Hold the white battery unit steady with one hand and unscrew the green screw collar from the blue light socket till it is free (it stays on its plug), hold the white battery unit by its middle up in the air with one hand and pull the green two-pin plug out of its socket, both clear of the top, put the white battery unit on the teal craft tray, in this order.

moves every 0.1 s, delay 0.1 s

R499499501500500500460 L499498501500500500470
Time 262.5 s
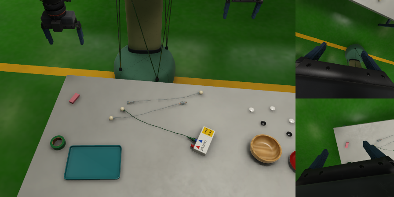C553 R422662445500600500600500498110e330621531 L598659480500600500400500502110e683623572

R504500498501503498460 L496502493499501500500
R513501493502509496460 L491507479497502501500
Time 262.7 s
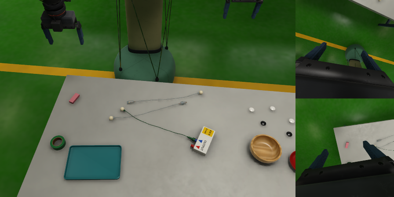C553 R422662444501600501600499497106e330621530 L598660479500600500400500502093e683623571

R524504486504515493460 L486513465495504501500
R532506481505519491460 L483517455493505501500
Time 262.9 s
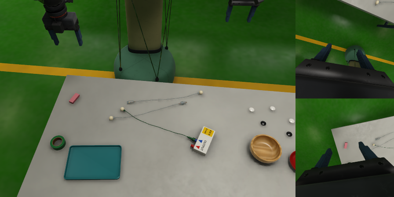C553 R425662443504600502599497489074e331622529 L596661474499600498400499504080e682623569

R534506480506521490464 L481519451493506502500e483500461
R536505480506522489500 L479518449492506502500e482500461
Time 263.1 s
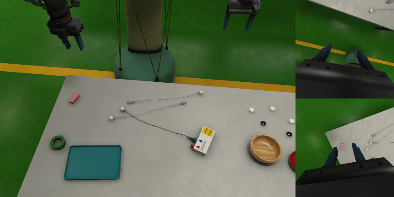C553 R433664438511599505596491475034e335623525 L592666465498600493400499508080e679624563

R536504480506522489500 L479517450491506502500e481501462
R536504479506522489500 L479518450491506502500
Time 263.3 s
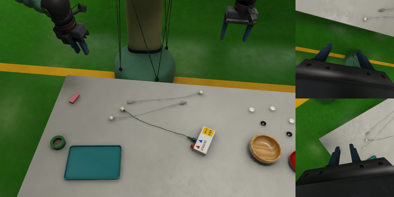C553 R440665433520598508590485459030e340625520 L588670454496599488401497512080e676623556

R536504478505522489500e523510479 L481517450492506502500
R536505478505522489500 L481518450492506501500e477509462
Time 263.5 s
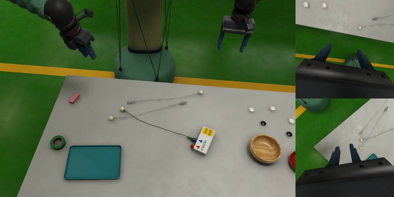C553 R448666429528596508581481445030e344627516 L584674443494598483401497517080e673624549

R536504478505522489500e523513480 L480518450491506501500e477512464
R535506478506523489500e523514482 L479521450492506502500e475516463
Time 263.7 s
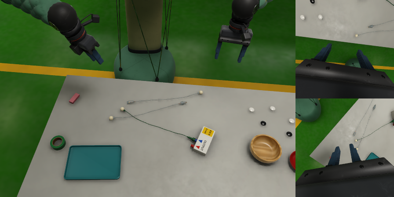C553 R456668424536593507570478432030e348629513 L580678432492597479402497521080e669624542

R536501477506522489500 L480515449492506502500e474510464
R535504478505522489500 L480518450492506502500e472511464
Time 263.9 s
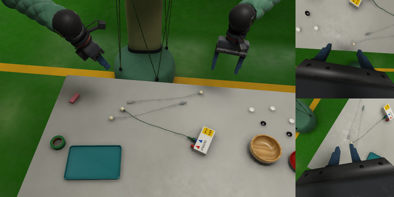C553 R463669419544589505556477420030e352631509 L576683421490596474403496526080e664627536

R535504478505522490500 L480517450491505502500
R535504476505523489500 L479518449491505502500
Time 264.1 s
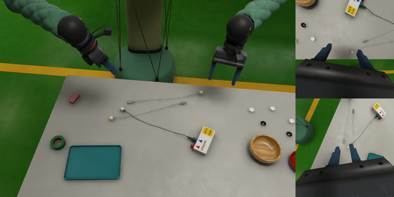C553 R471670414551586501541477412030e355633507 L572687411487594470405497530080e659629529

R536504476505523489500 L480517449491506502500
R534504476506522489500 L480518450492506502500e465516465
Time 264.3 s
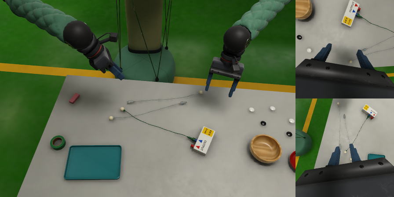C553 R479671408557582496524478405030e359636504 L568691400484592465406497534080e654632523

R534503477506522489500 L480517450492506501500
R533503476505522489500 L480516451491506501500
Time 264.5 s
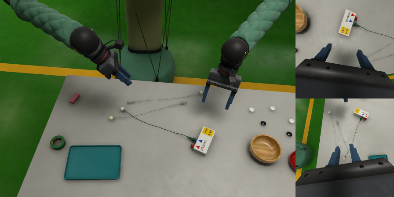C553 R486672403562578490507482402030e363638501 L564695389482590461407497538080e648634517

R534504476505522490500e526508487 L482515456492505502500
R535504476505523490500 L485512463493504502500e466517474
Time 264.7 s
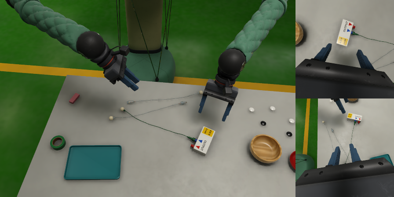C553 R493673398566573483491486401030e367640499 L560699379479588457409499542080e642637511

R532503477505521490500 L489508473495503501500
R526501481504518491500 L493503483496502500500
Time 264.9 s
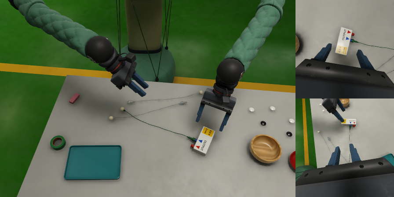C553 R501675392568570476474492404030e372639497 L557702372476586455411499545080e636641507

R519502486503515493500 L496501492
R514500490502511495500
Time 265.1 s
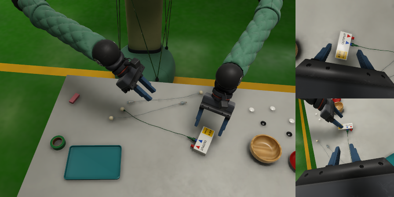C553 R506676388568566470462497407030e376639495 L556703369476585453411500546080e633641505

R509499494501507497500
hold
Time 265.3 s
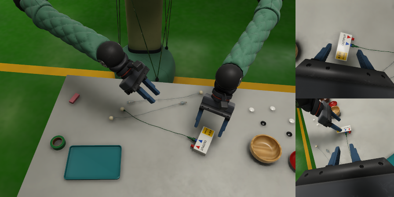C553 R509676386568565466456500410030e379639494 L556703368476585453411500546080e633642505

R500498500 L498498501
L498498501
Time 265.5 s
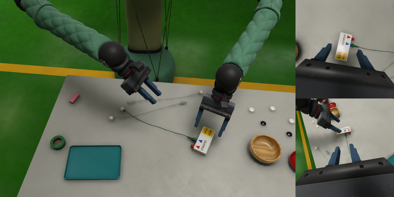C553 R509676386568565465454500411030e380639493 L556703368476585453411500546080e633642505

hold
hold
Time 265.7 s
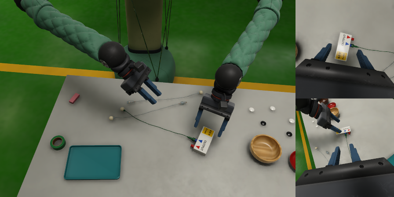C553 R509676386568564465454500411030e380639493 L556703368476585453411500546080e633642504

hold
R498497502 L499496502
R497496502
L499496502
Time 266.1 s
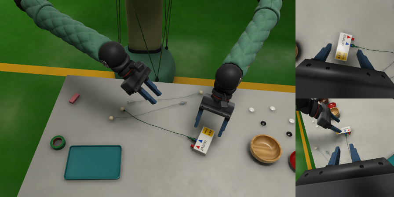C553 R509676386568564465454500411030e380639493 L556703368476585453411500546080e633642505

R499498502
hold
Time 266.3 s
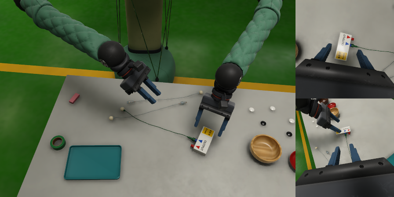C553 R509676386568564465454500411030e379639493 L556703368476585453411500546080e633642505

L499499501500500500490
L499506500
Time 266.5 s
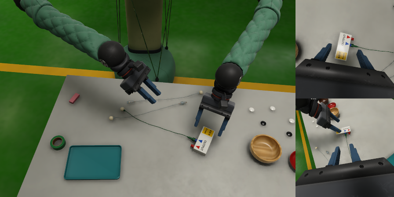C553 R509676386568564465454500411030e379639493 L556703368476585453411500546080e633642505

L499514499500501500500
L500522499500502500500
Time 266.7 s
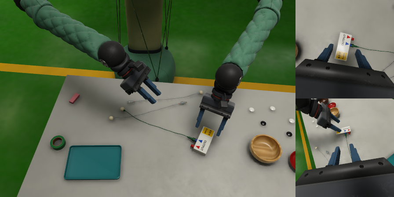C553 R509676386568564465454500411030e379639493 L556704368476585453411500546070e633642505

L500526499
L499523500e486516492
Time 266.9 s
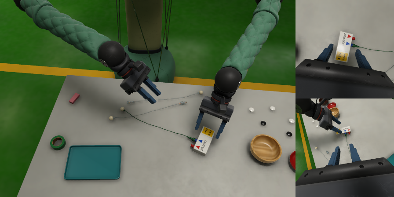C553 R509676386568564465454500411030e379639493 L556708368475585453412500547070e632645504

L498517501e487513493
L499509502e489510494
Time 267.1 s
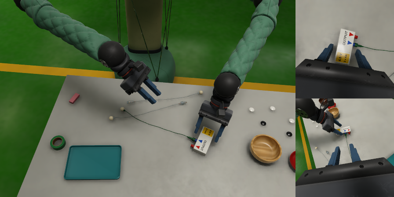C553 R509676386568565465454500411030e379639493 L556714367475585454412500547070e631647504

L500506502e490508495
Le489507493
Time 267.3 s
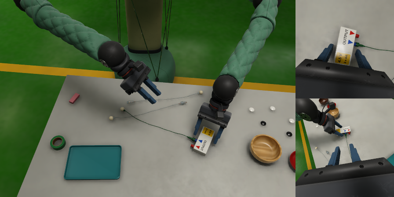C553 R509676386568564465454500411030e379638493 L556717368475585453412500547070e631648504

hold
hold
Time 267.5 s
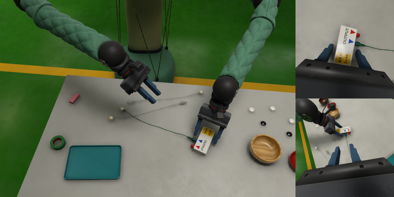C553 R509676386568564465454500411030e379639493 L556718368475585453412500547070e631648504

L499498501500500500460
L499498501500500500460
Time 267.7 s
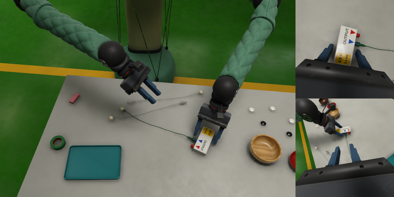C553 R509676386568564465454500411030e379639493 L556718367475585453412500547070e631648504

L499498502500500500460
L500498502500500500490
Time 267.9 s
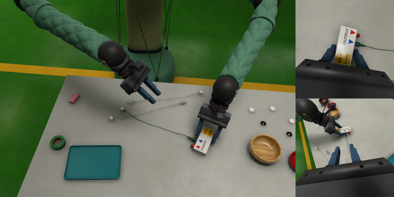C553 R509676386568564465454500411030e379639493 L556718367475585453412500547049e630649504

L500498501500500500490
L499498501500500500490
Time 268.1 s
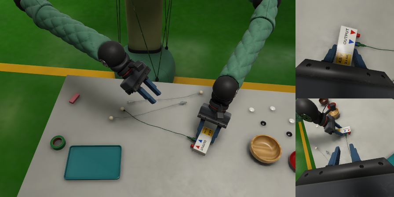C553 R509676386568564465454500411030e379639493 L556718368475585454412500547049e631649504

hold
hold
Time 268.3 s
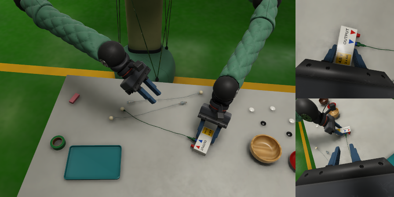C553 R509676386568564465454500411030e379639493 L556718367475585454412500547049e631649504

hold
hold
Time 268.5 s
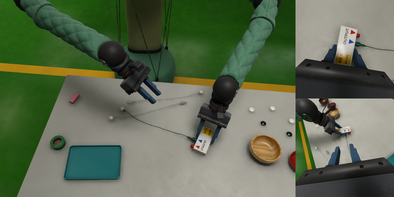C553 R509676386568564465454500411030e379639493 L556718368475585454412500547049e631649504

hold
L499493502
L497488502500500501500
L494482504503500507500
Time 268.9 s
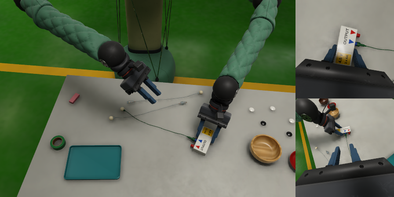C553 R509676386568564465454500411030e379639493 L556717368475585454412500547049e631648504

L490480506507500513500
L487480508508500516500
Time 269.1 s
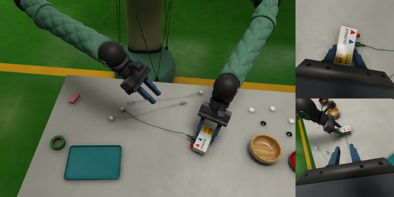C553 R509676386568564465454500411030e379639493 L555714368472585455412496547049e631648504

R500499501 L482483510508501517500
R504504499 L480488512509501517500
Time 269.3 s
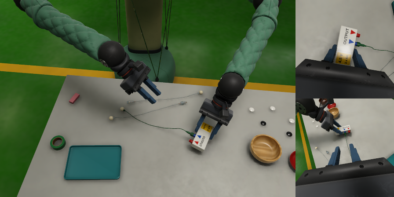C553 R509676386568564465454500411030e379639493 L553710369462583460413483546049e632650505

R510511496 L480489511509500516500e487517494
R515518494500501500500 L480490511509500516500e487516494
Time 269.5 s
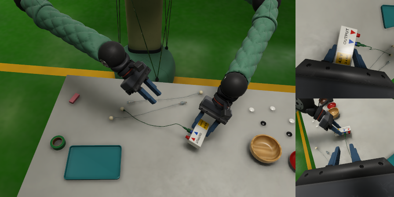C553 R510676386568564465454500411030e380639493 L549708372452581466416470546049e632652505

R518521492 L480490511508500516500e488518496
R519522492500501500500 L481491511508500515500e487518495
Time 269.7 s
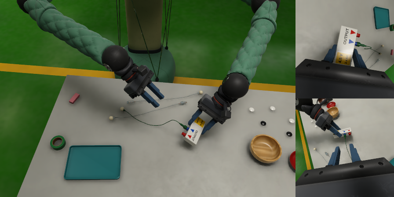C553 R513680384568564465454500411030e383641492 L545706374443577471420457543049e631655505

R519520492 L483492510507500514500
R516517493499501500500 L487493508505500510500
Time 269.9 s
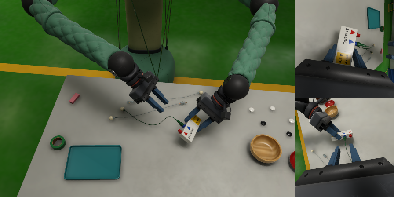C553 R517685382568565465454500411030e388643490 L541705376435572475426446540049e631657505

R515514494 L491494506503500507500
R512511494 L495495503502500504500
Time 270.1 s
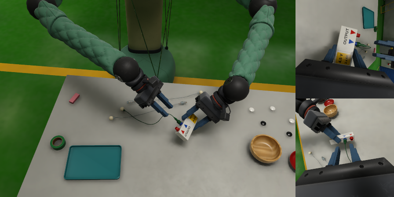C553 R521690380568565464453500412030e392645489 L538704377429567478430439537049e630660506

R510508496500501500500
R506505497 L499498501
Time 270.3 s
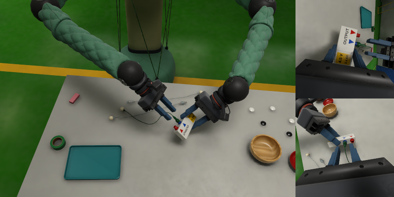C553 R524693379567565464453500412030e396647488 L537703378427565479433436536049e630661506

R503502499
R501499500
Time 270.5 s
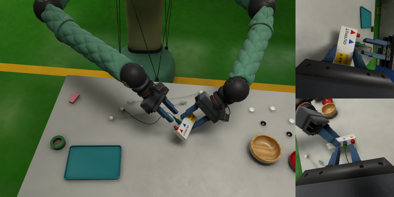C553 R525694378567565464452500412030e398648487 L537703378427565479433436536049e630661506

R500498501
hold
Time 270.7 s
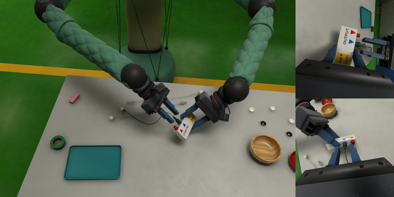C553 R526695377567565464452500412030e399648487 L537703378427565479433436536049e630661506

hold
R501499500514513492491
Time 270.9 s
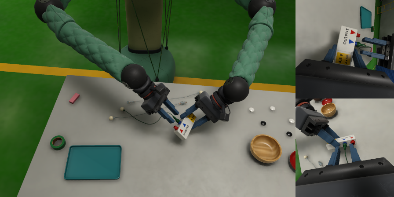C553 R526695377567565464452500412030e399648487 L537703378427565479433436536049e630661506

R503500499528526485500
R503501499534532482500
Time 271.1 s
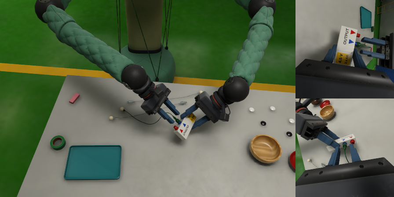C553 R526695377567564464442515420022e399648487 L537703378427565479433436536049e630661506

R503500499534532482500
R502501499535533482500
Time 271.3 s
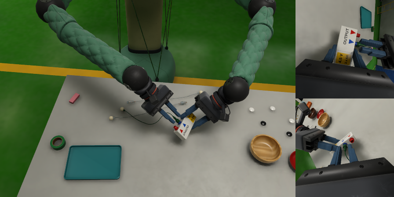C553 R527696376567565464430541442021e400647487 L537704378427565479433436536049e630661506

R502501500534533482500
R502500500535533482500
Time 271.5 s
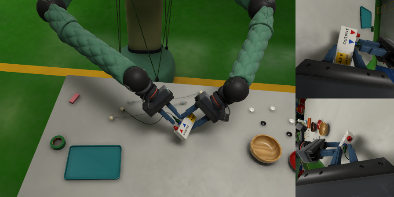C553 R528696376568565465426561471021e402646486 L537704378427565479433436536049e630661506

R501499501533532482500
R500498501527526486500
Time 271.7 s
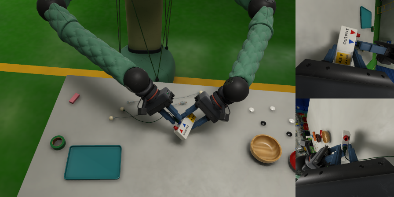C553 R529697376568565465433574506021e402645486 L537703378427565479433436536049e630661506

R499498502519518491479e513501497
R499497502510509495500
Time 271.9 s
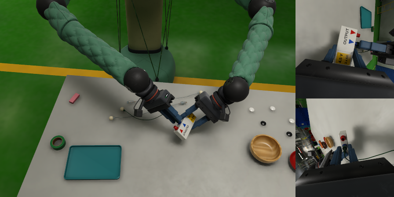C553 R529697376568565465443576530021e403643486 L537703378427565479433436536049e630661506

hold
hold
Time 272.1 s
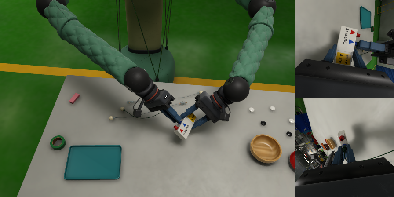C553 R529697376568565465447576537013e403642486 L537703378427565480433436536049e630661506

R499498501497498501500
R499498501484486508500
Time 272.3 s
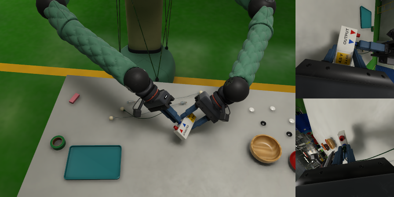C553 R529697376568565465446576537013e403642486 L537703378427565480433436536049e630661506

R499497502470472516500
R499497502462464520500
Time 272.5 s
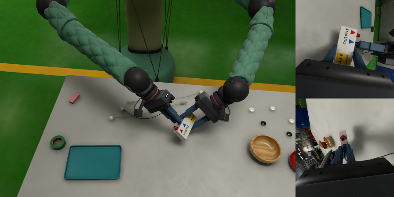C553 R529697376567565465437575518013e403643486 L537703378427565479433436536049e630661506

R499497501461462520500
R499498501461462520500
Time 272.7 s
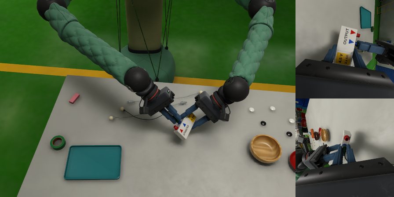C553 R529697376567565465427565480013e403645486 L537703378427565479433436536049e630661506

R499498501460463520500
R499497502460463520500
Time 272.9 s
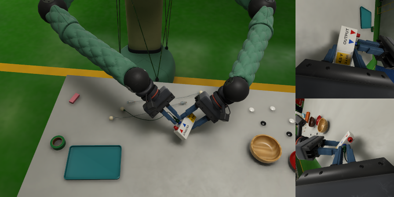C553 R528697376567565465429543444013e403648486 L537703378427565479433436536049e630661506

R499497502461463520500
R499497502461463520500
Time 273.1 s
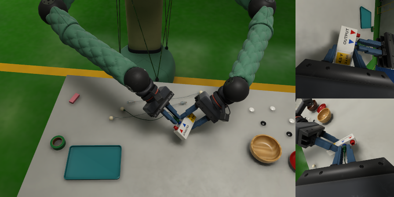C553 R528697376567565464444513418013e402649487 L537703378427565479433436536049e630661506

R499497501461462520500
R499497501461462521500
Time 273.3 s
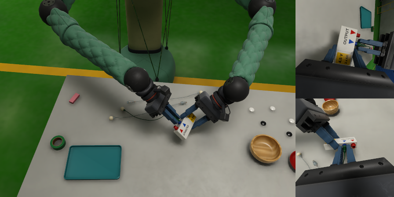C553 R528697376567565464468482407013e402651487 L537703378427565479433436536049e630661506

R500498502461463520500
R500497502461463520500
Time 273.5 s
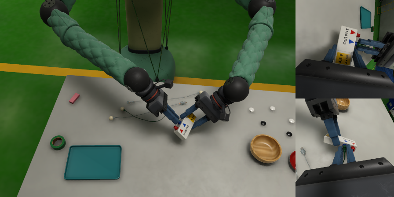C553 R528697376567565464498453412013e403653487 L537703378427565479433435536049e630661506

R499497502461462520500
R499497502464465519500e511509499
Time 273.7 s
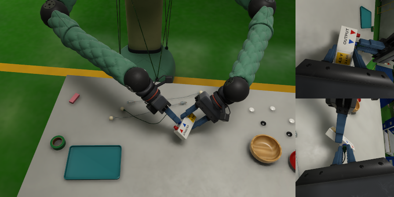C553 R528697376567565464528432432013e402654487 L537703378427565479433435536049e630661506

R499498502472473515500
R499497502481482510500
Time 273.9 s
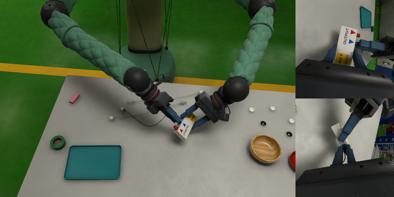C553 R528697376567564464554424465013e402655487 L537704378427565480433435536049e630661506

R499497502491491504500
hold
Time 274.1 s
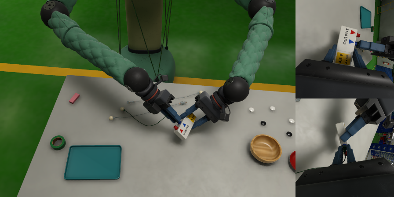C553 R528697376567564464559424474013e402655487 L537703378427565480433435536049e630661506

hold
hold
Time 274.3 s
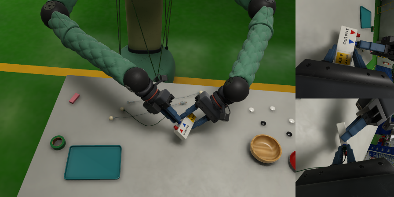C553 R528697376568564464559423475013e402656487 L537703378427565480433435536049e630661506

hold
R500498502500500500510
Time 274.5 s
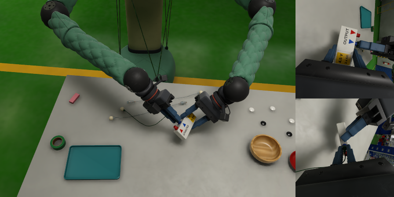C553 R528697376568564464559423475013e402656487 L537703378427565480433435536049e630661506

R499497502500500500508
R499497502
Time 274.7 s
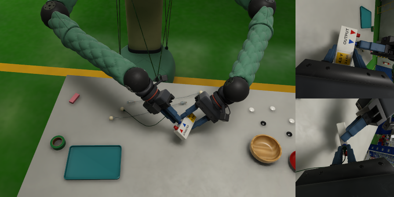C553 R529697376568564464559423475023e402656487 L537703378427565479433436536049e630661506

hold
hold
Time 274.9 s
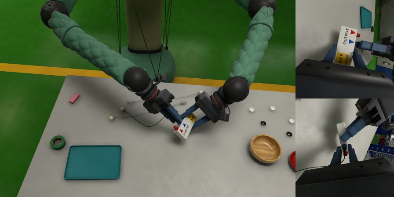C553 R528696376568564464559423475021e402656487 L537704378427565479433436536049e630661506

R499498501510509495500
R499498501525524487500
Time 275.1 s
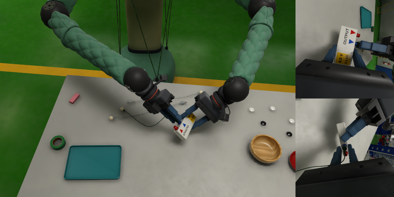C553 R528697376568564464556423469021e402656487 L537703378427565479433436536049e630661506

R500498501536534482500
R499498501539537480500
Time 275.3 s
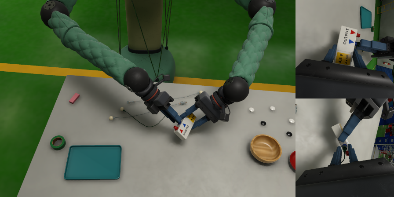C553 R528697376567564464542427446021e402655487 L537704378427565479433436536049e630661506

R499498502539537479500
R498498502539538479500
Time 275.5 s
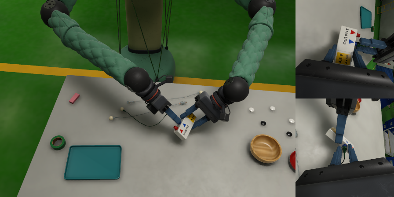C553 R528697376567565465514442420021e403654487 L537703378427565479433436536049e630661506

R499498501539538479500e511498497
R500497501539538480500
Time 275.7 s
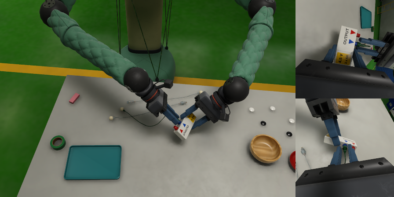C553 R528697376567565464483467407021e402653487 L537703378427565479433436536049e630661506

R500498502539538480500
R500498502538537479500
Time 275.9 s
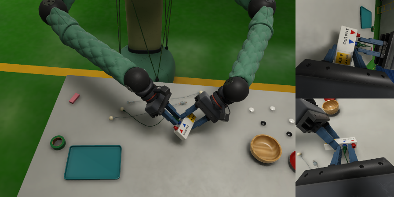C553 R529697376567565464455498411021e402651487 L537703378427565479433436536049e630661506

R499499501539537479500
R498498501540537479500
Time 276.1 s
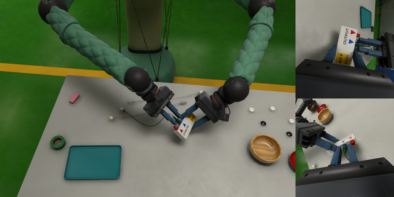C553 R529697376567564464435529430021e402649486 L537703378427565479433436536049e630661506

R499497501539537480500
R499498502538537480500
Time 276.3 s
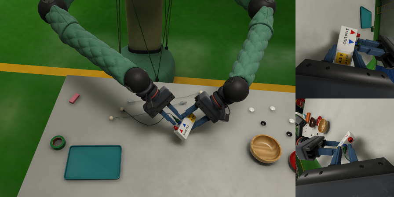C553 R528697376568565465427555461021e403648486 L537704378427565479433436536049e630661506

R500497502538537480500e510495498
R499497502532531483500
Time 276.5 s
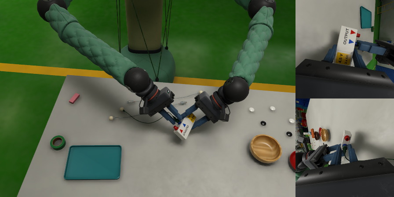C553 R529697376568564464431572499021e403646486 L537703378427565479433436536049e630661506

R499497501523522488479
R499498501513512494500
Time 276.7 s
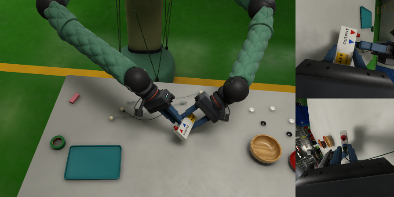C553 R529697376568564464442576528021e402643486 L537704378427565479433436536049e630661506

hold
hold
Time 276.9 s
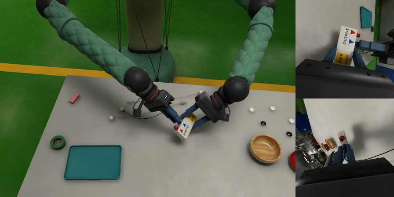C553 R529697376567565465447576538013e403642486 L537703378427565479433436536049e630661506

R499498502498498501500
R499497502485486507500
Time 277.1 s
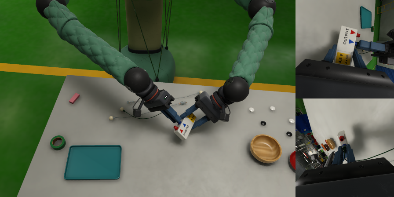C553 R528697376567565465446576537013e403642486 L537703378427565479433436536049e630661506

R499497502471472515500
R499498502463464519500
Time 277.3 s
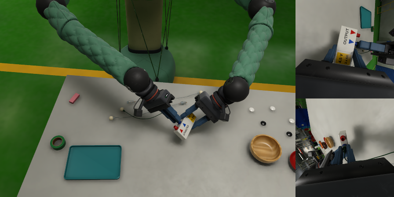C553 R528697376567565465437576519013e403643486 L537703378427565479433436536049e630661506

R499498502461463520500
R499497502460463520500
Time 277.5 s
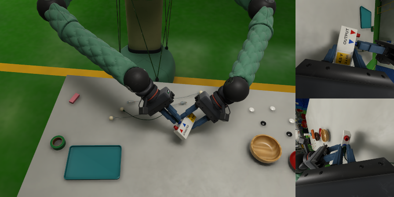C553 R528697376567565465427566482013e402645486 L537703378427565479433436536049e630661506

R499497502460462521500
R499497502460462521500
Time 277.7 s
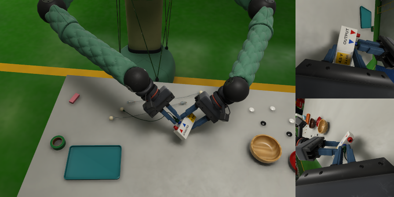C553 R528697376567565464428545446013e402647486 L537703378427565480433436536049e630661506

R499497502460462520500
R499497502461463520500
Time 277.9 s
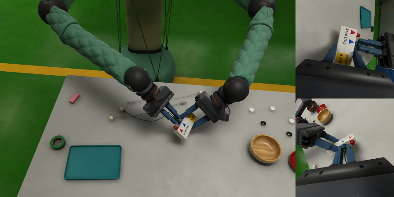C553 R528697376567565464442515420013e402649486 L537703378427565479433436536049e630661506

R498497502461462521500
R498496502461462521500
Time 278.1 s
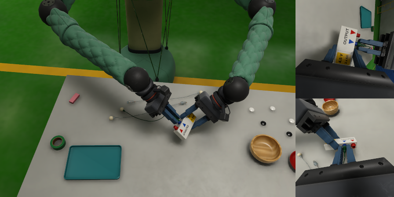C553 R528697376567565464466483407013e402651487 L537703378427565480433436537049e630661506

R499497502460462521500e511510499
R499497502461463520500
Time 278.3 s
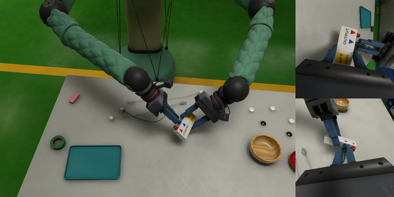C553 R528696376567565464497454411013e402653487 L537703378427565480433435537049e630661506

R498497502461462520500
R498497502463464519500
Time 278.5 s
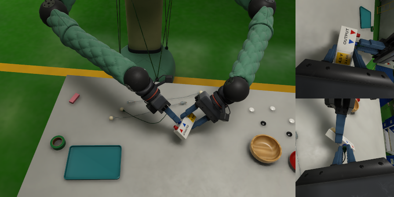C553 R528696376567564464526433430013e402653487 L537703378427565479433435537049e630661506

R498497502470471516500 L500499501
R498496502480481511500
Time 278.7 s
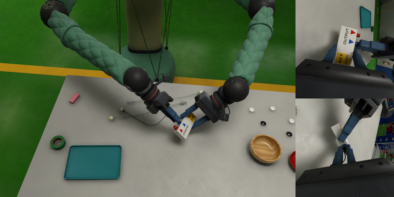C553 R528696376568564464550424458013e402655487 L537703378427565480433435537049e630661506

R498497502490491505500
hold
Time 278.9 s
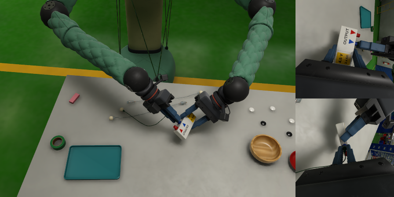C553 R528696376567564464559424474013e402655487 L537703378426565480433435537049e630661506

hold
R499498502500500500500
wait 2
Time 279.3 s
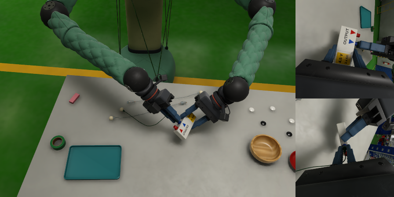C553 R528697376568564464559423475013e402656487 L537703378427565480433435536049e630661506

hold
hold
R499498502500500500500
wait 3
R499498502500500500510
R499498502500500500508
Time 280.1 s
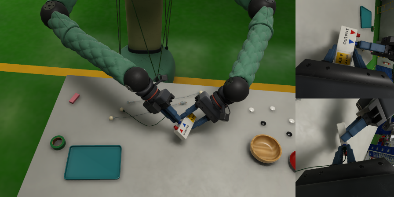C553 R528697376568564464560423476013e402656487 L537704378427565480433436536049e630661506

hold
hold
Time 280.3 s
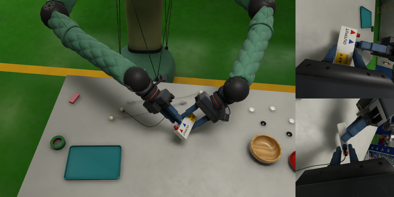C553 R528697376568564464560423476022e402656487 L537704378427565479433436536049e630661506

R499497501507506497500
R498496501521519489500
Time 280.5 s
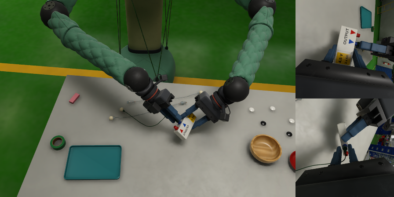C553 R528697376568564464559424475021e402656487 L537704378427565479433436536049e630661506

R498496501533531482500
R498497501538537480500
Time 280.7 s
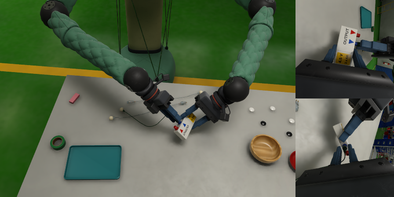C553 R528696376568564464545425451021e402655487 L537704378427565479433436536049e630661506

R500498501539538480500
R500498501539538479500
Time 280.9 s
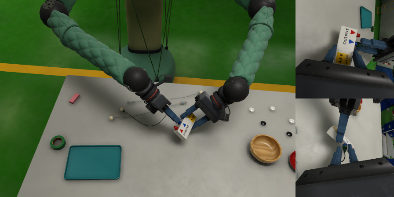C553 R528696376567565464518439423021e402654487 L537704378427565479433436536049e630661506

R500499501539537479500
R499498501539537479500
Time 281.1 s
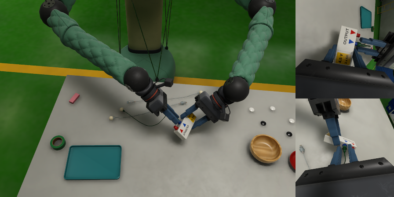C553 R528696376567565464487462408021e402653487 L537704378427565479433436536049e630661506

R500498502539537479500e511497497
R500498502539538479500
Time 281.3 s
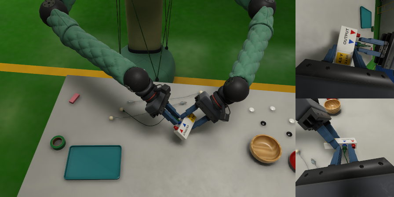C553 R528697376568565464458493409021e402653487 L537704378427565479433436536049e630661506

R499497501539537480500
R499498501539537480500
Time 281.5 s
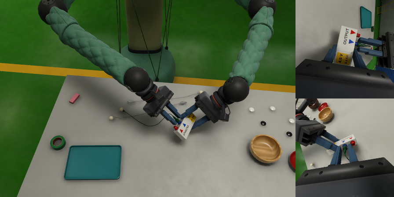C553 R528696376568564464437525426021e402650487 L537704378427565479433436536049e630661506

R499499501539537480500
R500498502540538479500
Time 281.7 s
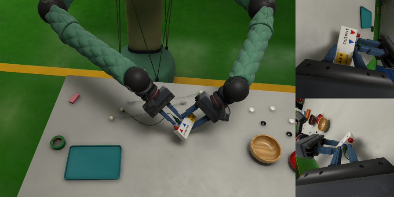C553 R528697376567565464427551455021e402648486 L537704378427565479433436536049e630661506

R499498501540538479500
R499497501534533482500
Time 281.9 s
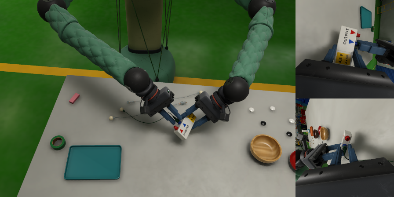C553 R529697376568565465429571494021e402646486 L537704378427565479433436536049e630661506

R499498502525524487479
R499497502516515492500
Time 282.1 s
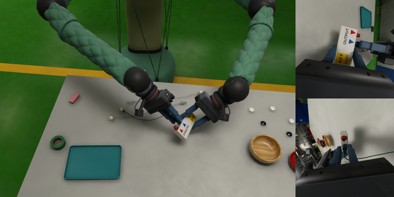C553 R529697376568565465440576525021e402645486 L537704378427565479433436536049e630661506

hold
hold
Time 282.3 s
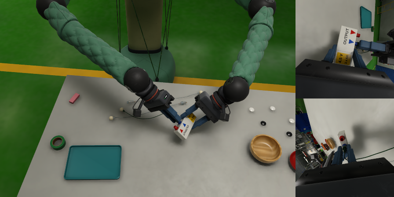C553 R528697376568565465447576537013e402643486 L537703378427565479433436536049e630661506

hold
R499498501490491505500
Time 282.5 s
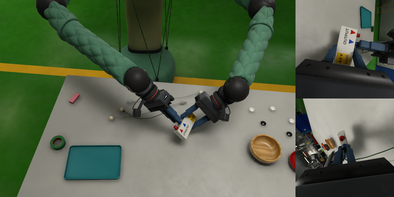C553 R528697376568565465447576537013e403643486 L537703378427565479433436536049e630661506

R499497502475477513500
R499497502464466519500
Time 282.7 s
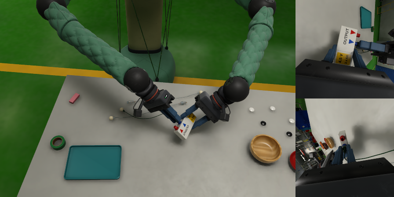C553 R528697376568565465440576525013e403644486 L537703378427565479433436536049e630661506

R499497502461463520500
R499498501460462520500
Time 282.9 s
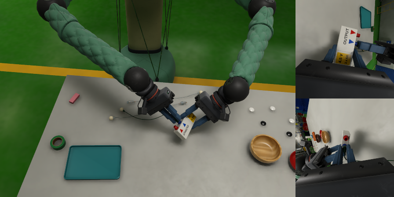C553 R528696376567565465426564477013e402647486 L537703378427565479433435536049e630661506

R499498501461463520500
R498497502461463520500
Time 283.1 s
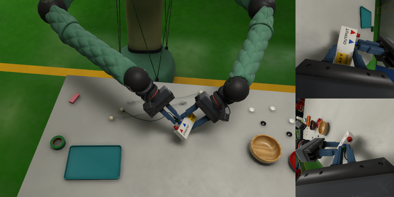C553 R528697376567565465428548451013e402648486 L537703378427565479433436536049e630661506

R499497502460462520500
R499497502460462520500
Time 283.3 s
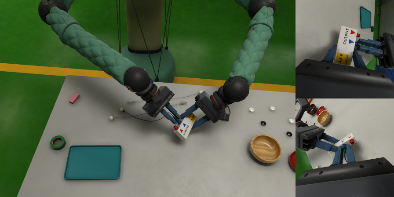C553 R528697376567565464440520423013e402650487 L537703378427565479433436536049e630661506

R499497501460463521500
R498497502460462521500
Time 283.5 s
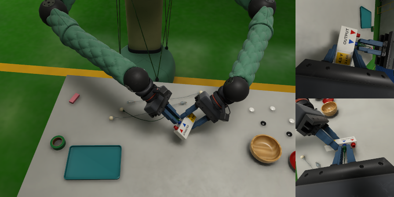C553 R528696376567565464463488408013e402652487 L537703378427565479433436536049e630661506

R498497502461463520500
R498497502461462520500
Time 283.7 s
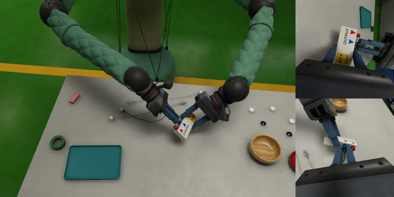C553 R528696376567565464492458410013e402653487 L537703378427565479433435536049e630661506

R498497502461463520500
R498496502461463520500e511508498
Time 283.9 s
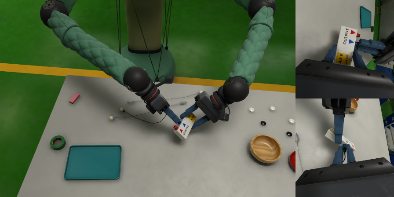C553 R528697376568564464530432433013e402656487 L537703378427565479433436536049e630661506

R498496502469470517500
R498496502477478512500
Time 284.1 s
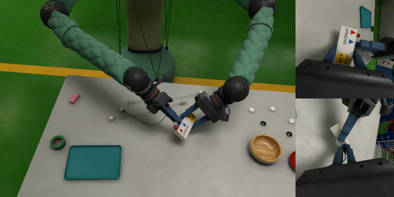C553 R528696376568564464547425455013e402656487 L537703378427565479433435537049e630661506

R498497502487488507500
R498497501495495503500
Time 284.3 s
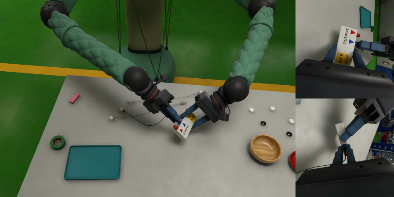C553 R528696376568564464558423473013e402656487 L537703378427565479433435537049e630661506

hold
hold
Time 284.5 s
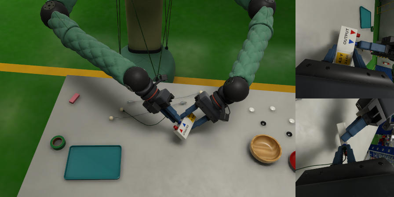C553 R528696376567565464560424475013e402656487 L537703378427565479433435536049e630661506

R499498502500500500500
hold
hold
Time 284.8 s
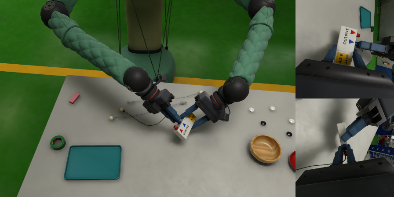C553 R528696376567565464560424476013e402656487 L537703378427565479433435536049e630661506

hold
R498497502500500500510
R499497502500500500508
hold
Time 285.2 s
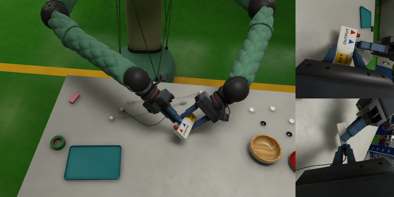C553 R528696376567565464560424476013e402656487 L537703378427565479433435536049e630661506

R499498502
hold
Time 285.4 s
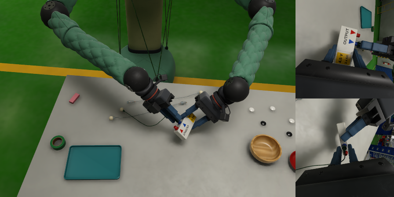C553 R528696376567565464560424476021e402656487 L537704378427565479433436536049e630661506

R499498501510510494500
R499497501524523487500
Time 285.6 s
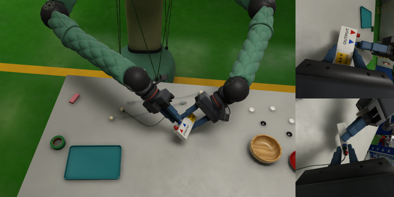C553 R528696376567565464560424476021e402656487 L537704378427565479433436536049e630661506

R499497501533532483500
R499497501536535481500
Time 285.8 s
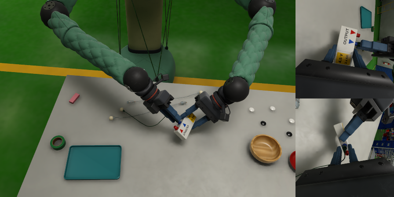C553 R528696376568564464548425455021e402655487 L537704378427565479433436536049e630661506

R499498502537536480500
R499498502539537479500
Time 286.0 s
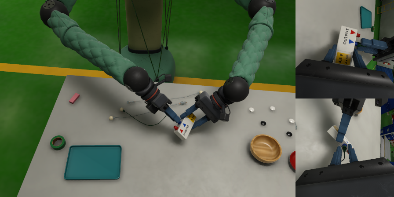C553 R528696376567565464524435428021e402654487 L537704378427565479433436536049e630661506

R500498501539538479500
R500499501539537480500
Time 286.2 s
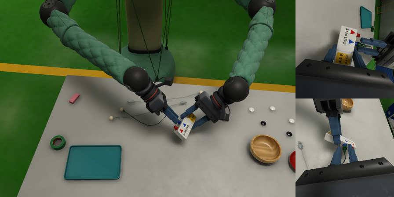C553 R528696376567565464493457410021e402654487 L537704378427565479433436536049e630661506

R500499501540538479500e512498497
R499498501539537479500
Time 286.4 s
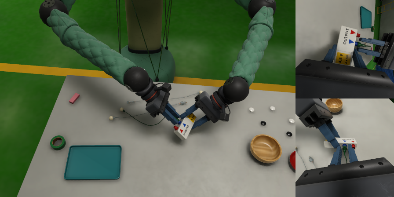C553 R528696376567565464464487408021e402653487 L537704378427565479433436536049e630661506

R499497501539538479500
R499498502538537480500
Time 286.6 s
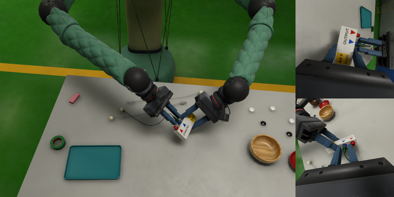C553 R528697376568565465441519422021e402650487 L537704378427565479433436536049e630661506

R499498502539538480500
R499498501540538479500
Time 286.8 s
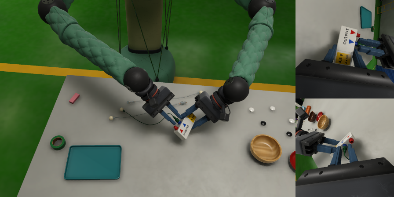C553 R528697376568565464427553457021e402648486 L537704378427565479433436536049e630661506

R500497501540537479500
R500498501534532482500
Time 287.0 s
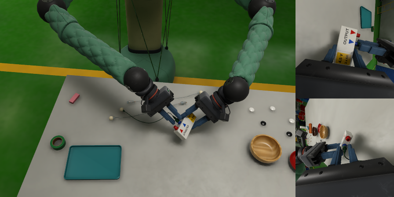C553 R528697376568565464428567485021e402647486 L537703378427565479433436536049e630661506

R499498502524523488479
R499498502515515493500
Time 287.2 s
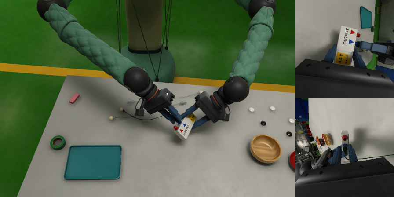C553 R528696376568564465438576520021e402645486 L537704378427565479433436536049e630661506

R499497501506506497500
hold
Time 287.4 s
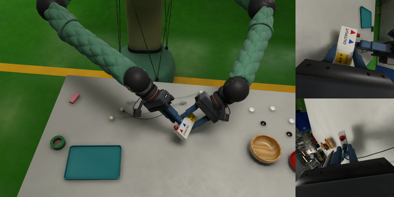C553 R528697376567565465446576536019e402644486 L537704378427565479433436536049e630661506

R499498501499499500500
R499497502488489506500
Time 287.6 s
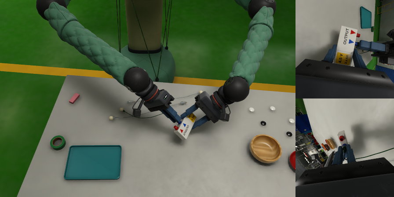C553 R528697376568565465447576538013e402644486 L537704378427565479433436536049e630661506

R499497502473475514500
R499497502464466519500
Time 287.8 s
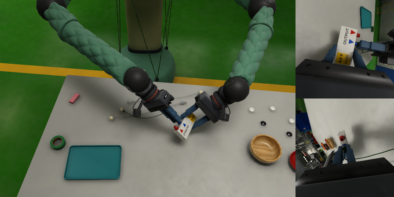C553 R528697376568565465442576530013e402645486 L537703378427565479433436536049e630661506

R499498502461463520500
R499498501461463520500
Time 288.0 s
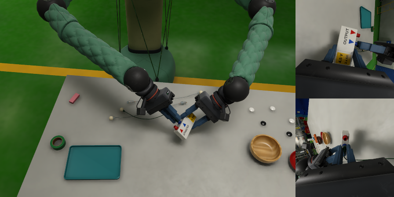C553 R528696376567565465429570495013e402646486 L537703378427565479433435536049e630661506

R498497501461463520500
R498497502460462520500
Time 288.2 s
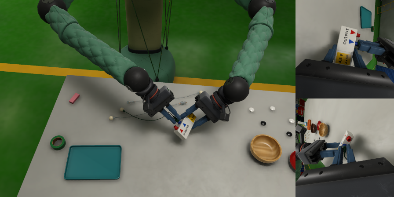C553 R528697376567565464426553458013e402649486 L537704378427565479433436536049e630661506

R499497502461462520500
R499497502460462521500
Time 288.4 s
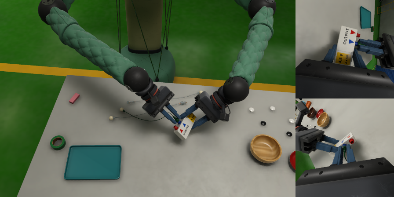C553 R528696376567565464436527428013e402651487 L537703378427565479433435536049e630661506

R499496502461463520500
R498497502460462520500e510511499
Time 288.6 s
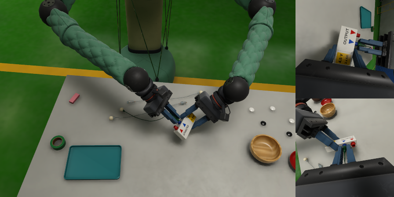C553 R528696376567565464457495410013e402652487 L537703378427565479433435536049e630661506

R498497502461463520500
R498497502461463520500
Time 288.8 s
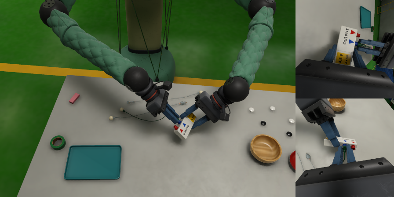C553 R528696376568565464486464408013e402653487 L537703378427565479433435536049e630661506

R498497502461463521500
R498497502463464520500
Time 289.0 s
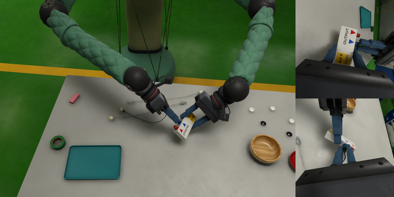C553 R528696376568564464517439422013e402654487 L537703378427565479433435537049e630661506

R498496501469470516500
R499497501478479511500
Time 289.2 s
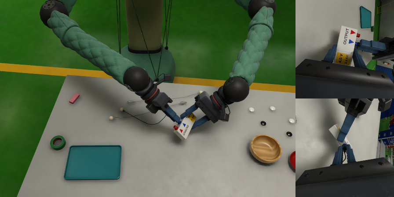C553 R528696376567565464544426449013e402655487 L537704378427565479433436536049e630661506

R499498501487488506500
hold
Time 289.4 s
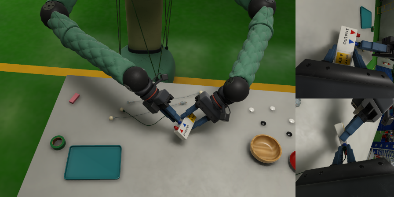C553 R528696376568564464557423470013e402656488 L537704378427565479433436536049e630661506

hold
hold
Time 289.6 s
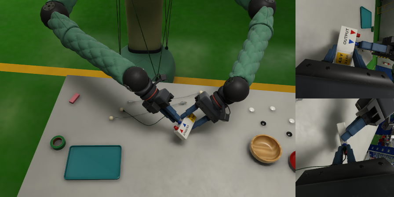C553 R528696376568564464559423476013e402656488 L537704378427565479433436536049e630661506

R499498502500501500510
R499498502500500500508
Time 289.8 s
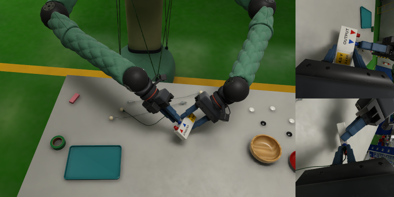C553 R528696376568564464559423475013e402656488 L537704378427565479433436536049e630661506

hold
R499498501500500500500
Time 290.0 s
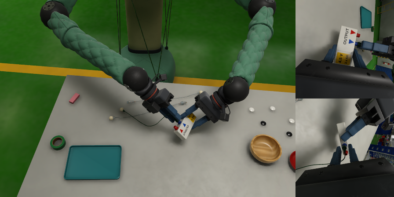C553 R528696376568564464559423475023e402656488 L537704378427565479433436536049e630661506

R499497501507508496500
R498496502521520489500
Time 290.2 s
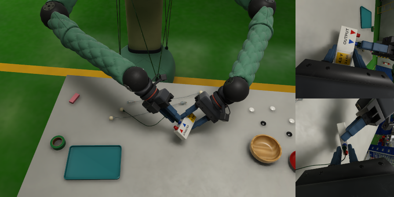C553 R528696376568564464559423474021e402656488 L537704378427565479433436536049e630661506

R497496503531529484500
R497496503534532483500
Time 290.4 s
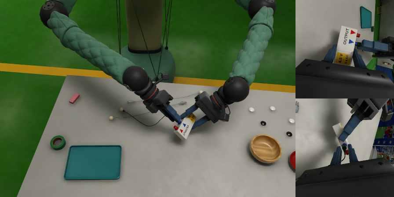C553 R527696376568564464545425450021e401656488 L537704378427565479433436536049e630661506

R497496502534533482500
R496495502534534482500e507498498
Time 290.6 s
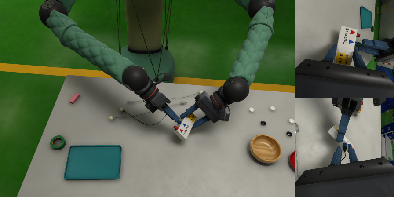C553 R527695377567565465522437426021e401655488 L537704378427565479433436536049e630661506

R497496502534533482500e508498498
R498496502534532482500e509499498
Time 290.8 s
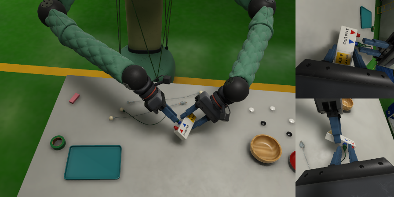C553 R526695377567565464495456411021e400653488 L537704378427565479433436536049e630661506

R499499502531529483500
R499497501523522488500
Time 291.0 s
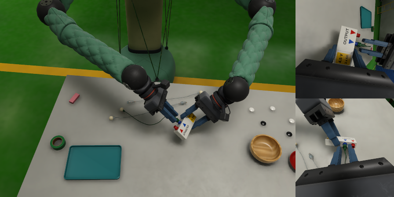C553 R526695377567565464469481407021e400651487 L537704378427565479433436536049e630661506

R499498501514514493479
R499497501506506497500
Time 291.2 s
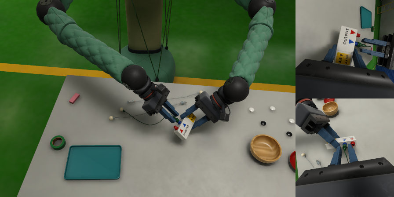C553 R526695377567565465455498411021e400651487 L537704378427565479433436536049e630661506

R499498502
R499498502
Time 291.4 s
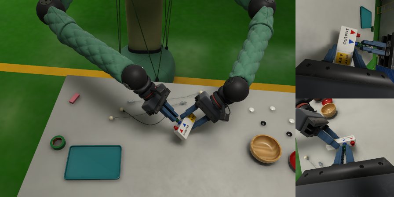C553 R526695377567565464453501412006e400650487 L537703378427565479433436536049e630661506

hold
hold
R498497502
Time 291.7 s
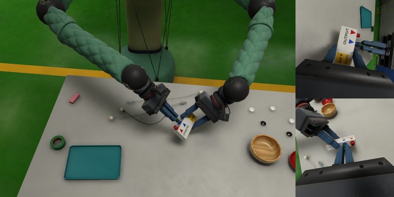C553 R526695377567565464453501412006e400650487 L537704378427565479433436536049e630661506

R497496503
R495494504
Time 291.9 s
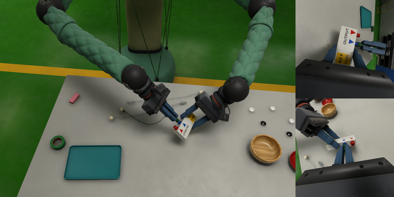C553 R526695377567565464453501412006e400650487 L537703378427565480433436537049e630661506

R493492505
R491490506
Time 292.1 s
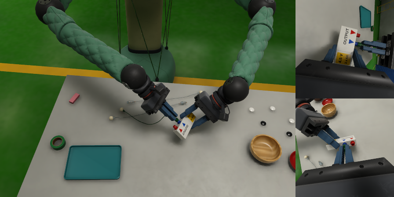C553 R526694377567565464453501412006e399650487 L537703378426565480433435537049e630661506

R490489506
R491490505
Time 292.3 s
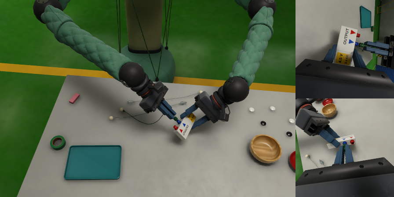C553 R524692378567565464453501412006e397649488 L537704378427565479433436536049e630661506

R494493504
R497495503
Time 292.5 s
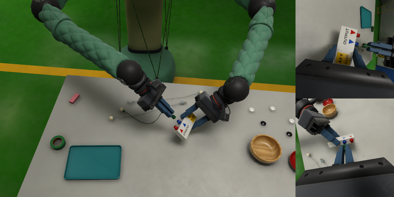C553 R522691379567565464453501412006e395648488 L537703378427565479433436536049e630661506

hold
hold
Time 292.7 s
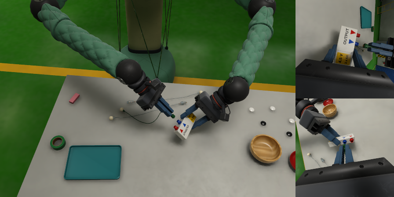C553 R522690379567565464453501412006e394648489 L537704378427565479433436536049e630661506

hold
L503497497497499495500
L507497493494499489500
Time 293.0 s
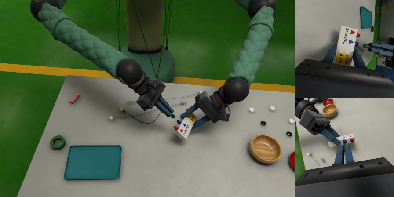C553 R522690379567565465453501412006e394648489 L537704378427565479432436536049e630660506

R500502501 L509495491492498486500
R502508500 L509496491493498485500
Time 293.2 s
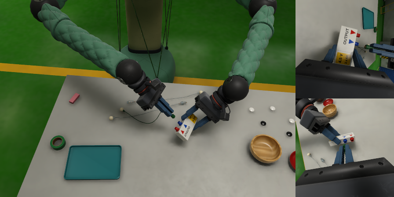C553 R522690379567565464453501412006e394648489 L539704376432569476428442538049e630659505

R506517498 L510496491493498485500
R510525496 L511497490493498485500
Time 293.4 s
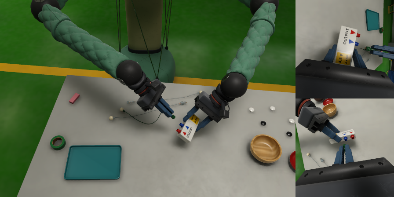C553 R522692379567565465453501412006e395649488 L541703374440574471422452540049e630655505

R511530495 L511497490492498485500e489484490
R511529495 L510497490492498484500
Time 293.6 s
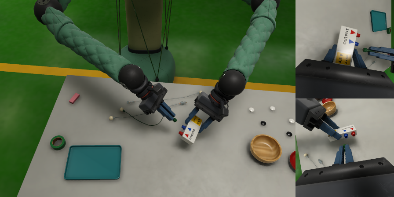C553 R525697378567565465453501412006e398652488 L543703372448579467417463541049e630651504

R511528495 L509495491492498484500
R512526495 L509496492493498485500
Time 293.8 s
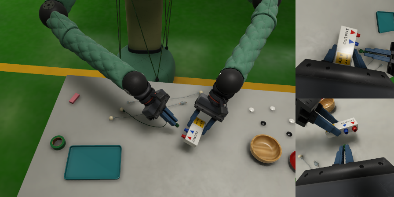C553 R527704376567565465453501412006e402656488 L546703369458582462413474542049e629647503

R511522496 L508496493494498487500
R508515496 L507498494495498490500
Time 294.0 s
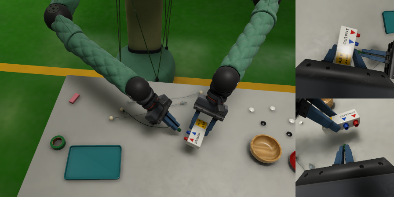C553 R530710375568565465453501412006e406660487 L548703367467584457410486541049e629643502

R506508498 L504497496496499493500
R503504499500501500524 L502497498497499495500
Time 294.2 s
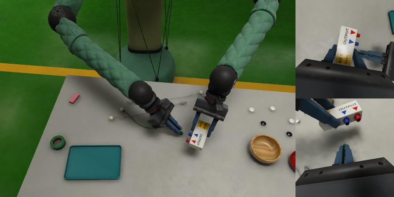C553 R532714374567565465453501412006e409662487 L549703366474585453409495540049e628641501

L500497500498500497500
hold
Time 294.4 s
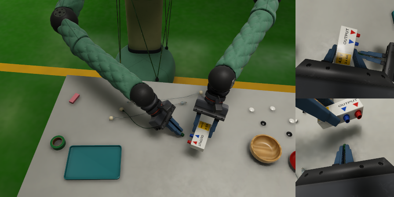C553 R533716373567565464453501412012e410663487 L550703365478584451408499540049e627640501

hold
R498495502
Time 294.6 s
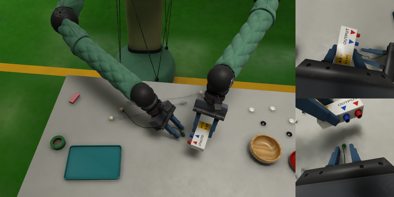C553 R533716373567565464452501412030e411663487 L550702365479584451408500540049e627640501

R493483505
R485470509
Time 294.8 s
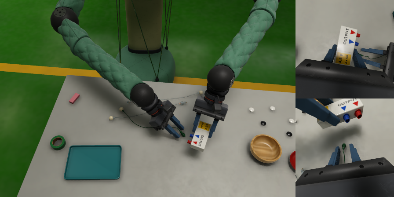C553 R532715374567565464452501412030e409661487 L550703365479584451408500540049e627640501

R473464514
R462465519 L497497501
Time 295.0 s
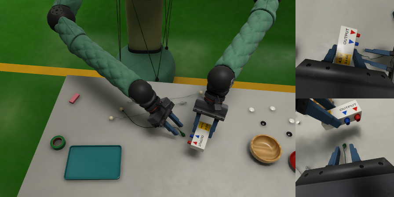C553 R530710375567565464452501412030e406659487 L550703365478584451408500540049e627640501

R454473522 L490497500500499500500
R452479524e457495514 L481498498500497500500e477503485
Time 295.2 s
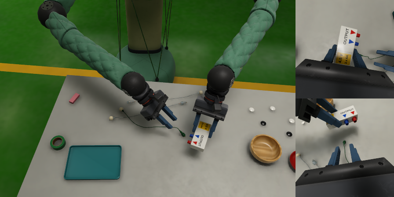C553 R523703378567565464452501412030e396655489 L550702365478584451408500540049e627640501

R448484525e455497517 L467499494500495500500e466502480
R449487525e457500519 L454498492500494500500e456503476
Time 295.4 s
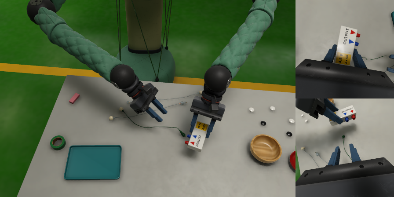C553 R513699383567565464452501412030e385652492 L546703364479584451408500539049e625640499

R447489525e457503521 L446498491500493500500e448504475
R448489525e460504523 L447497492499493499500e449504475
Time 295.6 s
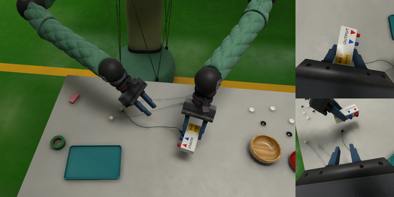C553 R502697388567565464452501412030e374651497 L537703362481585450406500535049e618639495

R447489526e460503525 L448497491499493499500e446505476
R448490526500499500500e461503526 L447498492500493500500e442506479
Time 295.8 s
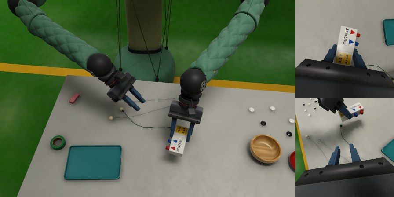C553 R492695393567565464452501412030e364650502 L527703360484585449405500530049e610638491

R449491525e464504526 L448498492500493500500e439507481
R449492525e465504528 L448499491499493500500e437508482
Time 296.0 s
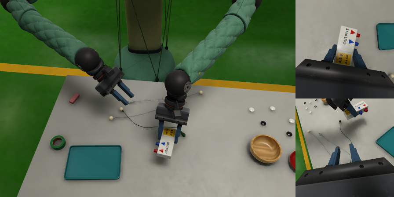C553 R481693398567565464452501412030e354649508 L516703358487585448403500525049e600638487

R448492525e466504530 L448499491499493500500e434508483
R449492525e468503531 L448500491500493500500e432509487
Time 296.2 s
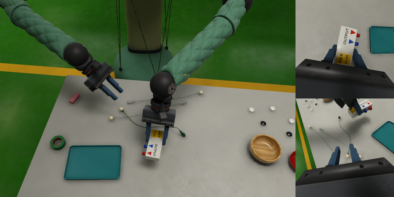C553 R470691403567565464452501412030e346649515 L505703356490585448402500520049e589638484

R451491525e470503531 L449500492500493500500e428510490
R452492525e472503531 L450502492499493500500e425513493
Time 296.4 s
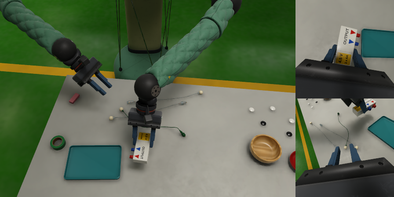C553 R459690408567564464452501412030e337648523 L493703354492585447401500515049e577638482

R456492523e476502529 L450504492499493500500e421515497
R464493518e481502524 L453506493499494500500e417517500
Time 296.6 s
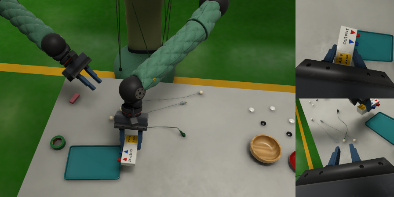C553 R448689413567565464452501412030e330648531 L482704352495585447400500510049e564639480

R474494513 L460507494500494500500e419518506
R482496510 L470507496500495500500e428518509
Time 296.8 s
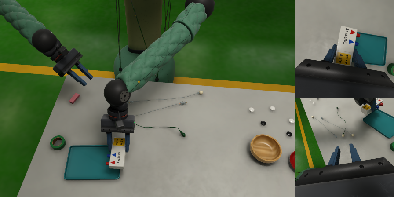C553 R440687417567564464452501412030e325647537 L472706350498585447400500505049e551641480

R491497507 L482506499499497500500e444516507
L490503501
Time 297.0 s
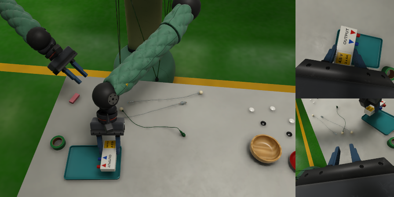C553 R436687419567565464453501412030e323647540 L465708348500585447400501501049e539643481

R502497501 L497499502
hold
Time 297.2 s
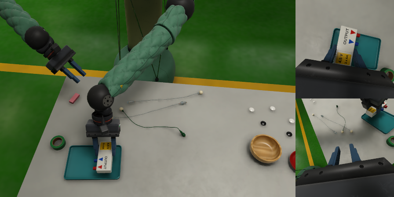C553 R435686420567565464453501412030e322646541 L462709348501585447400501500049e535644481

hold
hold
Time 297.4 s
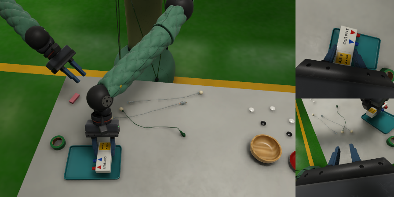C553 R435687420567565464453501412030e322646541 L461709348500585447400501500049e534644481

R501498501 L501497503
R501498501
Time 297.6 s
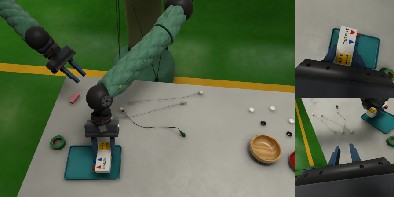C553 R435687420567565464453501412030e322647542 L461709348500585447400501500049e534644481

L502502502
L501510502
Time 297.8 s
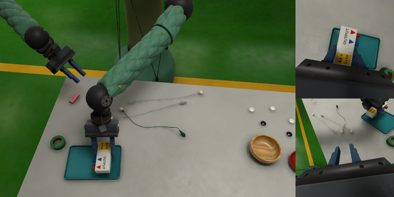C553 R435687420567565464453501412030e322647541 L461709348500585447400501500049e534644481

L500515503
L501513503
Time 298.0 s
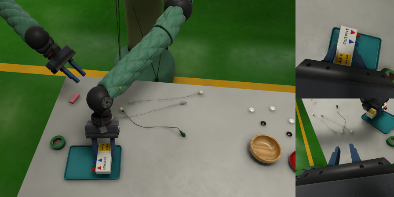C553 R435686420567565464453501412030e322647541 L461712348500585447400501500049e533645482

L502509504
L501504504
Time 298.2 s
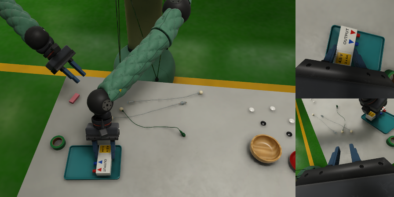C553 R435687420567565464453501412030e322647541 L461715348500585447400501500049e532648482

hold
L501499503
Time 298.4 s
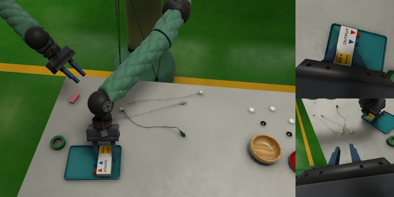C553 R435687420567565464453501412030e322647541 L461717348500585447400501500049e532648482

hold
hold
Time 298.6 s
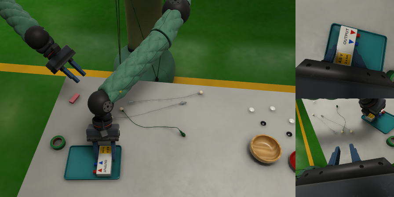C553 R435686420567565464453501412030e322647541 L461717348500585447400501500049e532649482

R502499501 L504498502
hold
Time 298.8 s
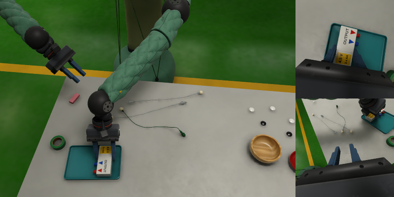C553 R435687420567565464453501412030e322647541 L461717348500585447400500500049e532649482

hold
hold
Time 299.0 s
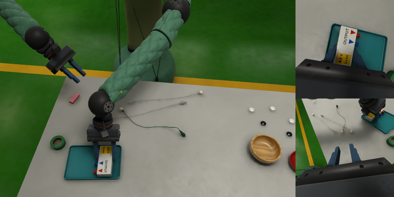C553 R435687420567565464453501412030e322647541 L461717348500585447400500500049e532649482

L502498503500500500517
R501498501
hold
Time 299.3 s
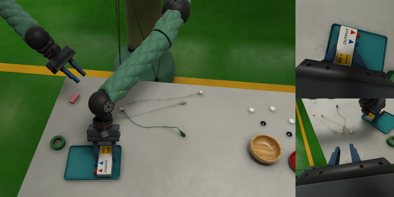C553 R435687420567565464453501412030e322647541 L461717348500585447400500500055e532649482

hold
hold
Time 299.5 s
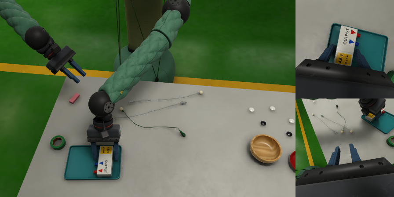C553 R435687420567565464453501412030e322647541 L462717348500585447400500500066e532649482

L501489504
L500479506
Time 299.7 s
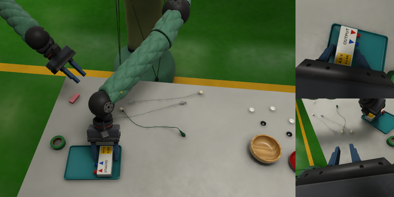C553 R435687420567565464453501412030e322647541 L462717348500585447400501500066e532649482

L499469510
L500465516
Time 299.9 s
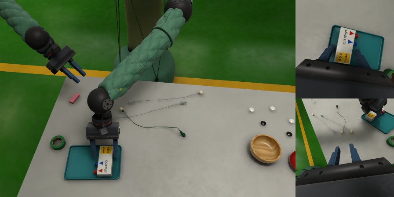C553 R435687420567565464453501412030e322647541 L461712349500585447400501500066e534647482

L501463521
L502463523e515482498
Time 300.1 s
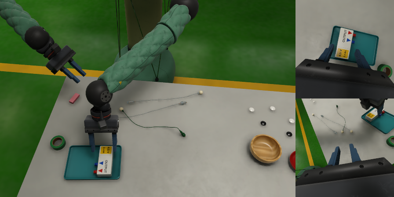C553 R435687420567565464453501412030e322647541 L461705352500585447400501500066e539643481

L500469521
L500475517
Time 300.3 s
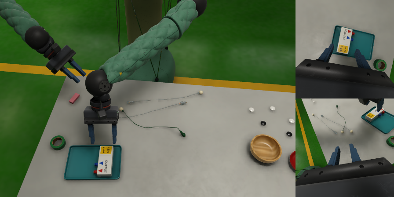C553 R435687420567565464453501412030e322647541 L461698357500584446400500500066e546638480

L500485510
L502493505
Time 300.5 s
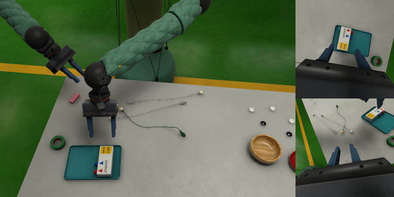C553 R435687420567565464453501412030e322647542 L461694360500585447400500500066e550634480

L501498502
R501498501
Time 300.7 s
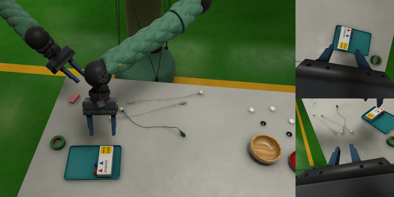C553 R435687420567565464453501412030e322647541 L461693360500585447400501500066e551633480

hold
hold
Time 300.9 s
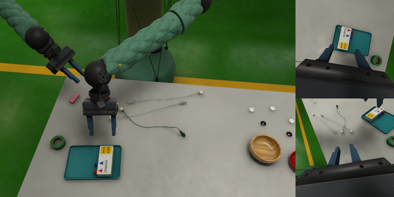C553 R435687420567565464453501412030e322647541 L461693360500585447400500500066e551633480

hold
R501498501
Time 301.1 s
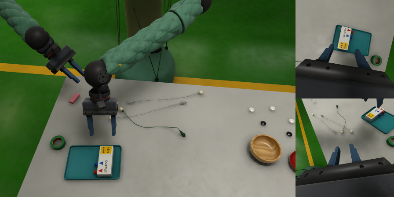C553 R435687420567565464453501412030e322647541 L461693360500585447400500500066e551633480

hold
hold
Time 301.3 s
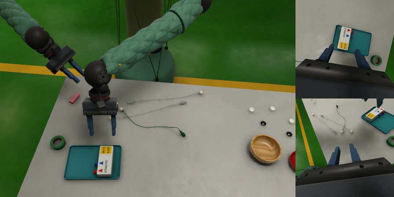C553 R435687420567565464453501412030e322647541 L461693360500585447400500500066e551633480

hold
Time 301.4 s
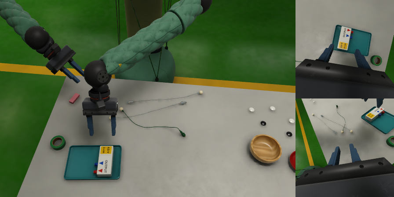C553 R435687420567565464453501412030e322647541 L461693360500585447400500500066e551633480

hold
hold
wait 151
done
